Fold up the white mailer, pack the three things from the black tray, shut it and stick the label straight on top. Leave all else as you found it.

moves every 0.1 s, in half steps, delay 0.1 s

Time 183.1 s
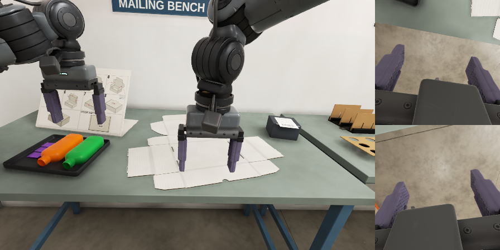C524 R511567331500600500600500502094e562470286 L434553356500600500600500502094e376526293

hold
R500494500 L500494500
R500480500e500482500 L500480500e500482500
R500468500e500466500 L500468500e500464500
R500468500e500464500 L502468501e498462499
R500478500e500478500 L500480500e500476500
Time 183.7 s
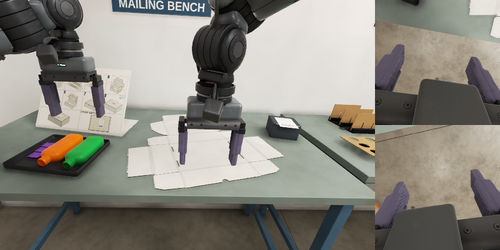C524 R511561331500600500600500502094e562464286 L435547356500600500600500502094e375520294

Re500492500 Le500492500
hold
hold
R500500500
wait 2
Le493498510
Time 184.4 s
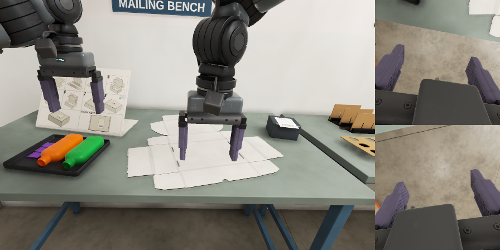C524 R511560331500600500600500502094e562463286 L434546356500600500600500502094e375519293

Le487496518
Le486494519
hold
hold
hold
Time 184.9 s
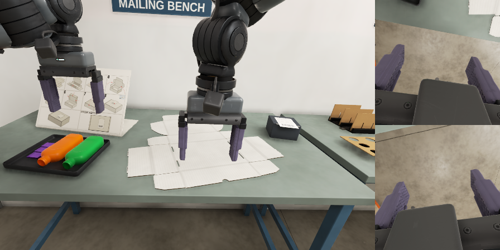C524 R511560331500600500600500502094e562463286 L435546356500600500600500502094e373518297

B501499500
B504494500
B508486500
R503498502 L503498502 B512478500
B516471500
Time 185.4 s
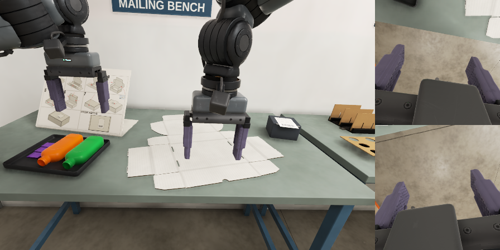C524 R516560334500600500600500502094e568463289 L440546359500600500600500502094e379518300

B521465500
B524459500
B527454500
B529449500
B532446500
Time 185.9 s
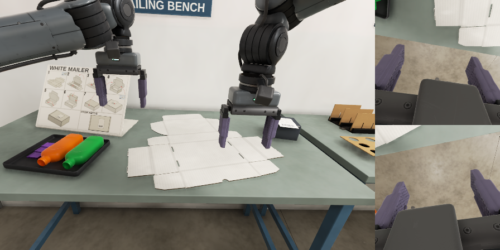C524 R540560348500600500600500502094e591463304 L463546373500600500600500502094e402518314

B533443500
B534442500
B534441500
B534441500
B533443501
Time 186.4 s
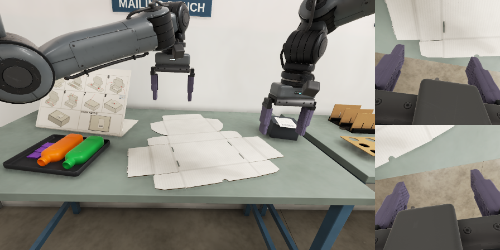C524 R569560366500600500600500502094e617463319 L492546391500600500600500502094e428518330

B532445501
B530449500
B528453500
B525457500
B521463500
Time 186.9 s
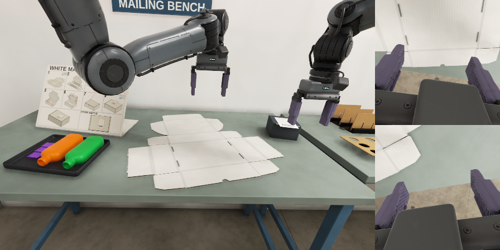C524 R600559385500600500600500502094e651463340 L523546410500600500600500502094e462518350

B517469500
B514477500
B510484500
B505491500
hold
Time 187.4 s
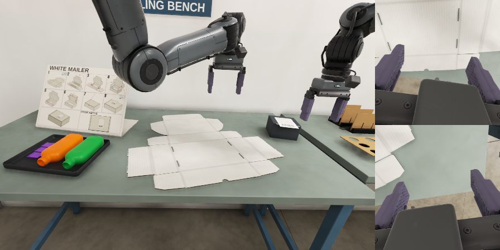C524 R611559392500600500600500502094e662463347 L535546417500600500600500502094e473518357

hold
hold
hold
hold
hold
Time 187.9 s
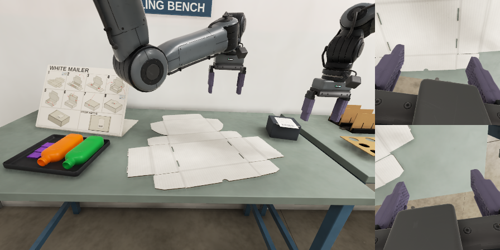C524 R611560392500600500600500502094e662463347 L535546416500600500600500502094e473518357

L501500506504500501500
L502498517512502504500
L507496528522504507500e486496515
L513492537531506505500e481496519
L522492541538510503500e474494525
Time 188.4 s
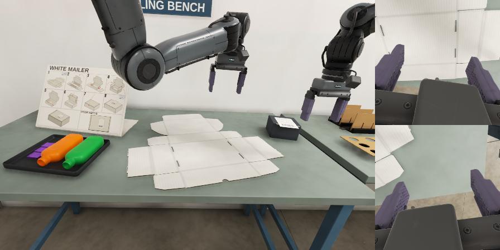C524 R611560392500600500600500502094e662463347 L536545422497599516600503500094e470518361

L529490541543512502500e467490531
L539492534544516498500e462486534
L548500523540524493500e457484538
L550512503534530488500e454482538
L545528479525532486500e451478539
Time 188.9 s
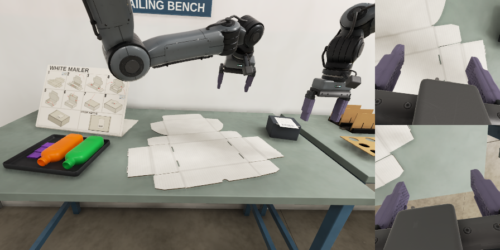C524 R611560392500600500600500502094e662463347 L548545429507585552598503482094e460513371

L535546456514536485500e449472539
L512566437498536489500e447470538
L482584420485534494500e448470534
L451594409472528501500e447468531
L419596405466522509500e453466527
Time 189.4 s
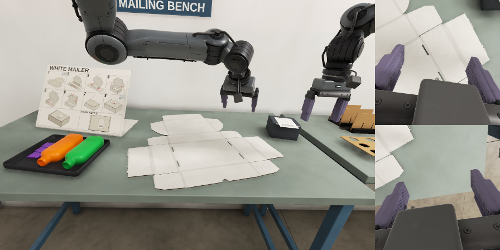C524 R611560392500600500600500502094e662463347 L549562413528584546589494455094e448506380

L396590408462514517500e455466524
L378580417461506523500e460470520
L372562428463500527500e465472517
L375544440468496526500e471474516
L393528453474494525500e478478513
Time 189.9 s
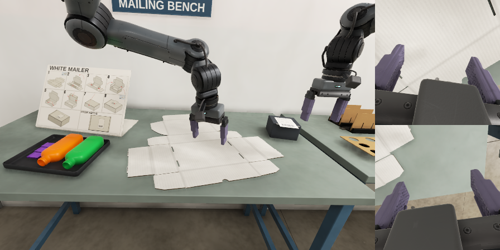C524 R611560392500600500600500502094e662463347 L515583389511599510587495451094e434496387

L416518465480494520500e486484509
L447510478488496513500e492488507
L474504491494498508500
L494500498
hold
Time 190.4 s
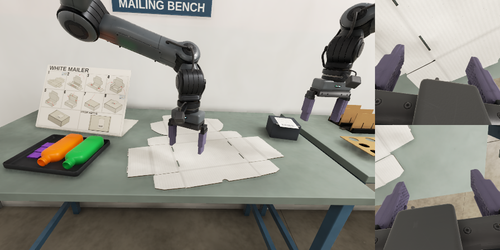C524 R611560392500600500600500502094e662463347 L502586383500600500589500455094e431493388

hold
hold
R496502502
R486510505499498502500
R474520508498496506500
R460528513497496508500e485528524
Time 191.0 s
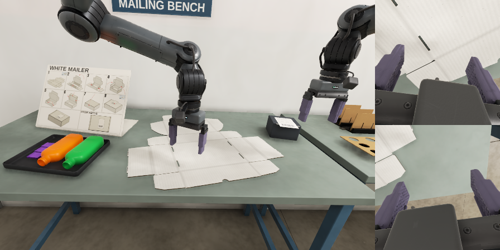C524 R609561393499600499600501503094e662465348 L502586383500600500589500455094e432493388

R446536515496494509500e477536535
R432540522496490512500e469544542
R419544525496486512500e460550550
R410546528497482510500e451548563
R403546530496478509500e442546572
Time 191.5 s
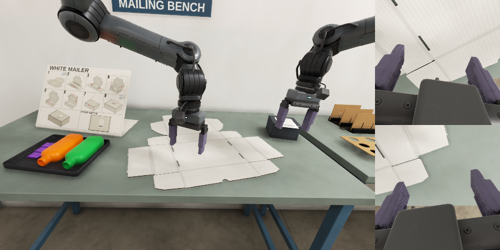C524 R591572398489599495599511512094e654476358 L502586383500600500589500455094e432493388

R401542533497476508500e432540574 L500500500
R399536535499474504500e426532577
R403532537502472501500e420522580
R410528538503470500500e419510579
R420522540505468496500e418500574
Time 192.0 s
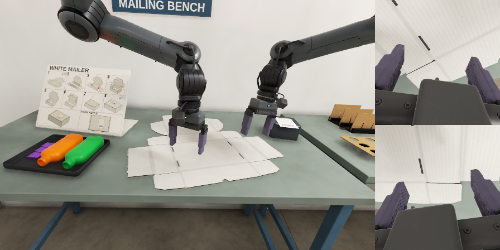C524 R564583408487599490592516536094e635486379 L502586383500600500589500455094e432493388

R431516543508470493500e418492566
R441510543509472492500e422486559
R451506543510474493500e430482550
R462502541510478493500e440482540
R471498536509482492500e449482532
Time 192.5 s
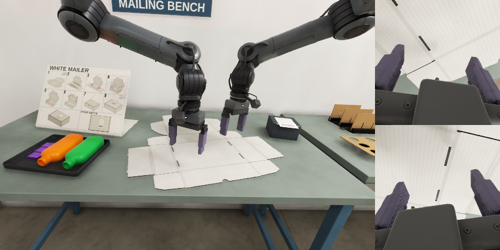C524 R546586420496600496578505562094e609483399 L502586383500600500589500455094e432493388

R480498527508486493500e461486523
R489498519505492496500e475490514
R496498509502496497500
hold
hold
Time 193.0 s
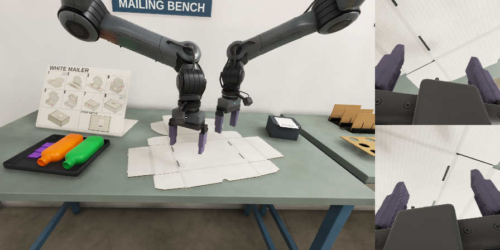C524 R543586425501600500573500568094e603480402 L502586383500600500589500455094e432493388

hold
hold
R497532500500500503460 L499532502500500500460
R497564500500502503460 L497562500500500500460
R498570496500502500460 L497568498500500500460
R498558499 L499556502501500498460
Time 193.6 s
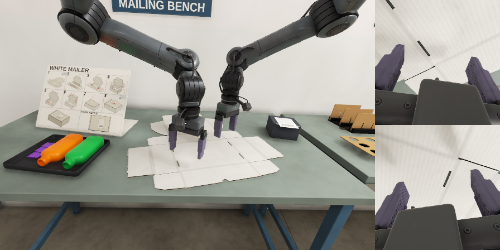C524 R542593425499600500573500568094e600484401 L502593383500600500589500455092e432496386

R502538501500500500460 L499538502501500498460
R502520501500500500460 L500522500500500500460
R500512500500500500460 L502512501500500500460
R500510500500500500463 L499508502500500500466
L493508502502500501500
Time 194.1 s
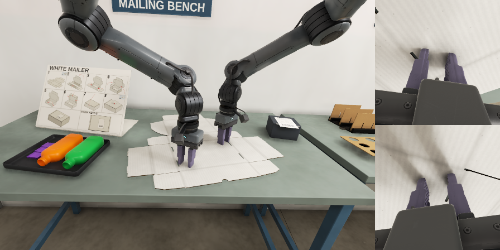C524 R543602425500600500574500568024e596488399 L502602383500600500589499454021e434499384

hold
hold
R499508492500506500500 L490508507502506501500
R501506488500514500500 L481506516502514501500
R504506485499524502500 L467506531502524501500e487478518
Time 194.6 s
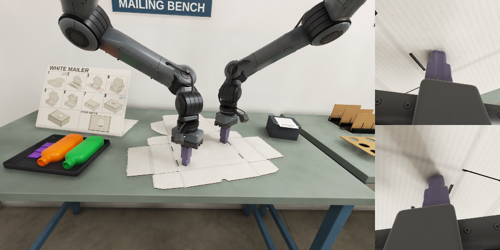C524 R543602426500600500575500566000e596489399 L502602384501600500588499453000e434498384

R506506482499528502500 L465506537500528500500e486472522
R508506483500526500500 L471506533500524500500
R505506484499518502500 L481506523502518501500
R504506488499510502500 L489506512502510501500
hold
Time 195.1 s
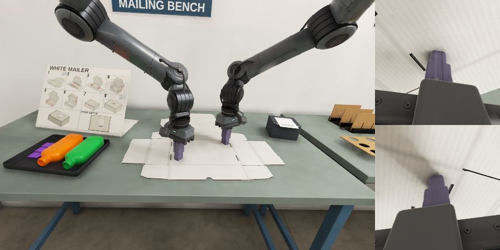C524 R544602423499600501588501548000e600491396 L495602392500600500575499434000e431493388

hold
R505480494e510486507 L494476505502498501500
R512458497498504499500e524476511 L485448514502492501500
R541456523500518500500e542476504 L464454545500478500500
R574472535500532500500e558480493 L440478578500462500500
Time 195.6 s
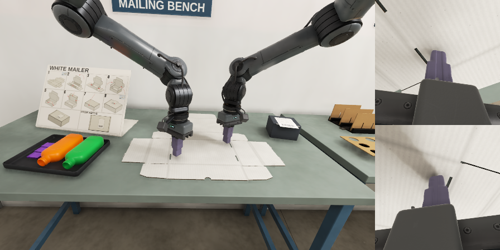C524 R546597423499600500589500545000e606487397 L492595394500600500578500437000e426488389

R593486542500540500500e560482487 L428492591500454500500
R597494544500542500500 L427496592500454500500
R594500545500542500500 L425496594500454500500
R587504540500538500500 L425496594500454500500
R558516533500522500500 L428498591500456500500
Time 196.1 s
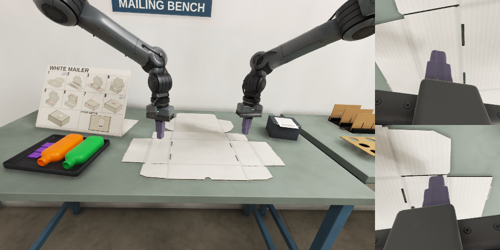C524 R571594435500600500600500508000e619484393 L472593420500600500597500476000e418483388

R530526527500508500500 L430502585500458500500e504490511
R508520513 L448516564502474501500e516496512
R503508502 L472526541502488501500
L492522517
hold
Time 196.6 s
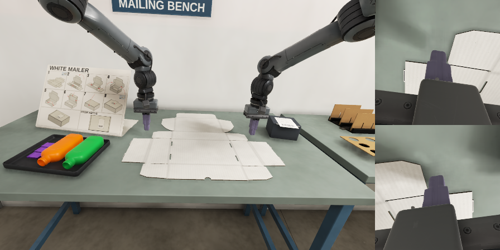C524 R578598439499600500600501501000e617485393 L459597437500600500600500502000e422483391

hold
R499500502
R499502502 L501504498
R494516501 L506520499
R490530500 L511532498
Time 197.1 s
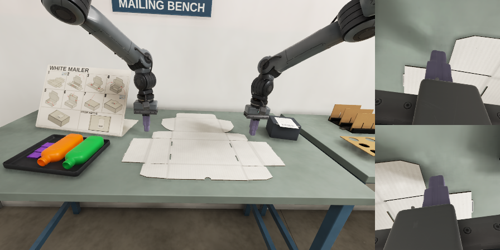C524 R577598439499600500600501502000e616486393 L459598437500600500600500502000e423484391

R490526500 L511528498
R492514501 L508516499
R493508500 L507508500
R491504498 L509504502
R488504499 L507502500
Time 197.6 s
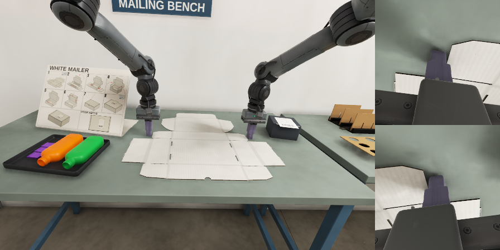C524 R575603439500600500600500502000e612488394 L461603437500600500600500502000e427487391

R488504499 L510502500
R486504499 L510500500
R484502498 L510500500
R486494499499500504500 L506492499501500496500
R487486498500500507500 L506484499500500493500
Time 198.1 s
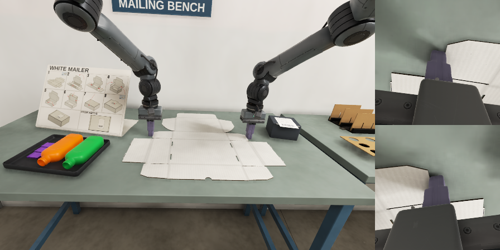C524 R574603439501600500600499502000e611488394 L463603437499600500600501502000e428487391

R487478500500500513500 L509476502501500488500
R487472500501500516500 L514472501501500486500
R483466500501500516500e532482497 L517468500500500483500
R478464499500500517500 L522464501500500483500
R474466501500500520500 L526464502500500483500
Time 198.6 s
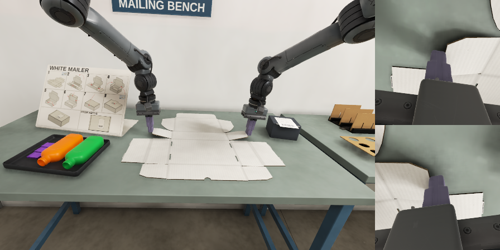C524 R572596439490600500600510501000e620484392 L464596437510599501599490502000e419484389

R477470501500500520500 L524470501500502483500
R503486500499498514500 L497488500501502486500
R530508500 L468510499500500493500e482494491
R537536500500500493500 L460536497500498507500
R524552501500500483500 L474550501499500514500
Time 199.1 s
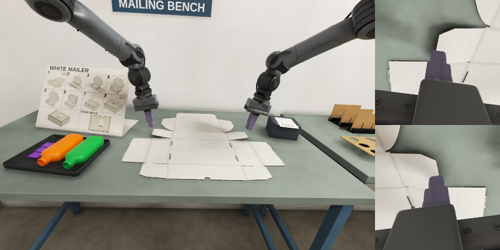C524 R573592439479598499598521502000e625483390 L463592437520598501598480502000e414482387

R510536500 L490536500499500512500
R506512499501500496500 L496512499
hold
L500500500
hold
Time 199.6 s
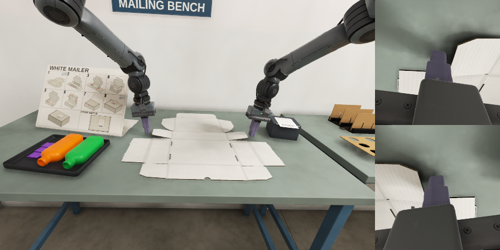C524 R577600439487599500599513502000e620486391 L459600437512599500599488502000e419485388

hold
R488510499501502496500 L509508502500502503500
R480518497500502493500 L518516503500502507500
R478514499 L520514500
R486502502 L517504500
R489490502501500508500 L512492501502500491500
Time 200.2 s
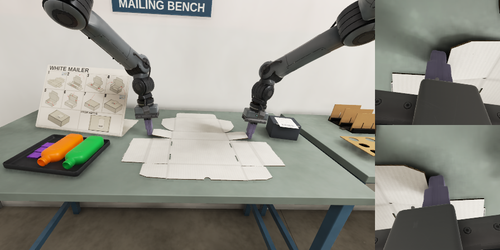C524 R573602439490600500600510501000e616488392 L463602437509600500600491501000e424487390

R486480499500500520500 L513480500501500481500
R480468500499500524500 L518468499499500477500
R476460499499500524500e533484492 L526460499501500476500
R466456499499500524500 L533458499501500476500
R458458499501498523500 L540458500501500476500
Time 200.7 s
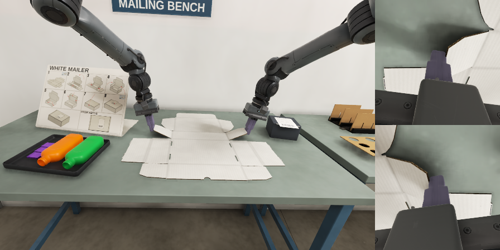C524 R569594439473596500596527501000e624485389 L467594438526597501597474501000e415484386

R447466498499498522500 L553466499499500477500
R441474499500500520500 L560476500499500482500
R438486499500500513500 L564486500500500487500e514504508
R441498499500500507500 L560498500500500493500e522506511
R441510499 L554510500e532512511
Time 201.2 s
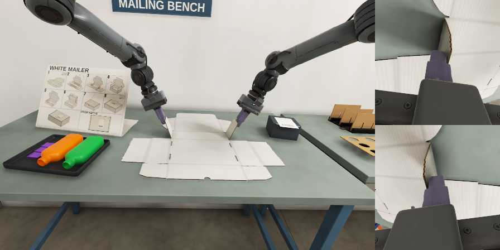C524 R556587439459591500591541501000e624486389 L480587438541591501591459501000e415484386

R448520499 L552520501
R453530500 L550530500
R457536501 L543536499
R466538499 L533538499
R476536499 L524536501
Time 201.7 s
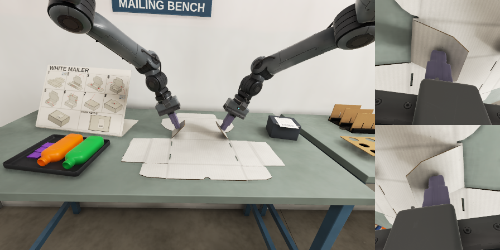C524 R542593439457590499590543501000e612491391 L494593438542591501591458501000e426489389

R484530498 L517530500
R493518500 L507518500
R513490500 L488490499
R536462502500500497500e547476500 L464462498500500503500
R566450502500502490500e564462500 L434450501501500508500
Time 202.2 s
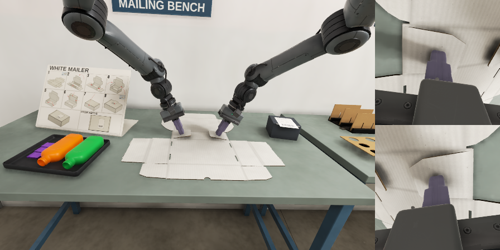C524 R540597439458591499591542501000e611491392 L496597438542591501591458501000e428490389

R586452499501500486500 L413450500499500514500
R599470484499500482500 L400470483499500519500e435462487
R604490467499500477500 L397490464499500522500e438470479
R598508445499500477500 L403508443499500522500e442480467
R590520432500500480500 L411520432499500522500e449488462
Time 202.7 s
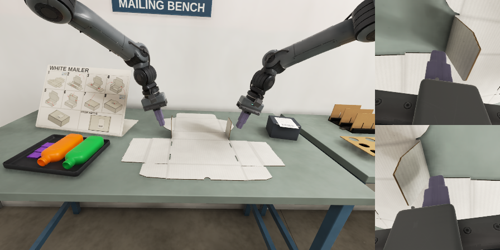C524 R565589434474596500596526501000e629483387 L471589432526596501596474501000e410482383

R586524427500500480500 L416526425499500522500e453492460
R586524427498500479500 L416524425500500520500e455492459
R583522432500500480500 L417522431500500520500
R576522434500500480500 L422520434500500520500
R562518446499500484500 L439516448499500514500
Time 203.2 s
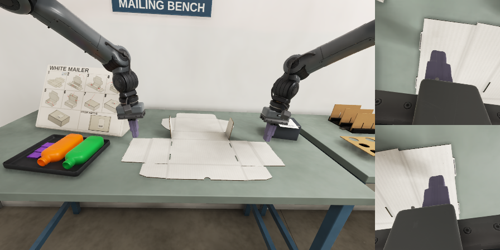C524 R589595414493600500600507501000e642481376 L447595412507600501600493501000e398479372

R543512465500500490500 L457512463499500512500
R522504484 L478506483
R508500496500500497500
R499500502
hold
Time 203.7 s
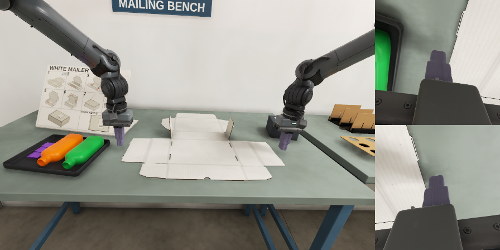C524 R597597408500600500600500501000e644480373 L439597405500600500600500502000e396479369

hold
hold
R493518500 L505518504
R486536499 L509534504
R487530498 L509530502
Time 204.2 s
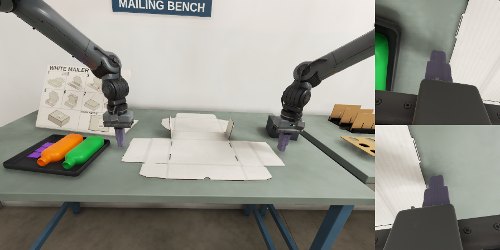C524 R596600408500600500600500501000e643481373 L440600406500600500600500501000e397480369

R493516500e491504508 L504516501
R496506502 L506508502
R493504502 L507504500
R492504501 L510502500
R487504500 L513502500
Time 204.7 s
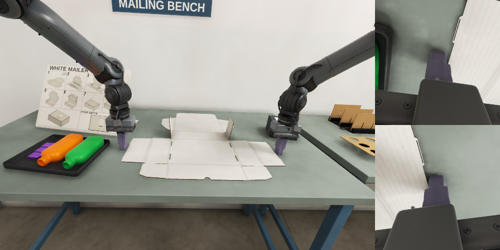C524 R595603408500600500600500501000e640484375 L441603406499600500600501501000e399483370

R484504501 L513502500
R484502501500500503500 L512500501
R486496499501500506500 L508494499501500496500
R491488498500500507500 L507486500500500493500
R490478500499500512500 L510478500501500488500e485480496
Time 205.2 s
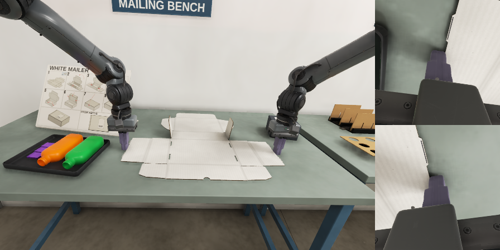C524 R593602408499600500600501500000e640484375 L443602406501600500600499501000e400483371

R489470502501500516500 L513472502501500486500e480476493
R482466501501500518500 L518466503500502483500
R476464499499498522500 L523464499501502478500
R468462499501498523500 L530464500501500476500
R467466501501500523500 L533466499499500477500
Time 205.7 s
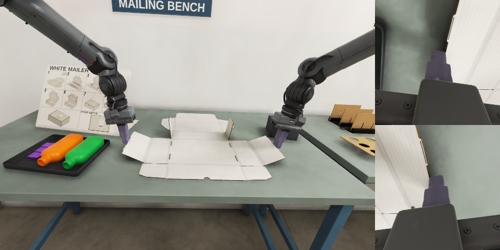C524 R590593408483599500599517501000e647478370 L446593406516599501599484501000e393476366

R474480498 L526480499
R483494500500500507500 L516494499500500493500
hold
hold
R520508500500500500500 L480506500500500500500
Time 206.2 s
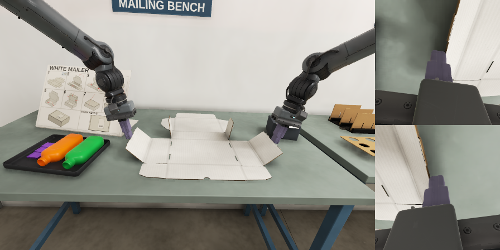C524 R588590408478598500598522501000e648477369 L448590406522598501598478501000e391475365

R546512499500500497500 L456512499500500503500
R543518499500500493500 L456518499500500507500
R526522495500500490500 L474522495499500512500
R511516468500500490500 L490516470500500513500
R499506437501500488500 L502508437500500510500
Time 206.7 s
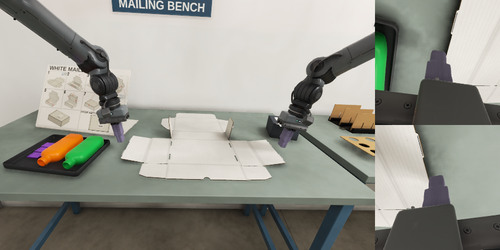C524 R596594405484599500599516501000e649477367 L440594404514599501599486501000e391476364

R487506406500500487500e512498477 L513506405500500510500e485496474
R473508395500500487500e506506482 L526508395500500513500
R446508408500500487500 L553508408500500513500
R426510425500500487500 L575510426500500513500
R427508451502500491500 L570510452500500510500
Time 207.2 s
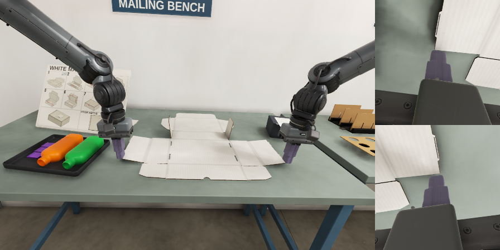C524 R585597380497600500600503501000e648483364 L452597379503600501600497501000e392480360

R448506469500500493500 L553508469500500507500
R474504485 L528504486
R490502497 L510500497
R500500500 L500500500
hold
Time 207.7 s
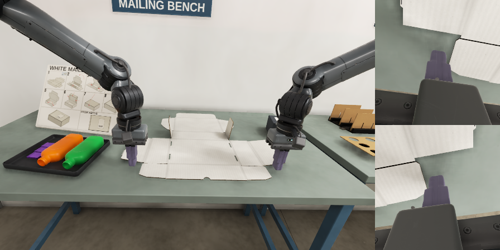C524 R577598376500600500600500501000e643488366 L459598375500600500600500501000e396485362

hold
hold
hold
L497500500
hold
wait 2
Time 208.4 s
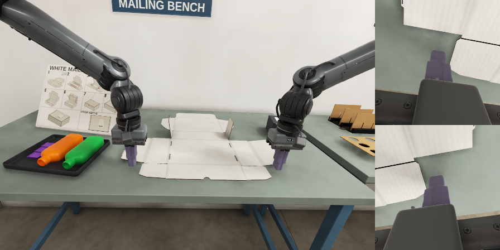C524 R578597376500600500600500501000e643488366 L458598375500600500600500501000e396485362

R496518502 L507518500
R489532504 L513532500
R489528502 L514528498
R493516500 L507516500
R493506500 L507506500
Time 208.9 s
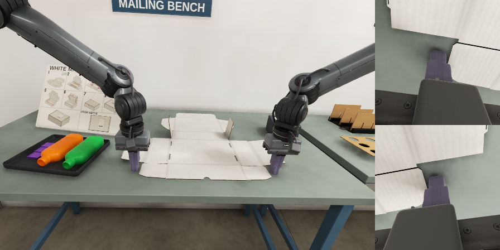C524 R576603377500600500600500501000e640491367 L461603375500600500600500501000e399489362

R492502501 L508504499
R490502500 L513504500e508504509
R494502501 L516504499
R494502501 L517504500
R490500500 L516502499
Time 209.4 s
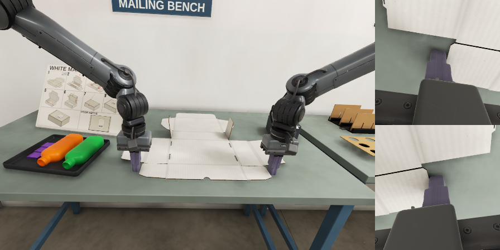C524 R574603377500600500600500501000e639492367 L462603375499600500600501501000e400489363

R493494500499498504500 L516496499501498496500
R496486499500498507500e512486501 L513488500502498491500
R493476500502500511500e518480499 L512478501500500487500
R486470499499500514500 L510470503501500486500
R483468500500500517500 L517466500500500483500
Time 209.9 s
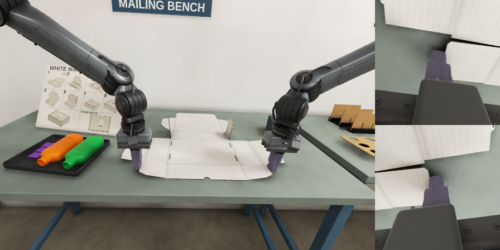C524 R573599377494600500600506501000e642488366 L463599375505600500600495502000e396486362

R480464500500500517500 L523464499501500481500
R476464499500500520500 L527464500500500480500
R477470501500500520500 L524470501500500480500
R504486501500500513500 L498488499501500486500
R533508499 L468508499
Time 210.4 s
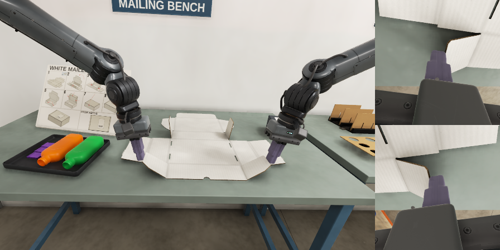C524 R570591377481598500598519501000e648483363 L466591375519598501598481502000e391481358

R538536499500500493500 L461534499500500507500
R526554499499500484500 L476552499500500517500e522524517
R512536501 L489536502
R503510502501500496500 L498512503
R500502500
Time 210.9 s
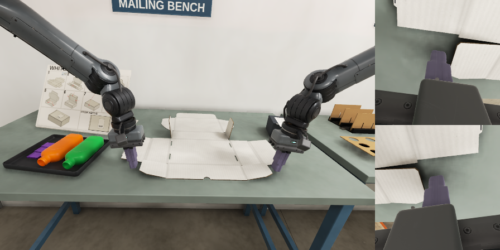C524 R577599377487599500599513501000e647485362 L459600375513599501599487502000e392483358

hold
L500498500
hold
R496502499500500497500 L504506501500500503500
R487510498499500494500 L516516502500500507500
R481512499499500494500 L520516503500502507500
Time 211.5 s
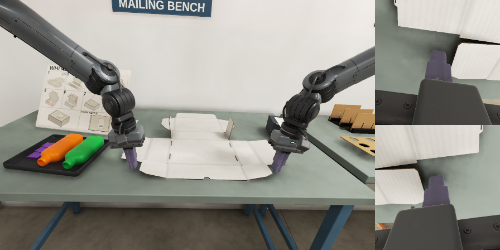C524 R576600377489599500599511501000e645487363 L460601375511599501599489502000e395485360

R483506500 L517508500
R484498501501500506500 L513498500501500496500
R490488500502500514500 L513484500501500486500
R486476499500500520500e524476491 L517472500499500477500
R478466499499500524500e524472491 L523464499499500474500
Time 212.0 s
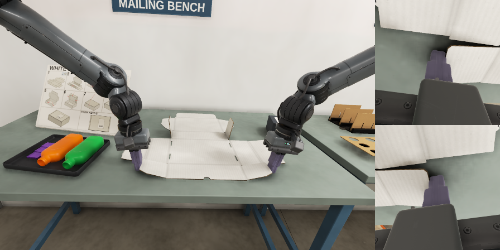C524 R573600377485599500599515501000e646486363 L464600375515599501599485501000e393484358

R470458500499500524500 L530458500501500476500
R461456499499500524500 L537454500501500476500
R451460499499500524500 L547460500499500477500
R441470499501500523500 L557470500500500480500
R439480502501500516500 L564480500500500483500e512512511
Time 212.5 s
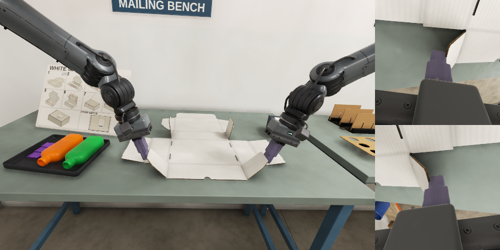C524 R565590376466594499594534501000e650482360 L472590375534594501594466501000e390480356

R438492499500500510500 L563492499501500488500e520520520
R440502500 L556504502e527528520
R446514500500500503500 L554514500
R450524500 L552524501
R456532499 L547532500
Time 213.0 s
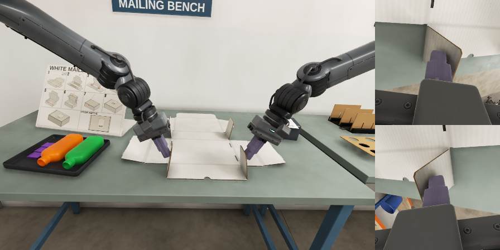C524 R549589376457590500590543501000e644488364 L488589376542591501591458501000e395486360

R461536499 L537538500
R470538500e466526512 L530538500
R480534500 L520534500
R487526500 L513526500
R503504500 L497504500
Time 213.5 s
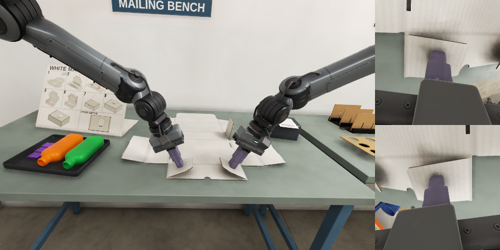C524 R539599376457590500590543501000e633497366 L498599376542591501591458501000e406496363

R523472499500500497500 L476472499499500502500
R554454500500500493500 L446454500500500507500
R582450501500500487500 L418448499500500513500e444442491
R586460519500500480540 L414458491504510515500
R570474557500500473500e505466534 L430476483511528518500
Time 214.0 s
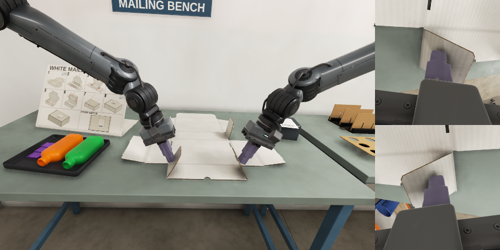C524 R549591376462593500593538501000e642490365 L487591375537593501593463501000e397487361

R536490579501492471540e466490562 L453492475518540516500
R500500587503480472540e434510578 L480500470520548513500
R472506571504466478540e420516578 L493504462520552513500
R458506546505454484540e423514567 L499504464520552510500
R455508524504446488540e430510555 L501504466521552508500
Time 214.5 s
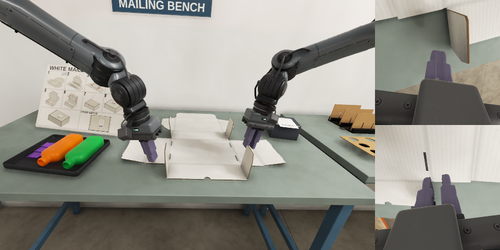C524 R556588395485599499598515516022e633487379 L477588368525597505590479461000e392482358

R455508514504444491540e435506544 L499506467520552510500
R455506514505444494540e439502539 L503506470520552510500
R455506514505444494529e438502536 L508506476520552510500
R453506513505444494500e437500535 L513506480520554510500
R456506512504444495500e436496532 L520508490520554510500
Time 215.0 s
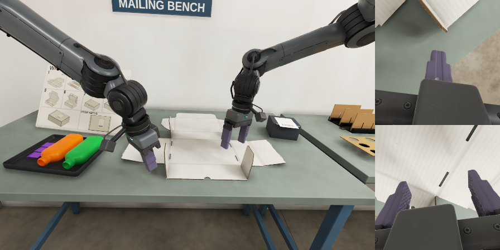C524 R542590400495600498573505568094e611489394 L478590359520597513556500417000e393485358

R455508514504444495500 L525510496519552511500
R453510513504446495500 L530510500517554510500
R448514509502446497500 L526508499514550511500
R446518510501444498500 L522506501513540510500
R448518509501448498500 L516506499508526506500
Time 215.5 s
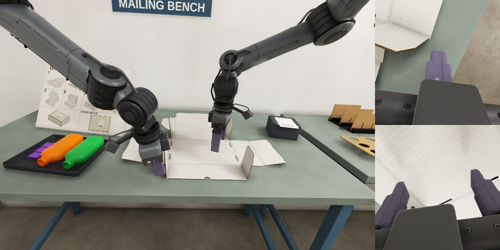C524 R530593403499600500533501594094e596488399 L484592358519596519514517402000e399489363

R457516508500456500500 L506504499503512502500
R471510506500470500500
R488504503502488501500
hold
R501500498500500500500
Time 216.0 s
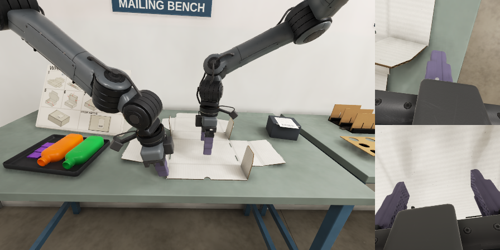C524 R521596405499600500499500600094e584488400 L486593358519596521501521402000e402491365

hold
R501510498e494498501 L499500504
R501530498 L502498511
R500534500 L501498518
R500524497 L500500517500498500500
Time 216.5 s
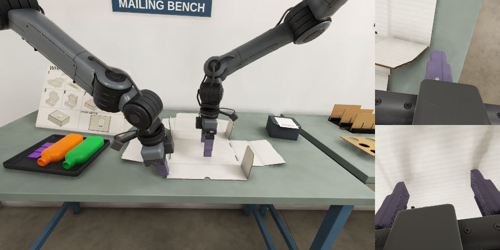C524 R521599405500600500499500600094e583489400 L486593359519596521501521402000e402490365

R501514498 L501500516
R501512498 L500500513
R501514498 L499492514
R501516498 L499480519
R501518498 L499468529
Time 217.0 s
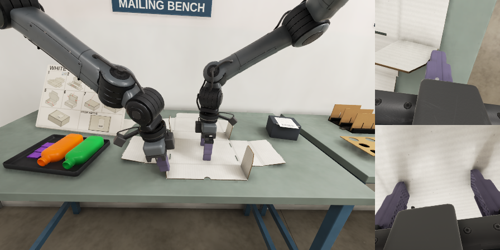C524 R521602404500600500499500600094e582490399 L486591364519596521502521402000e401488366

L499462539
L500462550500500500500
L500466560496500499500
R501518498 L500474567490500500500
L498482570487498500500
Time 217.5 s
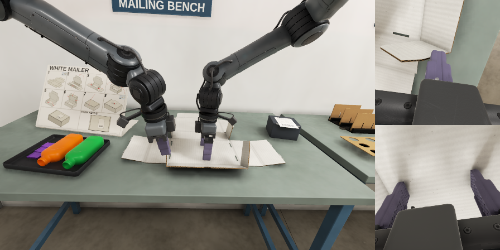C524 R521602405500600500499500600094e581490399 L486582375520597517501517401000e399483370

L497492568487498500500e519486541
L497502565486500502500e523488542
L498512560486500502500e527496535
L497520555486498499500e526498529
L497522540490500500500
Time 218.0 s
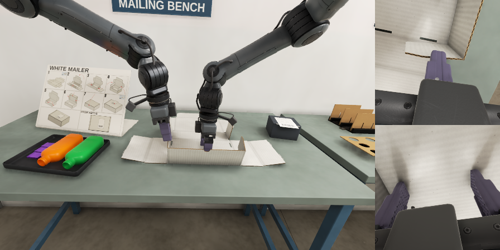C524 R521602405500600500499500600094e582490399 L486582390519598505501505400000e404481378

L499516519
R501500498 L499510504
R501470498 L499510504
R502428501
R501394506e529450531
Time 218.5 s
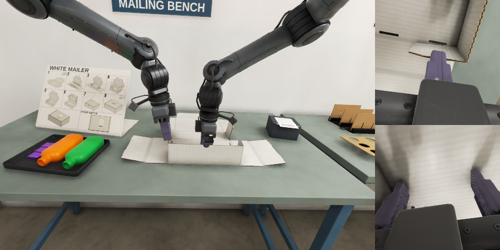C524 R521600404500600500499500600094e583489400 L486585395519598500501500400000e407481381

R501402481497500500500e524456525
R502436437493500500500
R503494425491500498500
R502556454
R499582484497500500500
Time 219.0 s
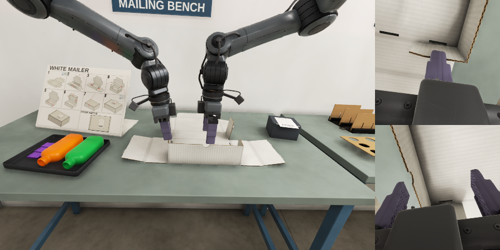C524 R521582394499600496499504600094e589483403 L486585396519598500501500400000e407481381

R501574498
R501554506
R501540508
R501528508
R500518503
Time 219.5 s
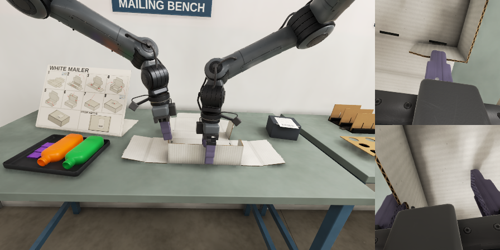C524 R521600394499600495499505600094e585492398 L486585396519598500501500400000e407481381

R500514500 L499496504500498500540
R500512500 L498470516500498500540
R500514497 L499458544502500501540
R500516500 L499468579500500500540
Re490500500 L499482602500500500540
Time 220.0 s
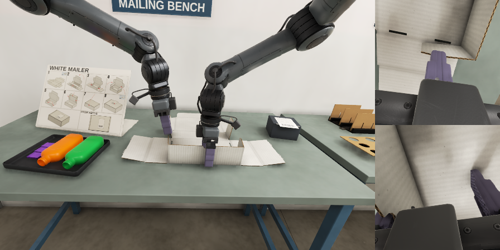C524 R521602394500600497499503600094e584493397 L486579403519598501502500400006e408478384

L496492609500500500540
L498498610500500500540
L497498608500500500540e548488543
L498498593500500500538
L498498570
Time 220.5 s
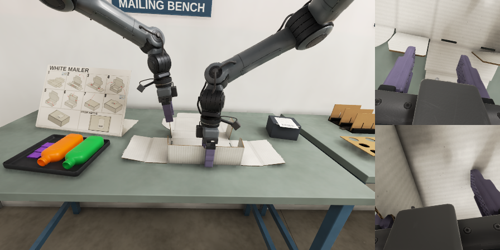C524 R521602394500600498499502600094e584492398 L485577430520598500502500400071e417475393

L497498540
L497500518
L498500503
hold
hold
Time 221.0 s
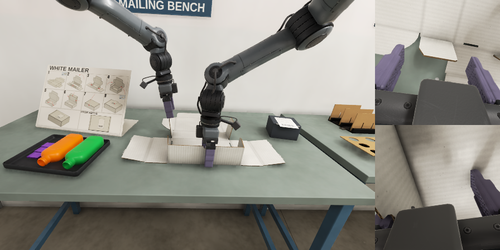C524 R521602394500600498499502600094e584492398 L485577440520598500502500400094e422474397

hold
L498520499
L500540497
L502552497500502500500
L501554498
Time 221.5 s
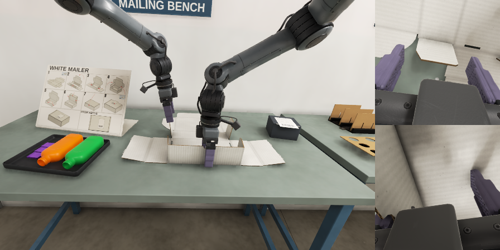C524 R521602394500600498499502600094e584492398 L485583440519598500502500400094e424477396

L500548497502502501500
L500536497
L499518492
L500502487500500500500
L499486482
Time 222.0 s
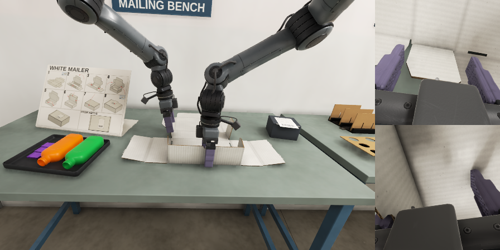C524 R521602394500600498499502600094e584492398 L486592438519598500500500400094e428482395

L497476478
L495468469
L498466456
L498470446e466484489
L499478437
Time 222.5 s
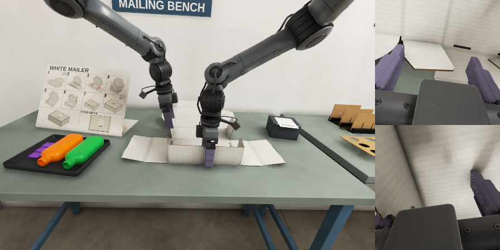C524 R521602394500600498499502600093e584492398 L486584431519598502501502400094e421480393

L498488432
L498498429
L497508430
L497518433
L496526438
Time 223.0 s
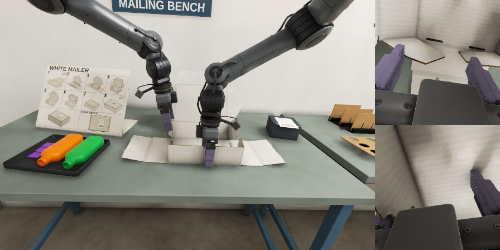C524 R521602394500600498499502600093e584492397 L486580416519598503501503400094e412478388

R500508497 L496534445
R501482498 L498534466
R501446498 L498530489
R502406501 L498528496
R510388500496502499460e527450530
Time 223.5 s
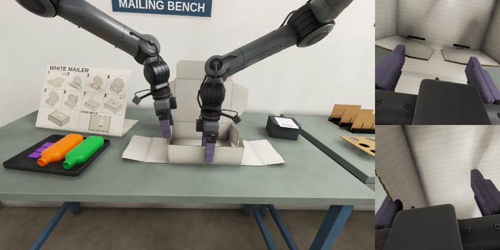C524 R521594394499600496499504600094e586490399 L486583408520598503501503400092e409480384

R542408507497518500460e556456522 L498528496
R578440516497538500460e592468503
R607470520497552500500e614478485
R617488524497560500500
R618498523497562500460
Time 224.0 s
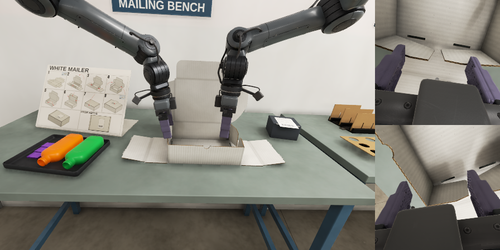C524 R538576398497600495530506595077e605480402 L485583408520598503500503400092e409480384

R613504519499560502460
R607514517499560502460
R601522515497562500460
R595528513497562500460e568488446
R593532512499560502464e559486447
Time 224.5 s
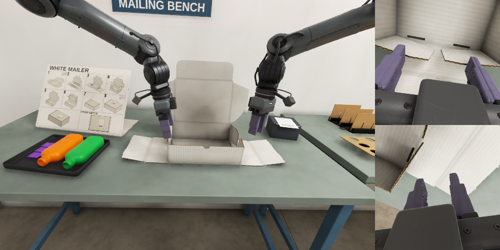C524 R570580403492600496582509557021e637476385 L485583408520598503500503400092e409480384

R594532515499560502500
R592534513499560502500
R589540511499558502500
R580548510499552502500
R551552508499532502500
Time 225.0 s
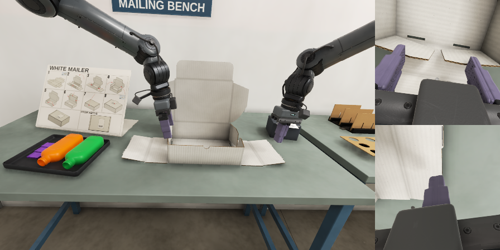C524 R592590407489599499599511509000e647475373 L486583408520598503500503400092e409480384

R522552501500512500500
R504532498
R501510498
hold
hold
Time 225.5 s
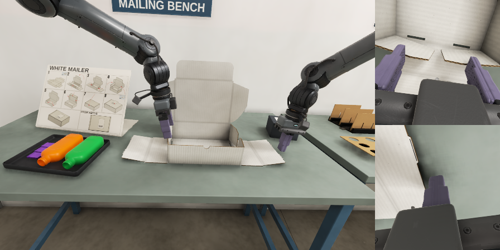C524 R596599408489599500599511499000e646479371 L485583408520598503500502400092e410480384

hold
hold
R504500498
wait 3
R497516498 L499526494494500501488
R490530497500500497500e481516516
R484522498
R487504500
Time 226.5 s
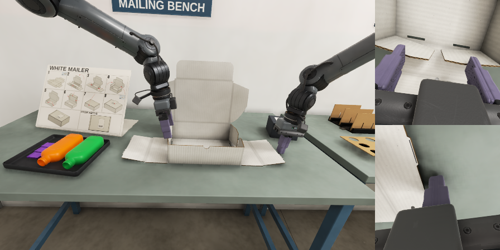C524 R595602407490599500599510500000e644481373 L486583408520598502500502400092e409480384

R488484499501500508500
R490472497501500518500 L500518497499500502500
R488466499501500523500
R481466499501500523500
R473466500501500523500
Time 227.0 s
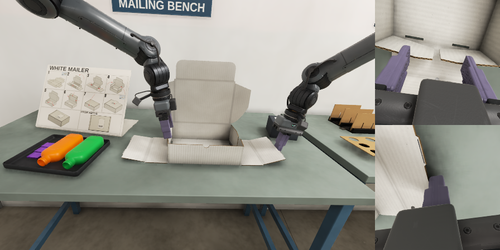C524 R592597407480598500598520500000e647478370 L485584408520598501500501400078e410481384

R463468500499500524500
R450474500499500522500
R440480500500500520500 L498518499
R438490499500500513500
R444502498500500507500
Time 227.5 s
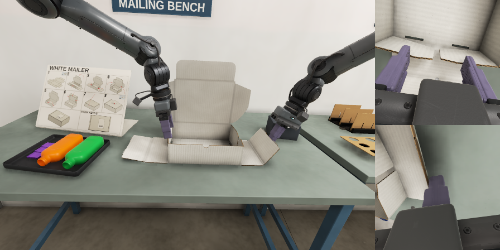C524 R581589408460592500592540500000e650476368 L486584408520598501500501400078e410481384

R446512500e477520518
R458518499e477518518
R510510500e500498500
R566500499e524480481
R588504498e529476474
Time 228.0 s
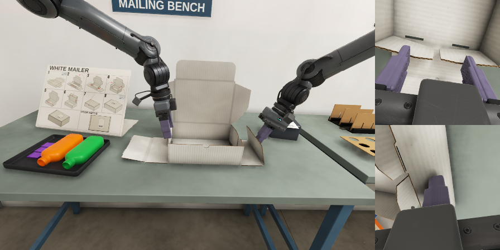C524 R574591407457590500590543500000e648478369 L485584408520598501500501400078e410481384

R583516499e520486480
R566534499501500498500e504500491
R551544498501500496500
R526530499
R510510500
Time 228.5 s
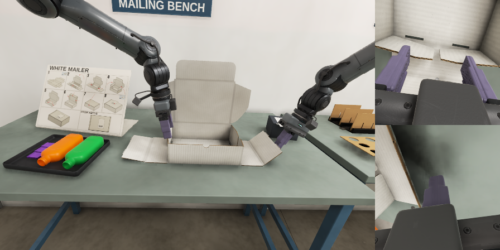C524 R593598407459591500591541500000e649478366 L485584408520598501500501400078e410481384

hold
hold
R478510503
R451518509500498500500
R435506507501498506500
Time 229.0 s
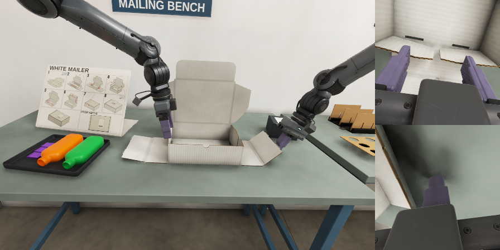C524 R587600408459591500591541501000e646481368 L486584408520598501500501400078e410481384

R437488501500500510500
R452474497
R466466499501500498500
R472454501505500494500
R467446501512500491540e513478502
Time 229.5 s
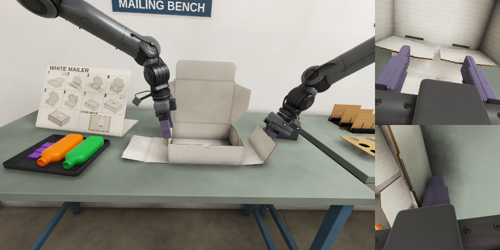C524 R575593408457590501590543501000e646480369 L485584408520598501500501400078e410481384

R457444501517500490540
R446446500521500488540
R430452500523502482540
R422462502525504476540
R427474511527506473540 L497518498
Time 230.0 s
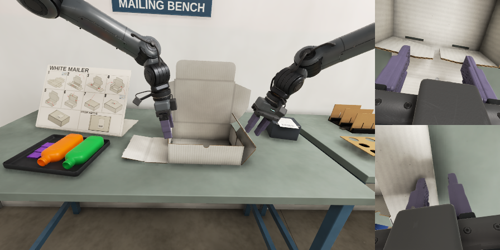C524 R561580409469593518595530507039e647478370 L486584408520598501500501400078e410481384

R442486517527510470532e435540547
R462496511527512470500
R479504505526512472500
R493522500520508480500
R498536499513504490478
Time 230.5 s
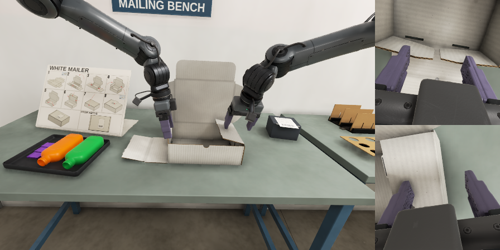C524 R549578411496590543600503502078e631489379 L486584408520598501500501400078e410481384

R506544499506500492500
R508550499502500491500
R508552499500500490500e469514512
R508550499498500489500e468516509
R511542498498500489500
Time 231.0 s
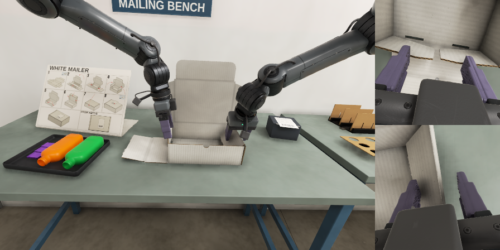C524 R550590411504588547600495501056e623492383 L485584408520598501500501400078e410481384

R510534497500500490500
R508524499
R508516499500500497460
R508508499500500497460
R508506499500500497460
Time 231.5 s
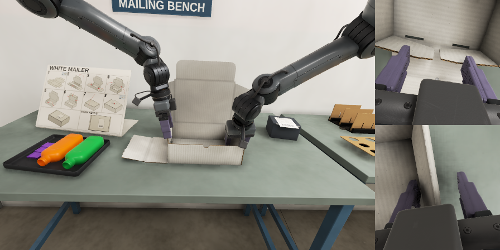C524 R551597412509588547599490501057e619495384 L485584408520598501500501400078e410481384

hold
R511502498500500497468
hold
hold
hold
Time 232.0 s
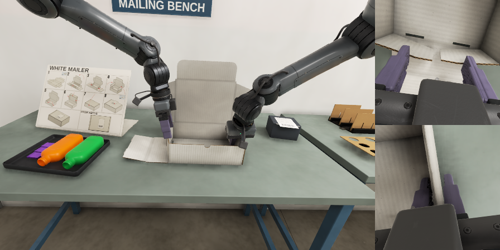C524 R551598411508588547600491501020e619495384 L485584408520598501500501400079e410481384

hold
hold
R506500499501500496494
hold
hold
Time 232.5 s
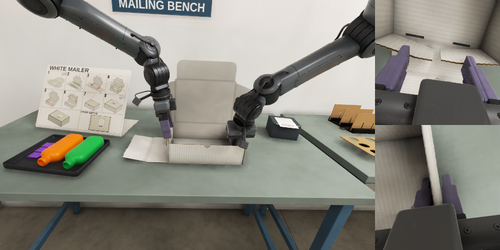C524 R551597411507588547600491501017e619495384 L485584408520598501500501400079e410481384

hold
R503506500
R503512500
R501512498
R501516498
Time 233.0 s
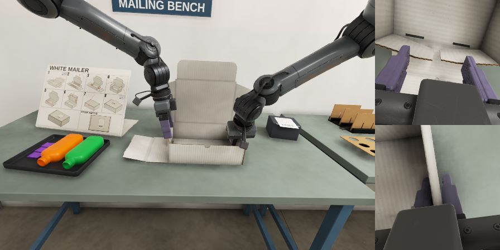C524 R552598411508588547600491501017e619495384 L486584408520598501500501400079e410481384

R501518498
R501520498
R501520498
R500522500
R500522500
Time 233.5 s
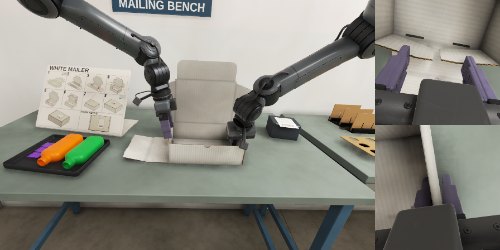C524 R552599411508588546600491501017e619495383 L486584408520598501500501400079e410481384

R500522500
hold
hold
hold
R500522500
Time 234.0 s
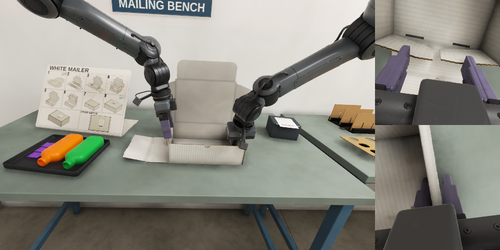C524 R552599411508589546600491500017e618496383 L486584408520598501500501400079e410481384

R500524500
R500526500
hold
hold
R500514500 L489492494499494502460
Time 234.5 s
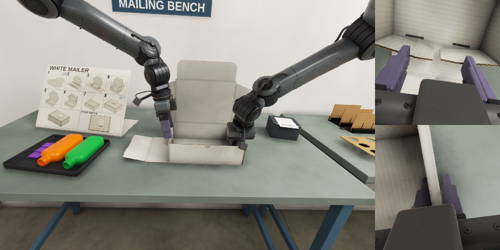C524 R552599411508589545600491500017e618496383 L486584408520598501500501400078e410481384

R499506502 L476470495496484502460e480480497
L458468499494468501460e466474485
R499504502 L439480502493452502460e457480471
L432496497490444503460e459488465
L437506498492444501460e466492465
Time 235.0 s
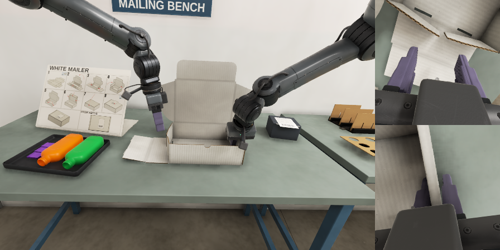C524 R552599411508589545600491500017e619496383 L475579408518598502529496404050e403477380

L443512500492444501460
L446516500492444501462
L448518499493446502500
L448520499492446504500
L450520500490444503500
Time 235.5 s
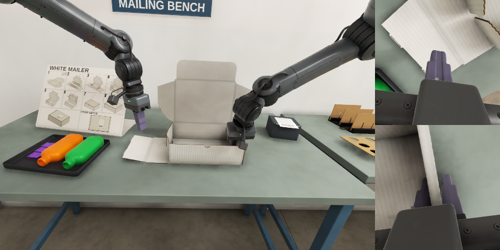C524 R552599411508589545600491500017e619496383 L459582407514599502574491434000e395476372

L450522497492444501500
L450520497493444502500
L450522497493444502500e491498486
L453530500492446501500
L456540499492452501500
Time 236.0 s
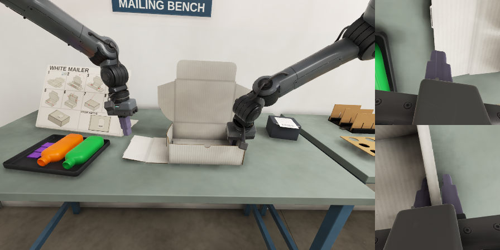C524 R552599411508589545600491500017e619496383 L445588407511599501598489483000e392476366

L471548499496472502500
L488548499499490502500
L498530499
L498510499
hold
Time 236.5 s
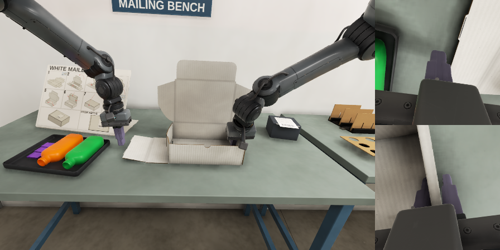C524 R552599411508589545600491500017e619496383 L440598407510599500599490501000e394480365

hold
L510518497
L518532499500500503500
L521526498
L516506499
L511486498502500491500
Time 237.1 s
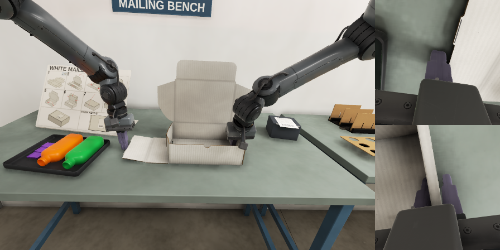C524 R552599411508589545600491501017e618496383 L443603407509600500600491501000e398484367

L513472500501500481500
L511466498499500477500
L520466500499500477500
L530466500499500477500
L538468499501500476500
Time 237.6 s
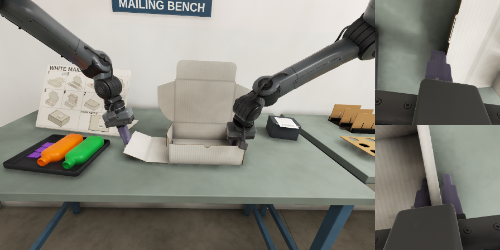C524 R552599411508589545600491501017e619496383 L447595407526597501597474501000e392479362

L552474501499500477500
L560480500500500480500e502500504
L566490499501500486500
L558502498500500493500
L554512500
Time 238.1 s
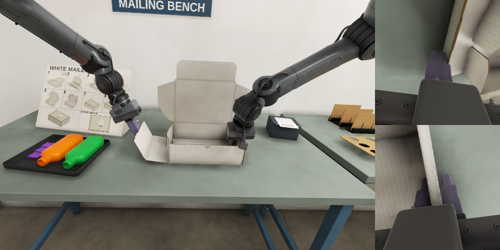C524 R552599411508589545600491501017e619496383 L460589407541591501591459501000e393480363

L546518502
L490510500
L436500500
L411504496
L418516496
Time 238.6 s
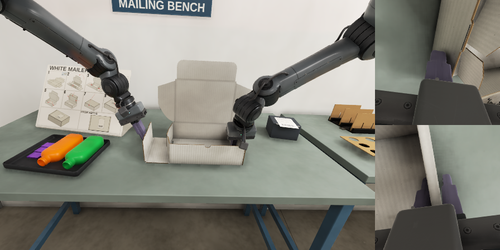C524 R552599411508589545600491501017e619496383 L460591407542591501591458501000e393481362

L433534500
L450544500500500503500e506508505
R500506500 L475530497
L490510500
hold
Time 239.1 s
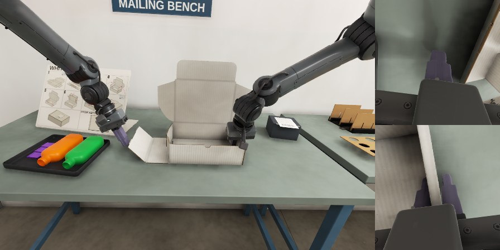C524 R552599411508589545600491501017e619496383 L445598407541591501591459501000e392480361

hold
hold
hold
L526510499499498502500
L551518498500498500500
L568508498500498493500
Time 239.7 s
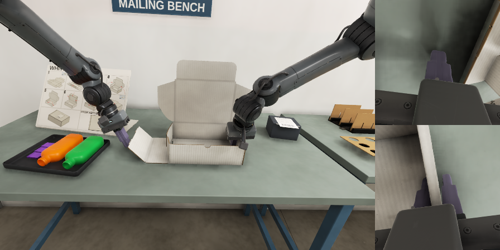C524 R552599411507589545600491501017e619496383 L448600407541591501591459502000e393481361

L563488499500498490500
L550474503501500496500
L534464501502500501500
L530454500505500506500
L533448499511500508540
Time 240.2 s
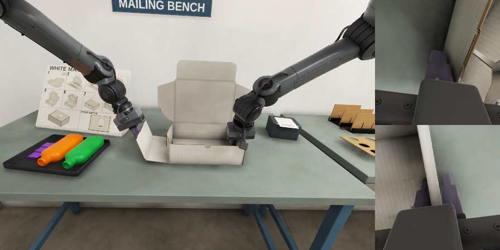C524 R552599411508589545600491501017e619496383 L463593407542591503591458502000e394483362

L544444501517500510540e488482499
L556446502520498513540e496488505
L570452502524498518540
L578462503527496525540
L573474512526494529540
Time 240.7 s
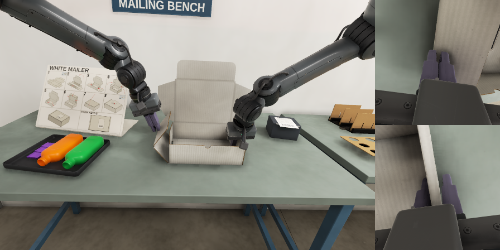C524 R552599411507589545600491501017e619496383 L476580408529593520596471496013e393481362

L559484521526492529540
L540494517527488530540
L522506504526488529529e551536525
L508522499519492519500e535516526
L502536501513496510479e523500527
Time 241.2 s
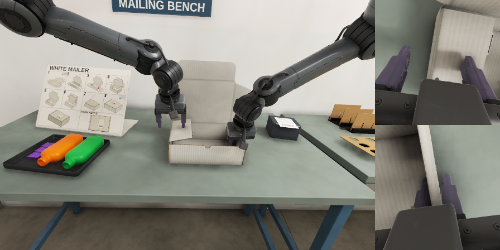C524 R552599411507589545600491501017e619496383 L488578411502590544600497501078e407492371

L494546501507498508500e522502521
L493550500501500508500e526510515
L494550498499500512500e530516510
L492548497499500512500
L488544496499500512500
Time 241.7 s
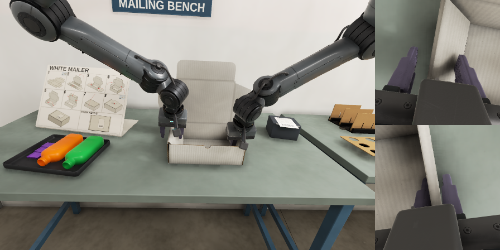C524 R552599411507589545600491501017e619496383 L487590411494588547600506503057e414494376

L490536497500500510500
L494524498
L493514500499500502460
L494506501499500502460
L496504499499500502460
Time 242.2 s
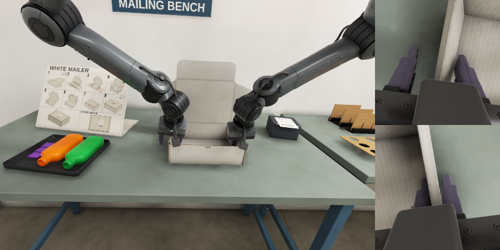C524 R552599411507589545600491501017e619496383 L486597411489588547599511503057e419497377

hold
L496502499502500501464
hold
hold
hold
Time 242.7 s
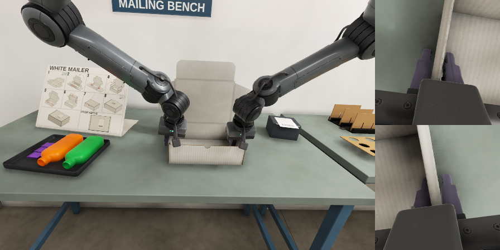C524 R551599411507589545600491501017e618496383 L486598411490588547600510502020e419497377

hold
hold
hold
L493500502501498506495
hold
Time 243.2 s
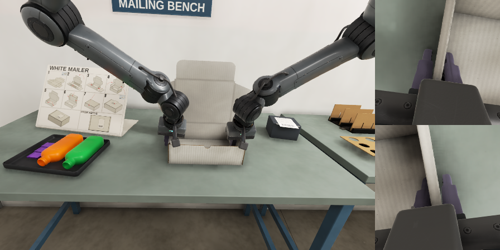C524 R551599411507589545600491501017e618496383 L486598411491588547600509502017e419496377

hold
L494500501
hold
L497504500
L499508502
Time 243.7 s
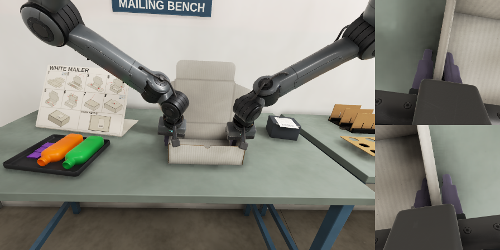C524 R551599411507589545600491501017e618496383 L486598411490588547600510502017e419497377

L500512500
L500516500
L500520500
L500520500
L500522500
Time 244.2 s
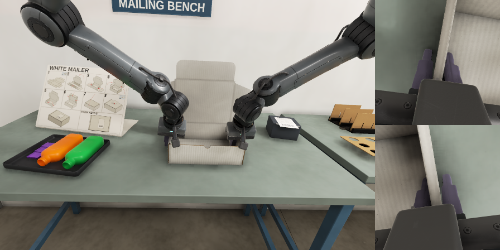C524 R551599411507589545600491501017e619495383 L486598411491588546600509503018e419497376

L499522502502500504500
L499522502
L499524502
hold
hold
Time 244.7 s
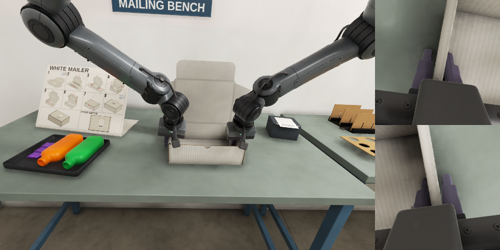C524 R551599411507589545600491501017e619495383 L486599411490588546600509503018e419497376

hold
hold
R505502504504498495517 L500508503504502505516
R508496506 L500500503
R507496508 L500496503
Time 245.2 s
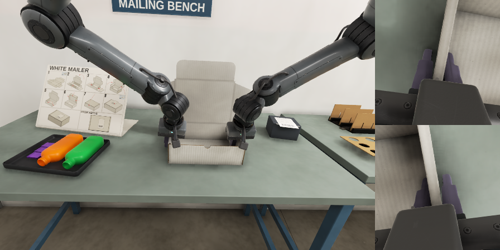C524 R551599411507589545600491502017e619496383 L486599411490589545599510503018e419498376

R505492506 L499492502503502502500
R500468500496500499500e516494495 L500470497496500499500e484496491
R495442494485500506500e533496479 L505442494485500494500e471504469
R498426496481498509500e537500470 L504424495480500490500e469512452
R498422496481496509500e528500476 L499418494481500489500e483520452
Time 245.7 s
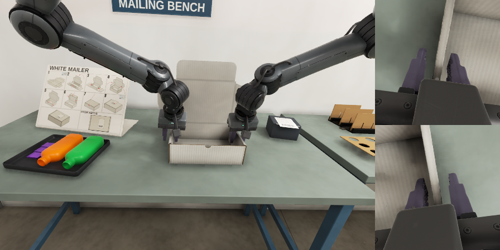C524 R552590412505592540600494503034e623494381 L487590410493592539600506502034e416498372

R501422496481490509522 L484424491480498490517e490518463
R515426496487472508500 L439446485482500494500e463488470
R528432496492452504500 L398468479487500498500e426456465
R532446491498442503500 L379486472488500499500e409438455
R533456492500440503500 L376494473490502500500e414430449
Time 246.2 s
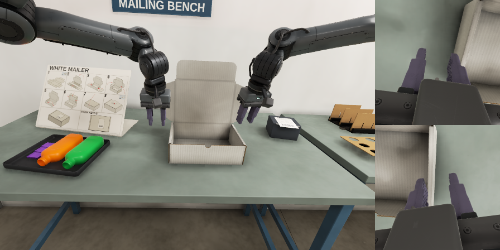C524 R556569410490596527595501530042e634487378 L471574406499597524600500502042e405496361

R536460492502440501500 L377496474490502500500e420424446
R535460493503440502500 L377496474490502500500e430420446
R535462493503440502500 L376496476492502501500e441418449
R538460493502440501500 L376496473492502501500
R536460492500440503500 L377496474493502500500
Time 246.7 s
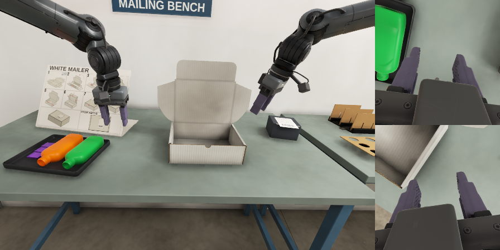C524 R566558408475595519563501578056e650472371 L437573398500599516600501500051e384475347

R536460492500438503500 L377496474491502498500
R537460490503438502500 L377496474490502500500
R536462492503442502500 L376494476492502501500
R533468492502450501500 L377496474493502500500
R525476496502462501500 L377496474493500500500
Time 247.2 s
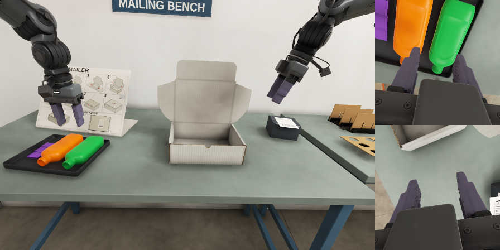C524 R577546405466594502507500600056e658459363 L399572390500600507600500497051e375452335

R512488497500480500500 L380494473492500501500
R504496498500494500500 L387496474492502501500
L410496481493502500500
R500502500 L440498488
L471500496
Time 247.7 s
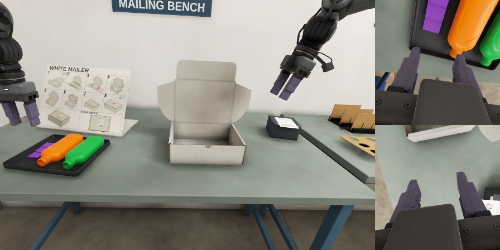C524 R578544405465594499498500600056e659458363 L372570384501600501600499496051e375446333

L491500498499500502500
hold
hold
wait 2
R499500502
L501500498
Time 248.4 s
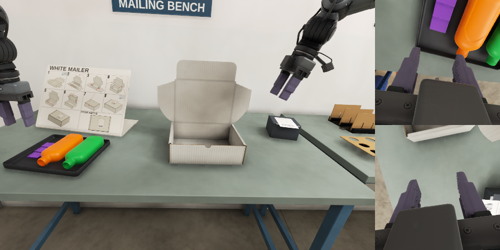C524 R578544405465594499498500600056e659458363 L371570384500600500600500496051e375446333

R499502502
hold
hold
L500504503
L501524516500504500500
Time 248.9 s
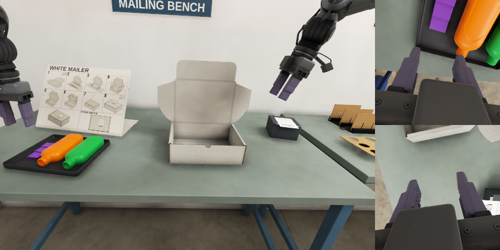C524 R578544405465594499498500600056e659458363 L371570384500600500600500496051e375446333

L505546531500506500500
L505566544500508500500
L503576547500508500500
L503578537500506500500
L503576522500504500500
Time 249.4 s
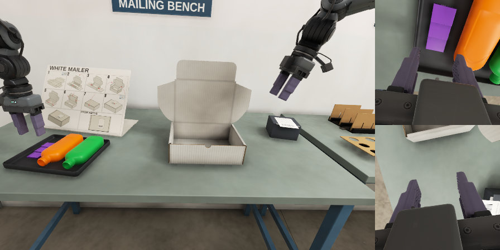C524 R578544405465594499498500600056e659458363 L372586394501600500599499490051e380467342

L501566508
L500552503
L498536499e512522517
L500522500
L499508502
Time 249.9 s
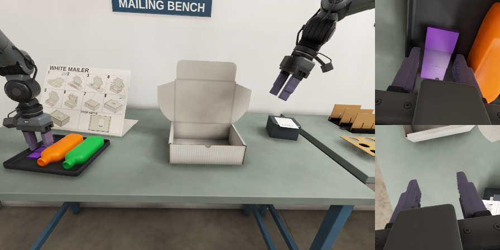C524 R578544405465594499498500600056e659458363 L372601395501600500599499489051e385477347

hold
hold
L500500500500502500494
hold
hold
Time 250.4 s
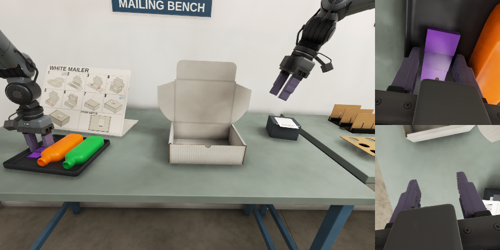C524 R578544405465594499498500600056e659458363 L372602395500600500599500488051e385477347

hold
L500500500500500500494
hold
L500500500500498500494
hold
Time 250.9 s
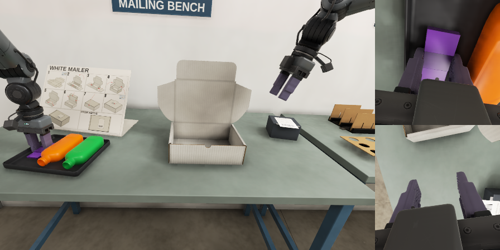C524 R578544405465594499498500600056e659458363 L372602395500600500599500488040e385477347

L500500500500500500494
hold
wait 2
L500468500
L502434501
L503406500
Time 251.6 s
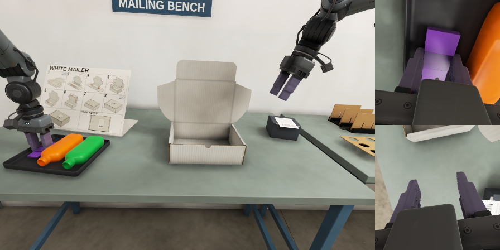C524 R578544405465594499498500600056e659458363 L373599396500600500599500488039e384475346

L518394499500500500500
L553412499500498500500
L589440501
L613468502498496499500
L619486501
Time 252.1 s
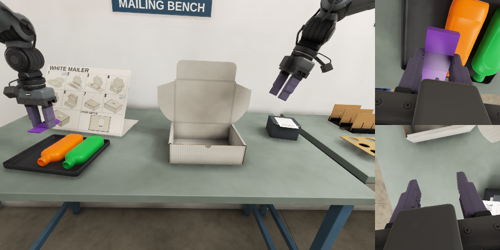C524 R578544405465594499498500600056e659458363 L384576395500600501599500489039e377458339

L622494500500496500500
L622494500500496500500
L622494500501496498500
L620494502501496498500e524546535
L622494500498496499500e531554545
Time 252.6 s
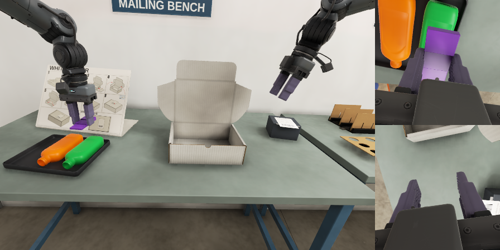C524 R578544405465594499498500600056e659458363 L417573396500600501600500494039e380466343

L620492502498496499500
R500498500 L622492500500496500500
L622494500500496500500e555548570
L622496503500496500500e561528592
L620498509500496500500e570514604
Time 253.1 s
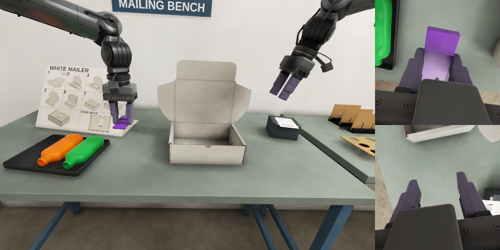C524 R578544405465594499498500600056e659458363 L454571396500600500600500498039e395482364

L620502512500496500500e582504611
L620506517e594492612
L616510521500498500500e603490599
L617512524e610494584
L617516524498498499500e616500566
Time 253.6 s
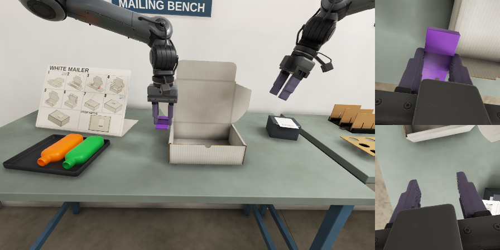C524 R578544405465594499498500600056e659458363 L484572400500600501600500500039e415482387

L615516526e615510546
L613516526501498498500e610514529
L602518523
L567534517
L532550511500500500500
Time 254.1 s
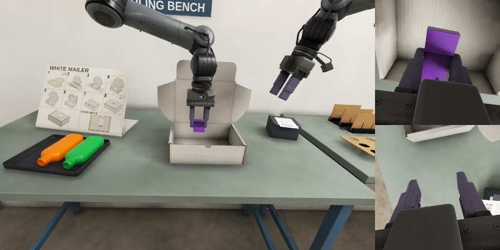C524 R578544405465594499498500600056e659458363 L515577407500600500600500502039e446484400

L506538505e514524485
hold
hold
hold
hold
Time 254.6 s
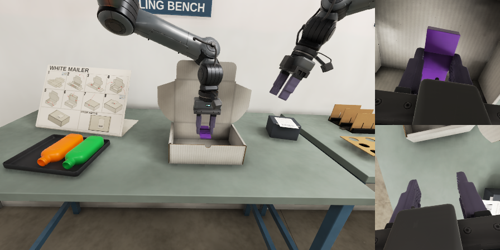C524 R578544405465594499498500600056e659458363 L519584409500600500600500502039e451488398

hold
L500540500
L500580500
L501580498
L500560500
L499536502
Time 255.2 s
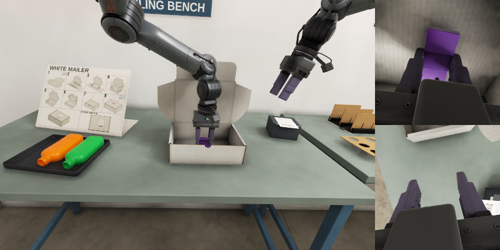C524 R578544405465594499498500600056e659458363 L519600409500600500600500502039e456494393

L500516500500500500512
L500506500
hold
hold
hold
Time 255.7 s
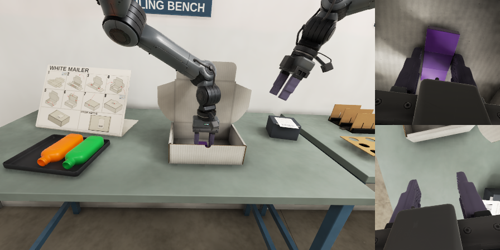C524 R578544405465594499498500600056e659458363 L519602409500600500600500502051e456495393

hold
L500492500
L500466500e488484513
L500436500e479472522
L500406497e472466524
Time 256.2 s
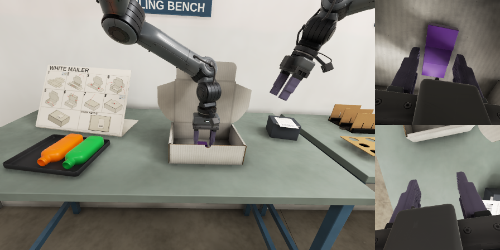C524 R578544405465594499498500600056e659458363 L519597409500600500600500502051e455494394

L493392492e466464522
L459406485e442466514
L424432478e416460510
L396460473e400456501
L383478473e389464482
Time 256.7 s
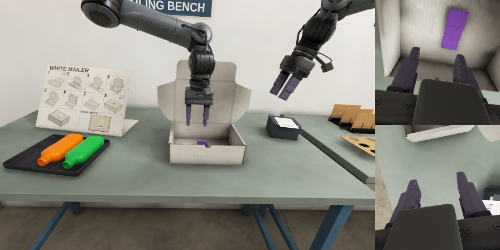C524 R578544405465594499498500600056e659458363 L508573405500600501600500502051e441484399

L381486472e385472464
L381488472500500500525e387472451
L380488473e390468441
L380490471500502500500e394464431
L381492469497504500500e400460423
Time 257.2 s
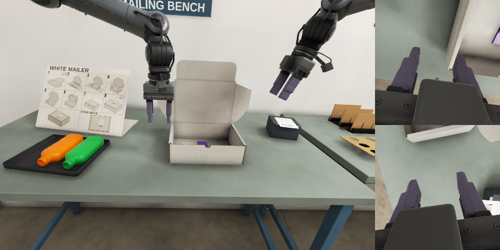C524 R578544405465594499498500600056e659458363 L471569396500600501600500501053e404473384

L381494469497506500500e409456415
L382494467500508500500e416454405
L382496465500508500500e427452401
L382498465500508500500e438448399
R500500500 L383496466500508500500
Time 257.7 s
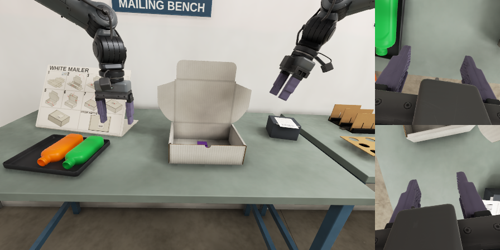C524 R578544405465594499498500600056e659458363 L438567387500600500600500494076e382459357

L385496467500508500500
L389498468500508500500
L411498476500508500500
L439498485
L470498493
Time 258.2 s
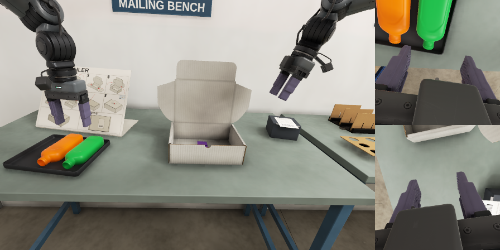C524 R578544405465594499498500600056e659458363 L412566379500600500599500488076e375448337

hold
L500500500
hold
L499504502
L502524514
L506546529500502500500
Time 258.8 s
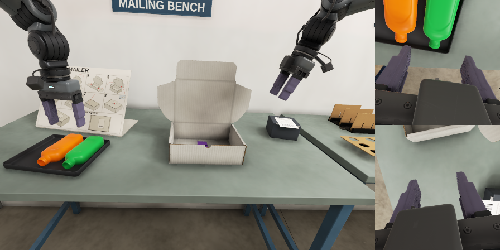C524 R578544405465594499498500600056e659458363 L411567379500600500599500488076e375448336

L509564542
L507576545
L507578535e525546561
L505576521e524544548
L502564511e520538530
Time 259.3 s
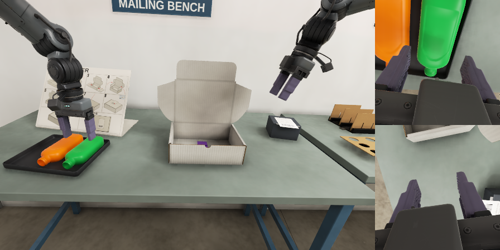C524 R578544405465594499498500600056e659458363 L413587390500600500599500487076e381462353

L500552500
L500534500
L500520500
L498510499
hold
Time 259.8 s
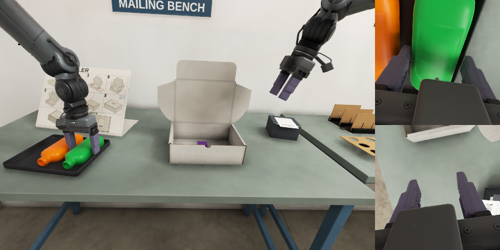C524 R578544405465594499498500600056e659458363 L413597390500600500599500487076e384467356

hold
L500498503500500500497
hold
L500500500
hold
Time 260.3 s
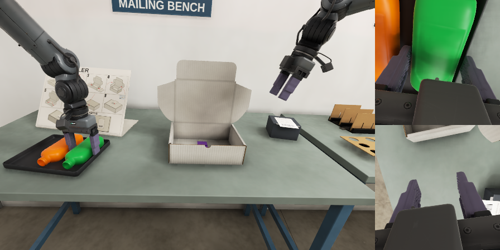C524 R578544405465594499498500600056e659458363 L413597390500600500599500487074e384467356

L500500500500500500497
L500500500
L500500500500500500497
hold
L500500500500500500497
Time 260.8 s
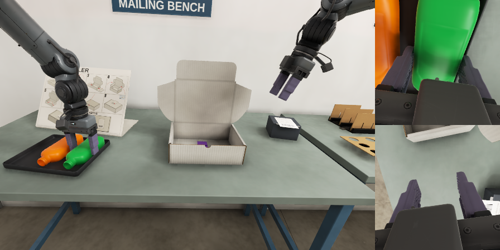C524 R578544405465594499498500600056e659458363 L413598390500600500599500487067e384467356

hold
L500500500500500500497
hold
L500500500500500500497
hold
L500500500500500500497
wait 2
L500470500
L500436500
L503408500
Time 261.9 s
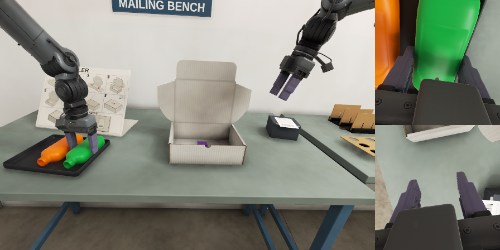C524 R578544405465594499498500600056e659458363 L413595390500600500599500487065e383466355

L516398502500498500500
L551414505500496500500
L586440509499494502500
L609468511500494500500e523518557
L615488513500494500500e532528574
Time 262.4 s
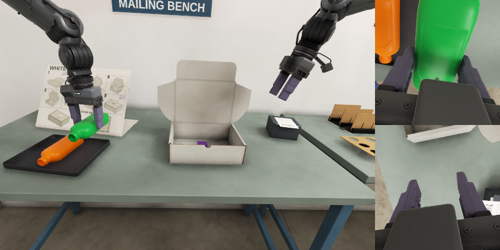C524 R578544405465594499498500600056e659458363 L427571392500600501600500491065e381458355

L618496513500492500500
L620498512498492499500
L620498512498494499500
L618498513500494500500e577540584
L616500514500494500500e586536581
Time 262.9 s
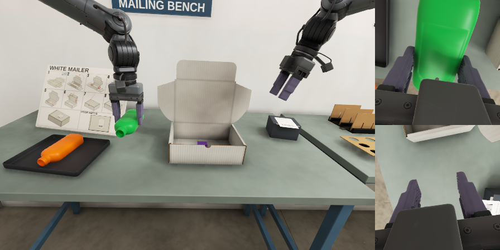C524 R578544405465594499498500600056e659458363 L456570395500600500600500496065e393468373

L616500519500496500500e594536575
L617502520500496500500e600534567
L617504520e604530557
L615504520e609526548
L615506520500498500500e609522541
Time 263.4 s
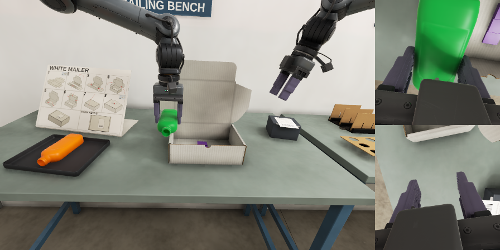C524 R578544405465594499498500600056e659458363 L492571400500600500600500501065e426479396

L616506521e612516533
L616504521e614512525
L613504522e611508515
L606506519e606504509
L585504513501498498500
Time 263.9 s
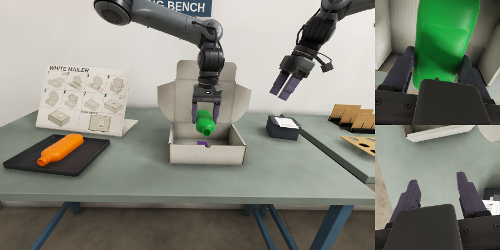C524 R578544405465594499498500600056e659458363 L523572406500600500600500502065e457482402

L559502511
L528500506
L509500502
hold
hold
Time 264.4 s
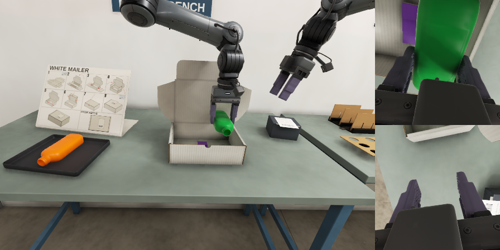C524 R578544405465594499498500600056e659458363 L534573408500600500600500502065e465482402

L498528506
L498558509
L499578504
L500584503
L497574500e521524481
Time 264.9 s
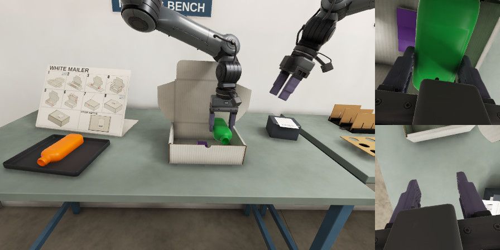C524 R578544405465594499498500600056e659458363 L534584409500600500600500502065e467487399

L500558500
L500534507
L500516510500500500511
hold
hold
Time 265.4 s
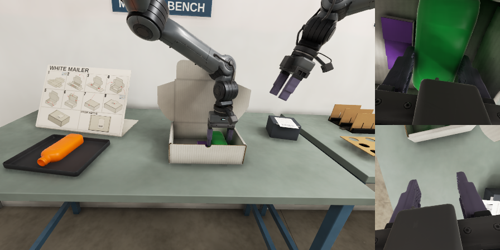C524 R578544405465594499498500600056e659458363 L534598411500600500600500502065e472491395

hold
hold
hold
L500496500
L500468500
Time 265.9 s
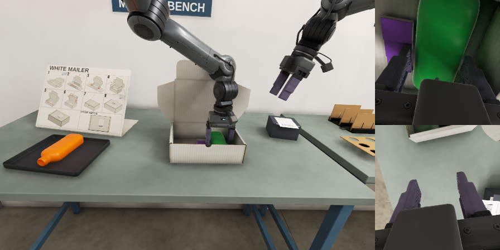C524 R578544405465594499498500600056e659458363 L534597411500600500600500502076e472491395

L498434499
L496406489e464466528
L483396475e456462529
L443424473
L399460475
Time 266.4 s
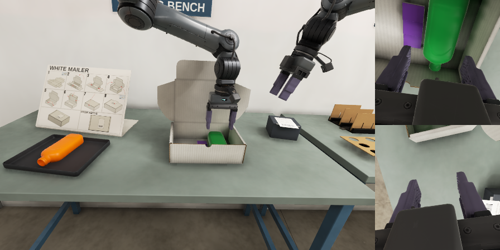C524 R578544405465594499498500600056e659458363 L531576408501600501600499502076e464484401

L376480476
L375488477
L378490477e379480475
L377490478e382472467
L375490480e383472456
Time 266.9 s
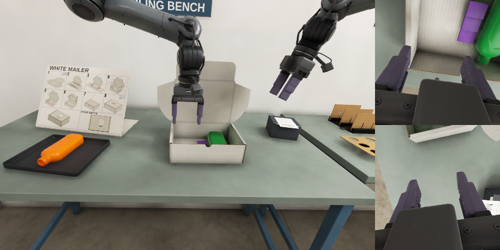C524 R578544405465594499498500600056e659458363 L498571401500600501600500502076e432481398

L377490478e384470444
L375492477500502500500e390464433
L377494478500504500500e396458425
L377494478499506502500
L377496478499506502500
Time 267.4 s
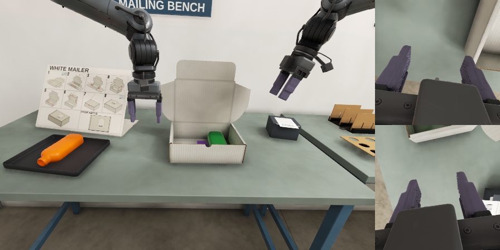C524 R578544405465594499498500600056e659458363 L460568394500600500600500499076e395468376

L377498478500506500500
L375496477500506500500
L375496477500506500500
L377498478500508500500
L378498477500508500500
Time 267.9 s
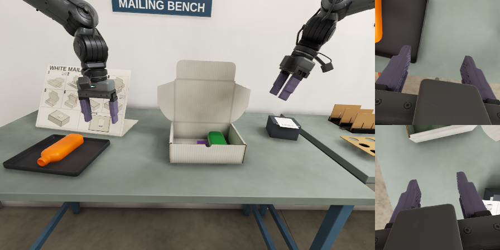C524 R578544405465594499498500600056e659458363 L429567389500600501600500494076e380458354

L376498476500506500500
L378498477500506500500
L384496479500508500500
L408496484
L436498490499504502500
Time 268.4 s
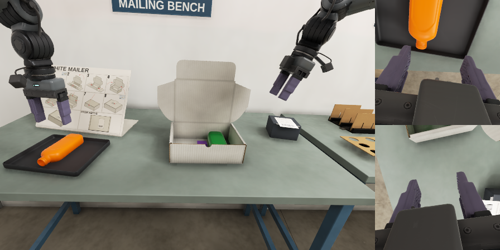C524 R578544405465594499498500600056e659458363 L396566382500600500599500487076e375446334

L468500496
hold
L498500499
hold
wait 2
L504524515
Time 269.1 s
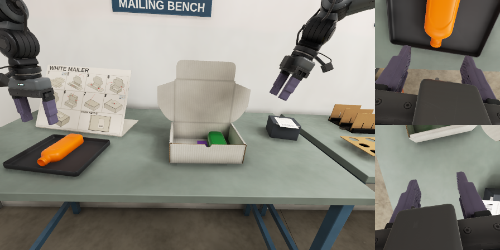C524 R578544405465594499498500600056e659458363 L390566381500600500599500486076e374444331

L505550534
L507566545
L505574546500498500500e518550570
L505578536e521548565
L504574525e522546551
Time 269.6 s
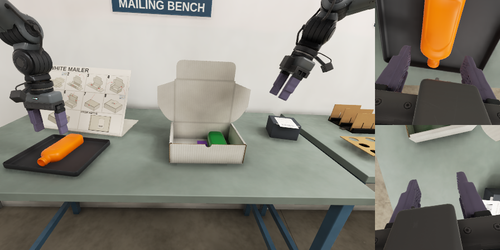C524 R578544405465594499498500600056e659458363 L391582391500600500599500487076e378456347

L501566508e519542534
L500552500e515530524
L500534500
L499520502
L500510500
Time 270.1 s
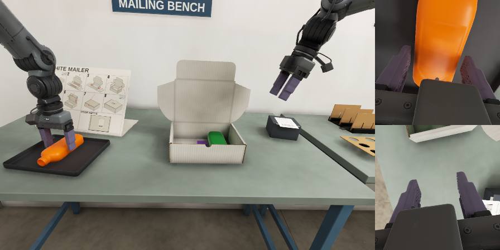C524 R578544405465594499498500600056e659458363 L391596393500600500599500487076e382464353

hold
hold
L500500500500500500497
L500500500
hold
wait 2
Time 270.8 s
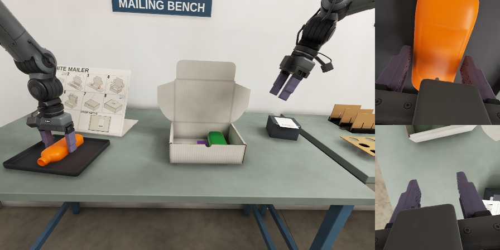C524 R578544405465594499498500600056e659458363 L391598393500600500599500487075e382465354

L500500500500500500497
hold
L500500500500500500497
hold
L500500500500500500497
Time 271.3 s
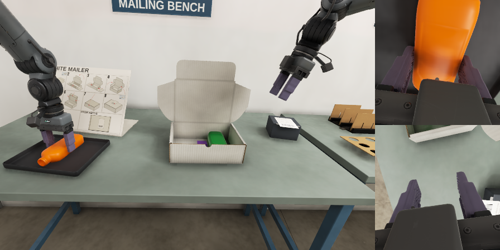C524 R578544405465594499498500600056e659458363 L391598393500600500599500487066e382465354

hold
L500500500500500500497
hold
L500500500500500500497
hold
L500500500500500500497
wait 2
L500468500
L500432500
L504406501
L520396500
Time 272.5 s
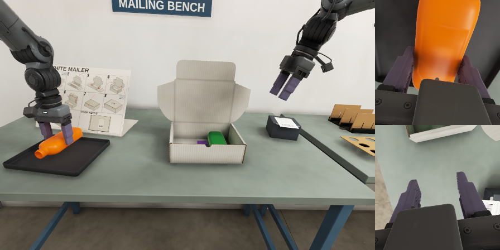C524 R578544405465594499498500600056e659458363 L391588393500600500599500487065e380460351

L556414502500498500500
L592444503500494500500
L615472506500494500500
L621490505500494500500
L624498504500494497500e523530559
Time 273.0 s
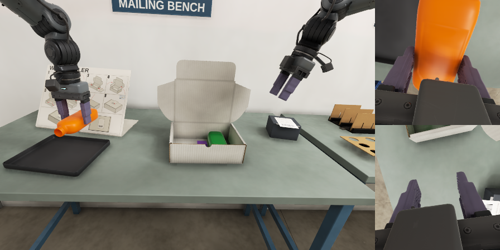C524 R578544405465594499498500600056e659458363 L413570394499600501600501491065e377453347

L624500504500494497500e529530569
L622498506500496500500
L621498505500496500500
L621498505500494500500
L622498506500494500500e568542586
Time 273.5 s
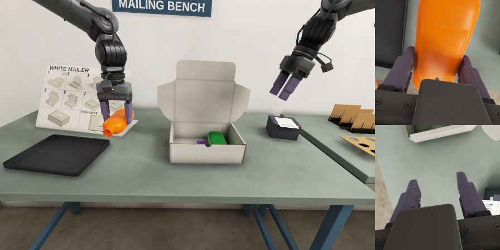C524 R578544405465594499498500600056e659458363 L447570395500600500600500496065e386463365

L622500513500494500500
L620502519
L619504524498496499500
L616506529e603528566
L613508532500498500500
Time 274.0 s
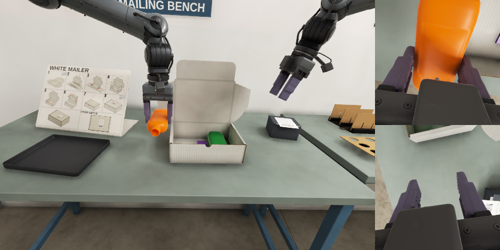C524 R578544405465594499498500600056e659458363 L480571400500600500600500500065e409475387

L608510535
L587508527501498498500
L559504518
L527502510
hold
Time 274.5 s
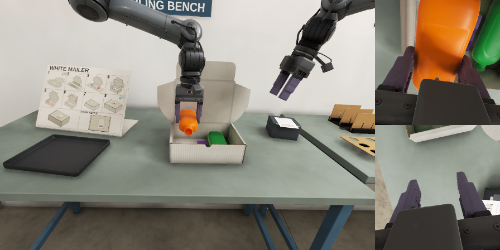C524 R578544405465594499498500600056e659458363 L503573407500600500600500502065e434480398

L500500500
hold
L499504502
L498528509500498500500
L500554513500496500500
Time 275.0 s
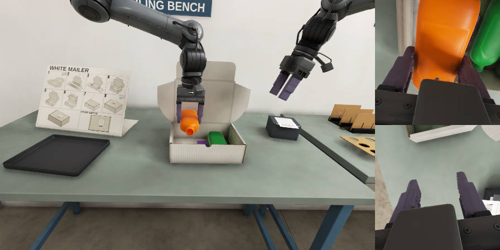C524 R578544405465594499498500600056e659458363 L504575409500600500600500502065e435482398

L503576510e522526491
L502586504
L500576500
L498558499
L500534507
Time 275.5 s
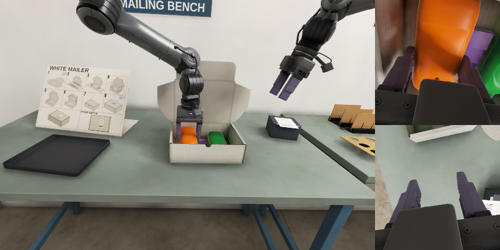C524 R578544405465594499498500600056e659458363 L504594409500600500600500503065e440488395

L500516510500500500511
L500506507
hold
hold
hold
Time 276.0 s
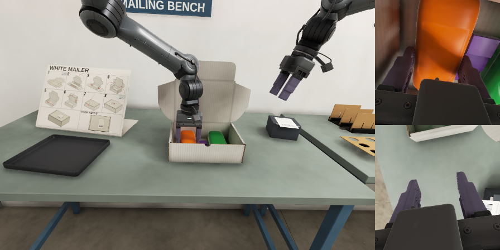C524 R578544405465594499498500600056e659458363 L504598411500600500600500503076e442490394

hold
L502494501
L500466500
L498436499e481470516
L496408489e473460520
L487396478e462460514
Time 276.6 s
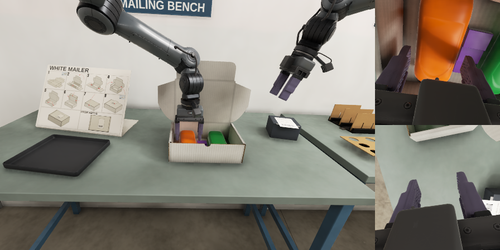C524 R578544405465594499498500600056e659458363 L504590411500600500600500503076e439487396

L450420470e435466497
L410450463e408470477
L387468461500506500500e390468461
L388472467501514498497
L403468476504532495500
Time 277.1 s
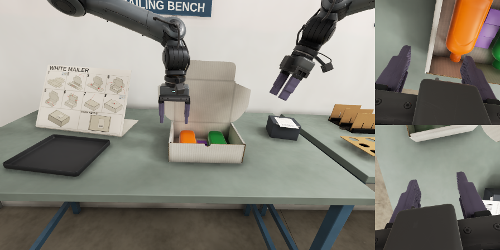C524 R578544405465594499498500600056e659458363 L484570402501600501600499500076e412475389

L424464486508548493500
L446464495510556490500
L464466501510558490497
L476468505510558490500
L482468507510560490497e461464461
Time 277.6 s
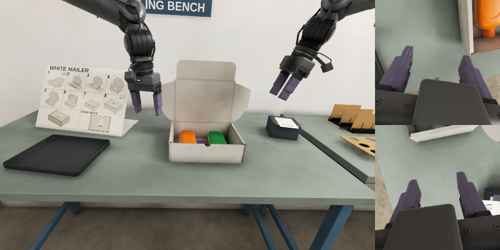C524 R578544405465594499498500600056e659458363 L468561399510599506591494459070e394466377

L487468508512560491500e468464466
L488470509512558491497
L488470506510558490500
L488468506510560490497
L488470506510560490500
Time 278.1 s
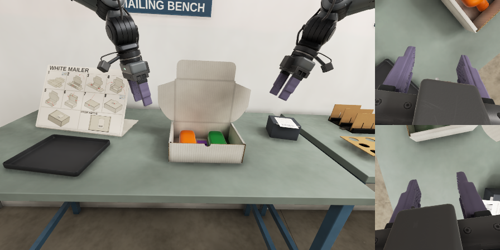C524 R578544405465594499498500600056e659458363 L464552401523597508554494416064e385457366

L490470507510558490497
L490474507509550492500
L492480504506540495500
L494488501504522498500
L498496499501506498500
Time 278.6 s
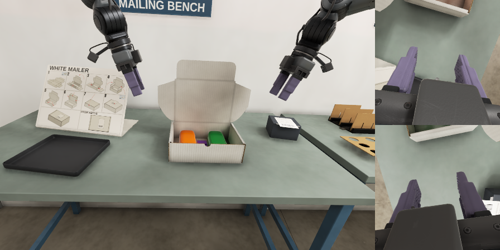C524 R578544405465594499498500600056e659458363 L461545403534594502506500400058e382453361

hold
L500500500500500500497
R499500504500500503500 L501500506500500497497
R495498526499500519500 L504500528501500481500
R492498554498500536500 L508498553500500463500
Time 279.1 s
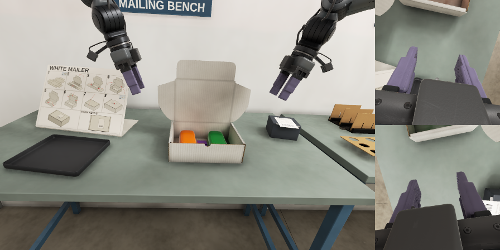C524 R578544406462593499498500600056e659458362 L461544404537593501503500400058e381452360

R491496573500500547500 L510496570501500451500
R489492582500500554500 L510494580502500447500
R491490583500500557500 L509492582502500444500e513520522
R488492580501500556500 L513492580503500445500
R469506562501500543500 L529506561502500457500
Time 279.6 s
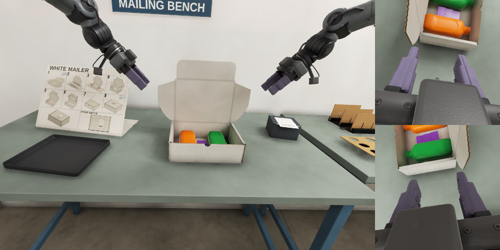C524 R575543427424565498498500600056e655465367 L464543424576565502503500400055e384458364

R449522539499500529497 L550522540500500470497
R437532518499500514496 L566534519501500486496
R433538503 L568538506501498496500
R441534499 L559534501
R454526498500502500497 L546526502
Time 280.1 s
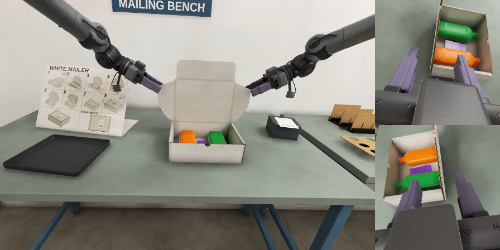C524 R560550434413549497497500600052e646476374 L479550432587550503503500400054e393469372

R476514499 L526514502500500500497
R493504500500500500497
L498500499500500500497
R500500500501500498497
L501500498500500500497
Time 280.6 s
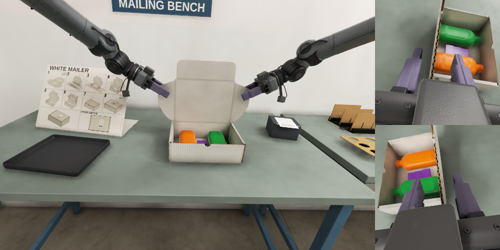C524 R555552434413549498497500600046e644478375 L483553432587550503503500400045e394471373

R500500500500500500497
R500500500 L500500500500500500497
R500500500500500500497
L500500500500500500497
R500500500500500500497
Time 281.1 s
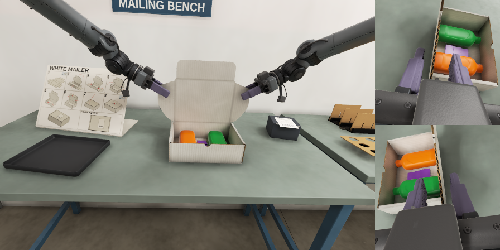C524 R555552434413550498497500600037e644478375 L483553432587550503503500400039e394471373

L500500500500500500497
R500500500500500500497
L500500500500500500497
R500500500500500500497
L500500500500500500497
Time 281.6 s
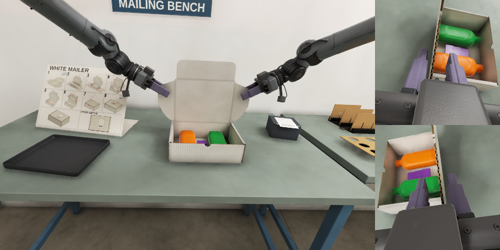C524 R555553434413550498497500600028e644478375 L483553432587550503503500400030e394471373

R500500500500500500497
L500500500500500500497
R500500500500500500497
L500500500500500500497
R500500500500500500497
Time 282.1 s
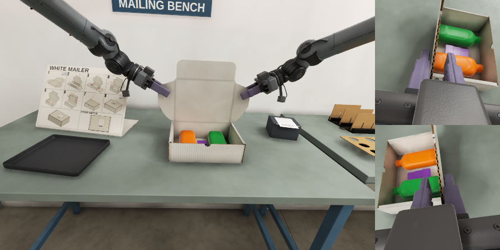C524 R555553434413550498497500600022e644478375 L483553432587550503503500400024e394471373

L500500500500500500497
R500500500500500500497
L500500500500500500497
R500500500500500500497
L500500500500500500497
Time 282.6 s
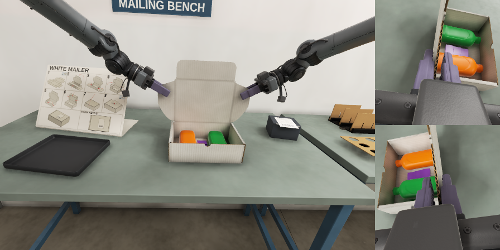C524 R555553434413550498497500600013e644478375 L483553432587550503503500400015e394471373

R500500500500500500497
L500500500500500500497
R500500500500500500497
L500500500500500500497
hold
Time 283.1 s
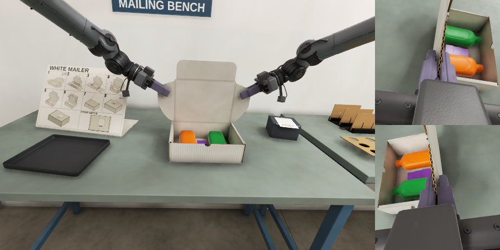C524 R555553434413550498497500600007e644478375 L483553432587550503503500400008e394471373

hold
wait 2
R500500497500514500500e516498475 L500502497500486500500
R500502493500532500500 L502502494502468501500
R498502486500550500500 L504502485500450500500
R496502485499566502500 L505502484500436500500e466508428
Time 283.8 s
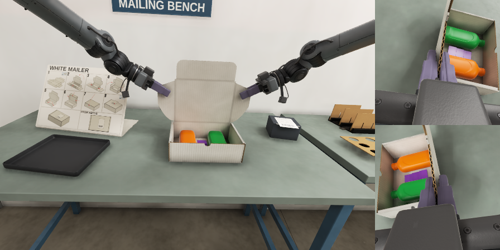C524 R555553434414550512514499599007e650478365 L483553432585550517519501402007e389472364

R492502484499574502500 L509502484500428500500e478514436
R491500486499576502500 L511502486500424500500e493528450
R488500486502576501500 L515502486501424498500e512548464
R486500485503574502500 L516502485505426496500e532572474
R485500484506572505500e448584459 L519502484508430496500
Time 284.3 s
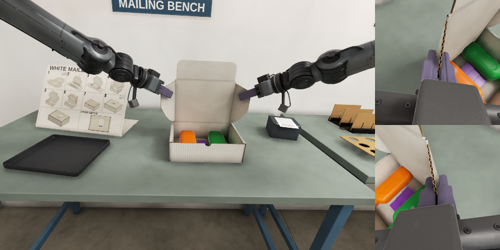C524 R553552429442549565574499567007e651487347 L485552428554549568578501437007e389482351

R485502484509570504500 L519504484510434497500
R486504482512564504500 L517504480512436497500
R487508478515560506500 L515508476516440495500
R489510472515552506500 L516510472515450494500e627602442
R490512470514544505500e386564445 L513512470514458495500e614576427
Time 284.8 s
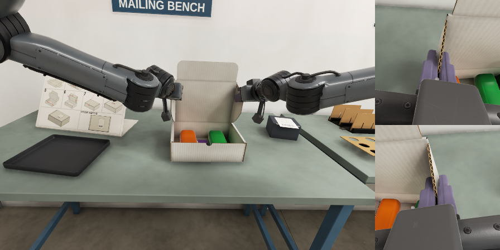C524 R550554424488539591599500513007e624514333 L489554422506539592600501493007e418513341

R495516464512528504500e416538438 L507520463512472497500e584548428
R498524456512514501500e448518436 L505528456511486498500e552526434
R499532454510504500500e472506444 L503536452510496500500e529512434
R499538454507498500500 L502540454507502500500e517504433
R501542458506496499500 L501546456505506504500e512500434
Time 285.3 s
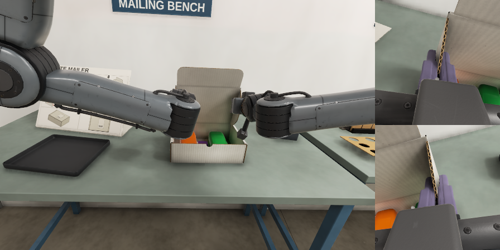C524 R549559415504529596600502495008e611519320 L490559413491528595599498511007e431520326

R503546462504494498500 L500550460504508505500e511496441
R501546468502492497500 L499550467502508504500e511496456
R502542477502492497500 L500546473500508503521e506498475
R502526487 L501530486
R501508496
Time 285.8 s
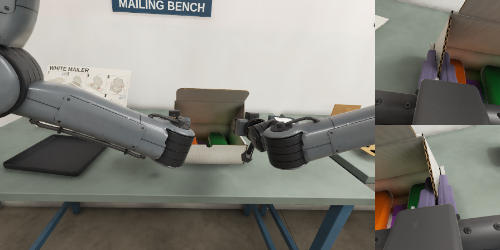C524 R550571405497524597600501502008e611518316 L490571404497523597600500503007e433519313

R500500500498500499500 L501504498
hold
hold
L501500496
L503494470
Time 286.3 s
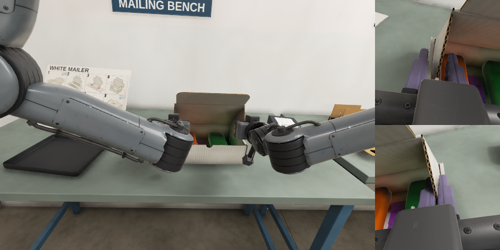C524 R550571405497524597600500503007e611518316 L490572403497524597600500503028e433519312

L501484441500502500497e493484450
L489478424498510503500e460470443
L473474425494520508500
L451474456488536513500
L437476488482548517497
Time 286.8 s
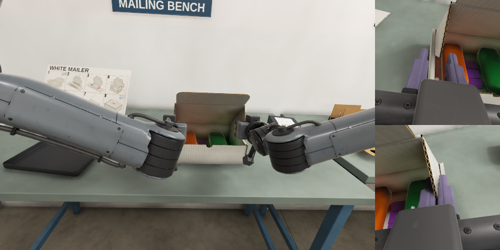C524 R550572405498524597600500503007e612518316 L488567388504527596600503495025e424513303

L440470508481554519500
L458460513481554519497
L479446522481554519500
L496432529480554517497
L508426533480552517500
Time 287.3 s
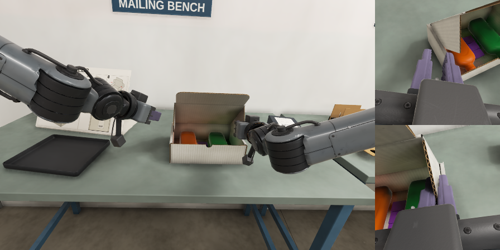C524 R550572405498524597600500503007e612518316 L475555390544549575581514443016e382476323

L512424534481552519497
L516428532482550517500
L517432530482546517497
L535444526482544517500
L567462524484542515497
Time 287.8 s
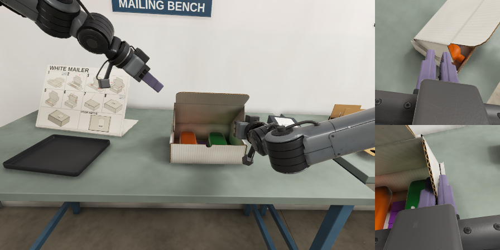C524 R550572405498524597600500503007e612518316 L479537397561567543547513413010e376458334

L596476521485538514500
L615490516486534512497e588610637
L618500508487530510500
L613506502490526510500
L588514488491520508500
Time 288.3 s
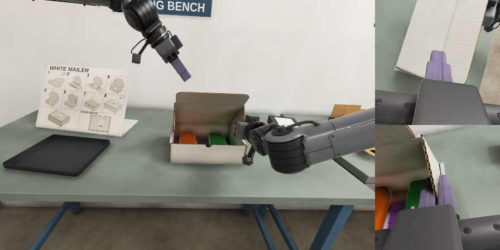C524 R550571405498524597600500502007e611518316 L507532401561579509511503401000e400485369

L548526469495512504500
L516536455
L505536454
L502526467500500500500
L499512484
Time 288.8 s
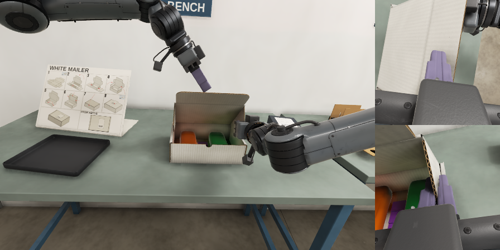C524 R550571405498524597600500502007e611518316 L516539393559581502503500400000e405491370

L499502494
hold
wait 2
R500500500499500502521
hold
hold
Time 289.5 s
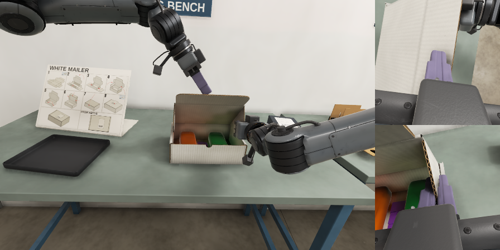C524 R550572405497524597600500503007e612518316 L516541390559581502503500400000e405491368

hold
hold
hold
hold
hold
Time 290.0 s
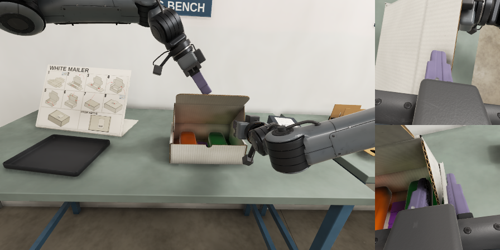C524 R550572405497525597600501503028e612518316 L516541390559581502503500400000e405491368

R501496486
R501490456
R510486430500496497497e525480456
R527486423495486494500e563462462
R553494442486472489500
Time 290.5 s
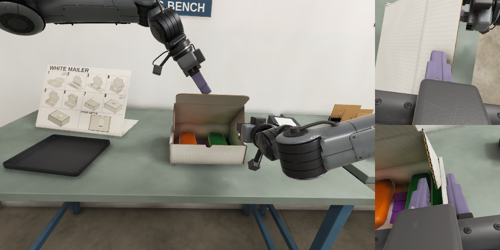C524 R551569394495526596600499505028e614516311 L516541390559581502503500400000e405491368

R574506478479458485500
R573514512477450481497
R555514536474446478500
R530512554473446480497 L500520487502500504500
R509510572473448480500 L502558457508500513500
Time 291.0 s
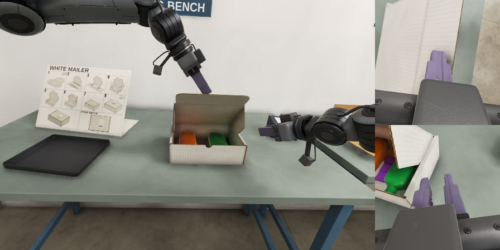C524 R568571394463549579587489548019e647494321 L517541390559581502503501400000e405491368

R496510582471448479497 L502586437512500517500
R493510587471446479500 L502586444511500516500
R495508588472446477497 L500582460509500514500
R493506590474448478500 L500580470509498514500
R495506588471448479497 L499582474508498513500
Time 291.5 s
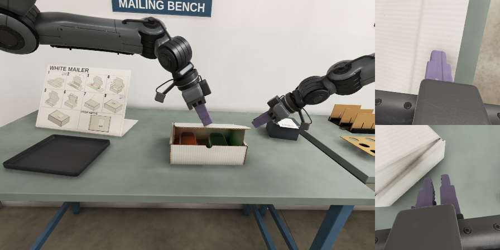C524 R567574418445576536546492588013e653482350 L517565377545588511503511401000e409502356

R492506588471448479500e431516640 L501582481509498512500e513520475
R480506587473448480497 L500578490509498512500
R456510579473450480500 L498568499506500509500
R428514564478460483497e356496644 L498556503504500505500
R396516540486474489500e365498602 L497540510
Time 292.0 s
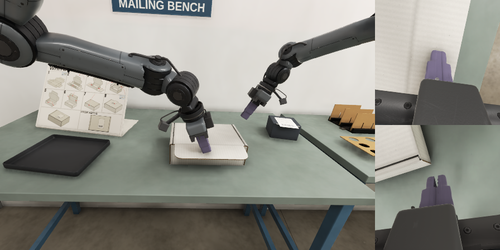C524 R561577438453588495506509599000e633485381 L518583374538591517502517402000e412506352

R380522513493486492500e383512560
R375528497e401520533 L497498498499498504500
R375526494e406520520 L498480486500498507500
R376526493 L499470474499498512500
R389522492 L497478463498496516500
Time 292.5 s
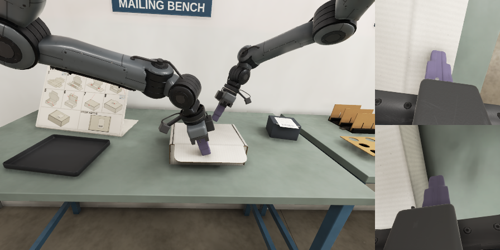C524 R529584440458590486497514599000e602488398 L517583373533593518502518402000e414507352

R418518494 L494506451500496517500
R447512498 L494526448499498514500
R474506498 L494520471
hold
hold
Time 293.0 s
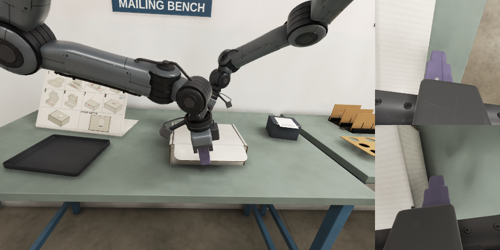C524 R512587439458590486497514599000e583490399 L516585363522596518503518402000e417510351

hold
hold
R499504477 L500508497500498500500
R498506459 L498518499
R501508466 L501514506
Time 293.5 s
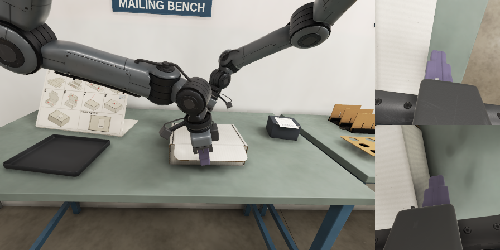C524 R512588434458590486497514599000e588492397 L516587362522596518503518402000e417510351

R500502487 L499506519
R500500497 L499500529
R501500496 L499498532
L501492543
R498502489497498500500 L501484553e510504503
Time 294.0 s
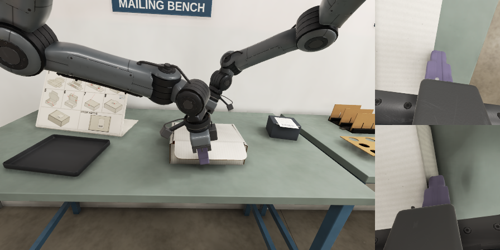C524 R512588433458590488498513599000e590493396 L516587368522596517502517401000e418511350

L499472559499498502500e517510500
R498502489 L498468556494498501500
L500474547492500497500
L501484538492500491500
L506492532494500481500
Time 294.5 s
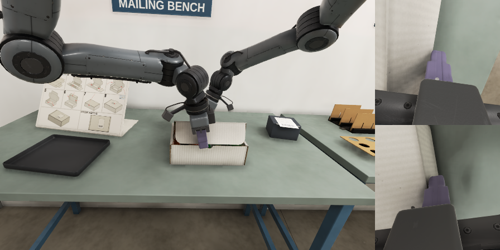C524 R512588432458590487497513599000e590493396 L516581380524596512503512401000e423514350

L513498527496502472500
L515500516495504466500
L517498510495502464500
L518498506497502463500
L516498505499502464500
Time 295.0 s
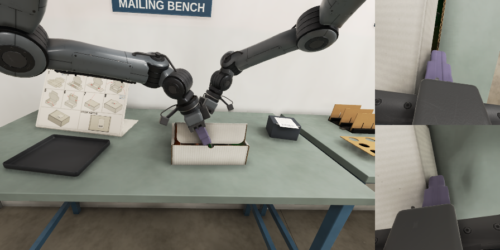C524 R512588432458590487497513599000e590493396 L519580384550587506503505400000e417511348

L515498506501502466500
L516498509501502468500
L508498509503500480500
R497500490 L503498510
L501500508501500496500
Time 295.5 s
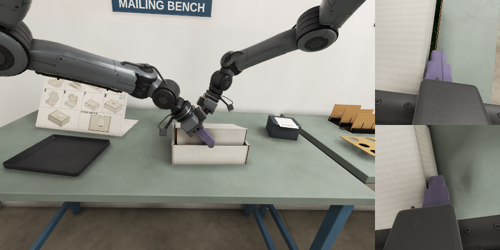C524 R512588433458590487497513599000e590493396 L523580384568573507504506400000e412509342

hold
hold
L500498493488500499500
L501496478477500498500
L502500474472502497500
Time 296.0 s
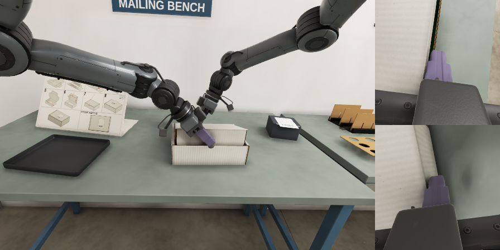C524 R512588432458590486497514599000e590493396 L523580381569572500504497400000e413509343

L502510474471502499500
L501526478484500498500
R503496502500500500530 L501538486501500498500
R520480510 L500544490513500500500
R541458523 L501542498520500500500
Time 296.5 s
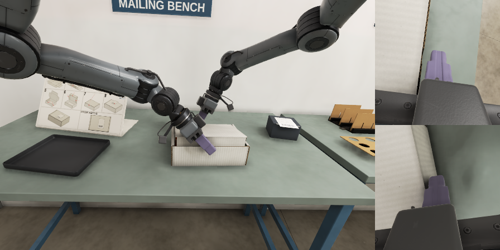C524 R513586432458590486497514599000e592492397 L523587377570571494503489401000e416511343

R563440532 L502538501519500501500
R577430534503500500500 L500532503514500501500
R594442525510502497500 L500524503
R607462510516506495500 L500508500503498500500
R616482491525506493500e623480449 L498476493
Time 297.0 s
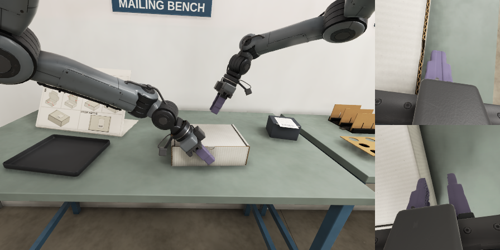C524 R533572439459591492499508600030e608486397 L523594378569572502503500400000e417512340

R618494483529508491500 L494442491500500500528
R618500478530508490500 L491410496
R616498481532508491500 L486398505499500504500
R618496483532508491500 L480422547499500514500
R620496482532508491500 L475456591499500524500
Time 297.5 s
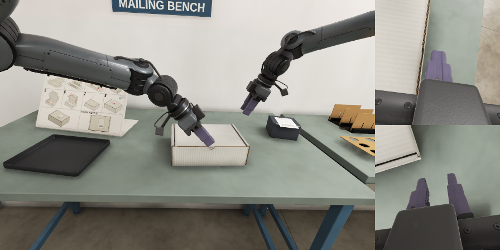C524 R569570434469592524506477597030e645478373 L519573380565576503504500400007e409507342

R620494482532508491500 L471472616499500529500
R620496479532508491500 L470478617499500532500
R617496480532508491500 L470482615499500532500e548478613
R619494481530508493500 L471482610499500529500
R618494483530508493500 L476484589499500524500
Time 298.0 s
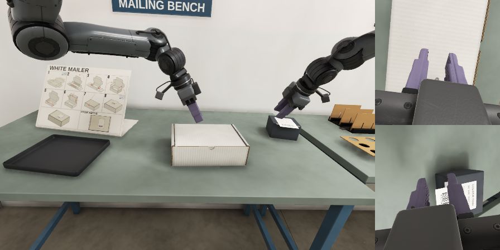C524 R599568429478584549510451587030e659468353 L512568408544590502504500400028e417504365

R610494482529508491500 L485488561500500517500e532474561
R588494483523508492500 L491496528500500510500e515480536
R560496490518506496500
R531498495510502497500 L500500500
hold
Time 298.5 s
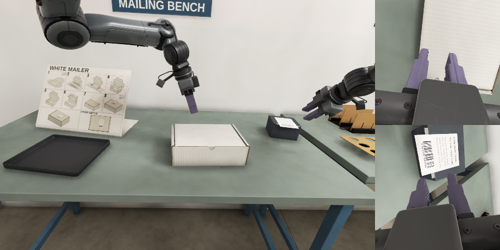C524 R624567425487573567511433574030e665458341 L509566419534594502504500400028e424498379

hold
hold
hold
R500500500
R500510500508496503500
R497524498522488507500
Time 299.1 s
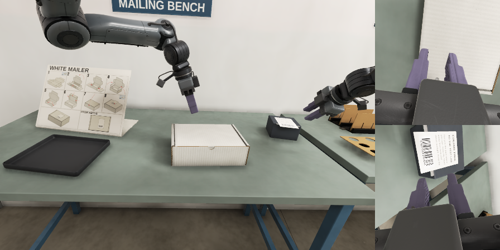C524 R624567426486572568510433573030e665458341 L509565419534594502504501400028e424498379

R494534495536482509500
R494538495543478509500e474574508
R494538495546476509500
R493538492547474510500
R491536496542476511500
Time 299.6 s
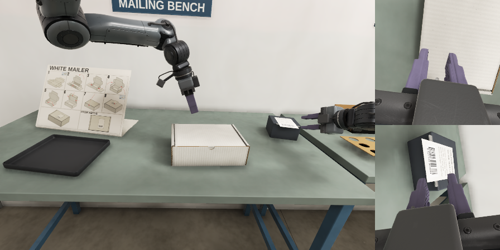C524 R622577425466542584505411546030e659474342 L509565419534594502504501400028e424498379

R483530510536480509500
R481520523525488503500
R479510532512496501500
R483502537
R483500537
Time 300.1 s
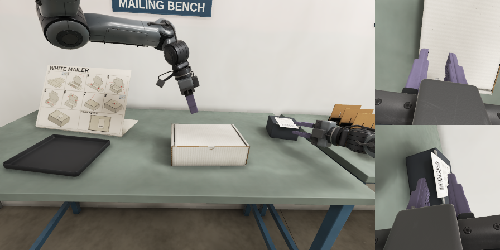C524 R617583430453519586506403525030e642498344 L509566419534594502504501400028e424498379

R485500526498500499470
R493500512
hold
hold
hold
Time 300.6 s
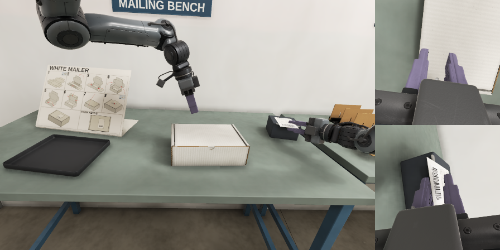C524 R615583434453520586505403525013e642498346 L509566419534594502504501400028e424498379

hold
hold
hold
R500502500499500502500
hold
hold
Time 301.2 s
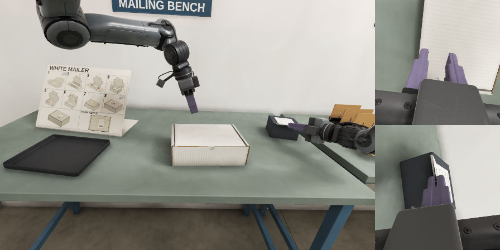C524 R615582434453519586506403525000e642498346 L509566419534594502504501400028e424498379

R500482497494500501500 L501502496500496500500
R499462492490500503500 L503502490500494500500e494498501
R497446478490500503500
R488434466492500501500 L500500497
R464432461493496502500
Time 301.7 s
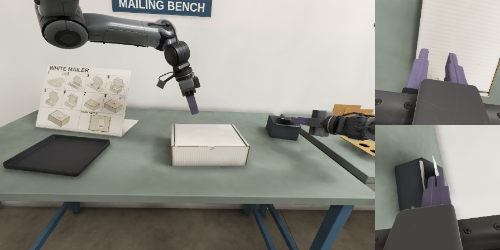C524 R614573430453524585507405531000e651488345 L509566418534594503506501400028e423498379

R438442456496494502500
R409466458499492502500e512476501
R391490462499490502500
R384498469502488501500
R386500465500488500500
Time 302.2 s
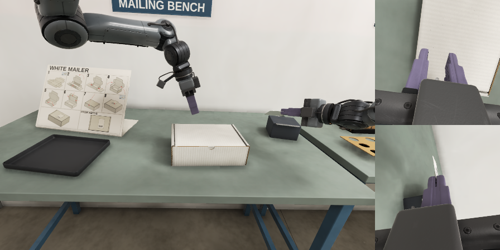C524 R592563420447526581506406534000e658477344 L509566418534594503506501400028e423498379

R387500464500490500500
R388498467500490500500
R385498467500488500500
R388498467500488500500e467542518
R388500467500490500500
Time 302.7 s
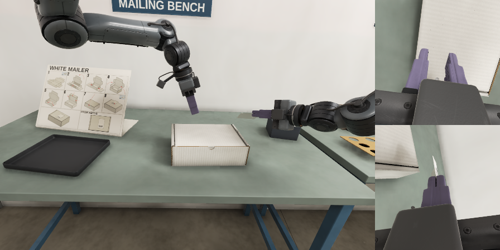C524 R557563409438526574501406534000e650489346 L509566418534594503506501400028e423498379

R389500468500490500500
R391500466499490502500
R398498469500490500500
R419498475500492500500e459534512
R444500481500494500500
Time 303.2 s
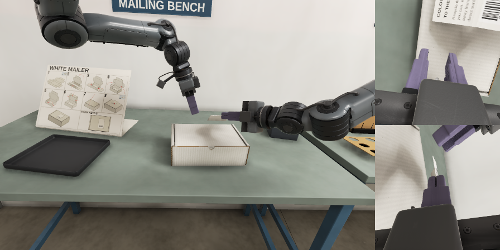C524 R531562401432526569499406534000e640500348 L509566418534594503506501400028e423498379

R473500493
R492500497
hold
hold
R500516503 L522510501
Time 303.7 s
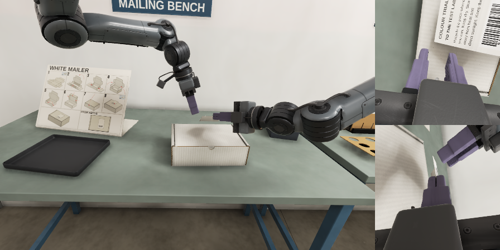C524 R525562399431526568498406534000e636503349 L509566418534594503506501400028e423498379

R500532503 L545520503
R502540497 L561524505
R500544490 L562526506
R499546484 L552524506
R499542484 L539520504
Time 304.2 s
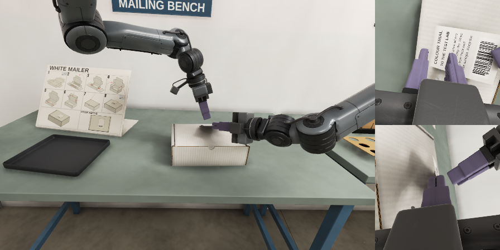C524 R525572398431526568498406534000e632506348 L523572419534594502506500400028e433501381

R501536486 L522528504
R502526491 L507540500
R501514496 L498538499
L498528499
L500520500
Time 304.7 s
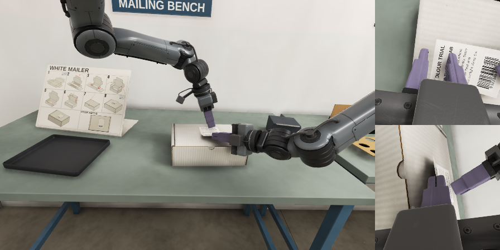C524 R526579395431526568498406534000e628510346 L527581420534594503506501400028e439503381

R500500500 L500514500
L500512500
L500512500500500500500
hold
hold
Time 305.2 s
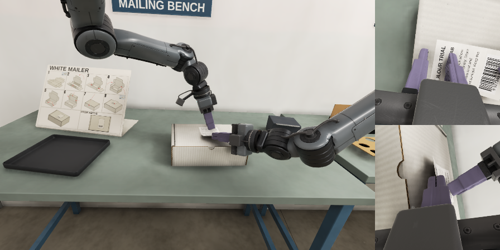C524 R526579395431526568498406534000e628510345 L527582420534594502506500400028e440503381

R498500499500500500510
R498500499500500500509
hold
hold
hold
R500500497
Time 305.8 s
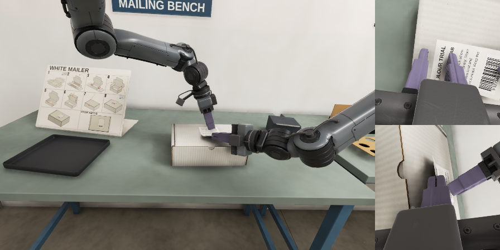C524 R526579396432526568498406534008e628510346 L527582420534594502506500400028e440503381

hold
hold
R503496490
R505492469
R513484455496498499500e522488491
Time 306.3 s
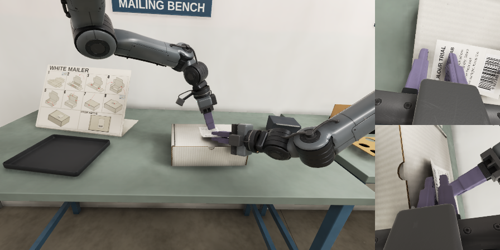C524 R525579394431526568498406534008e628510345 L527582420534594502506500400028e440503381

R526476455488496499500e543470499
R551464465481490499540 L500504497
R574450470471484496540 L501488496
R591444475468484496540 L502476477
R598446478471484496540 L505472449
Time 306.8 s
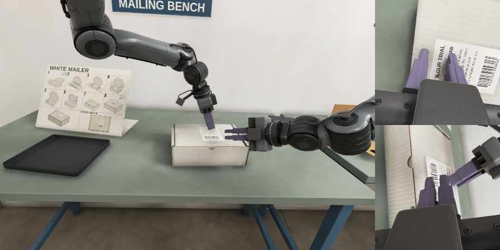C524 R536570384428537558493412547008e644496345 L527581419534594502506500400028e439504381

R588454483477488498540 L503486425
R567466487483492500540 L504504421
R539480494490494500540 L501518438
R516492499497496500540 L500528470
L500526493
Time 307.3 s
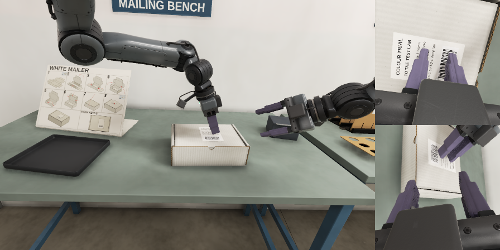C524 R557559380424549543486423563068e661470343 L528579402534594502506500400028e434507373

L500520500
L500514500
hold
L500498497
L500472497
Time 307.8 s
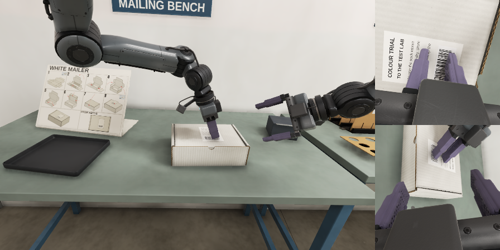C524 R557559380423549542486423562094e661469343 L528582401534594503506501400027e434508372

L483448500498500499540
L454440501500500500540
L426446500500500500540
L408456497500500500540
L396462495499500502540e411458479
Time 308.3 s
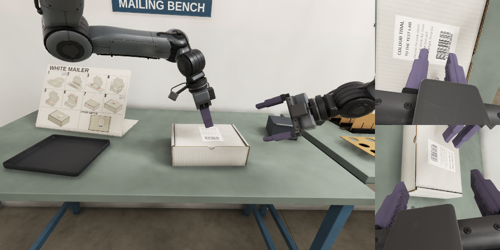C524 R557559380423549542486423562094e661469343 L519570401534594503506501400028e425504372

L395462494499500502540e411452476
L398462497500500500540
L402464495
L415468497
L437476498
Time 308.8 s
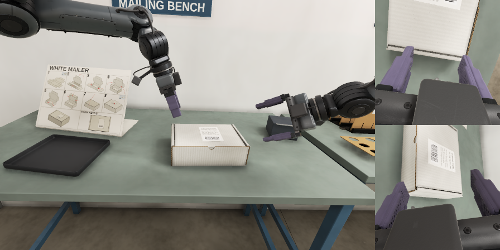C524 R557559380423549542486423562094e661469343 L490559399534594503506501400075e402491364

L464486498
L486496499
hold
hold
hold
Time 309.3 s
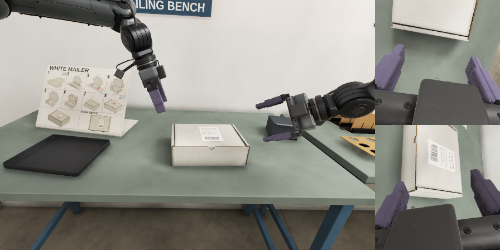C524 R557559380423549542486423562094e661470343 L481556399534594503506501400093e395485360

hold
hold
hold
hold
hold
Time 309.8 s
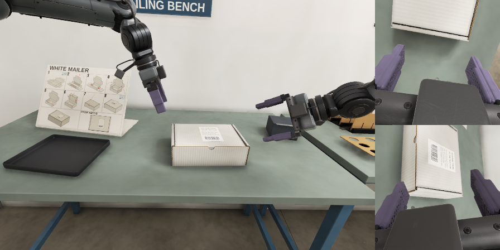C524 R557559380423549542486423562094e661470343 L481556399534594503506501400093e395485360

hold
hold
hold
hold
hold
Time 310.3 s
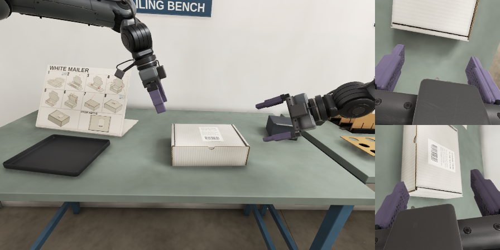C524 R557559380423549542486423562094e661470343 L481556399534594503506501400093e395485360

done
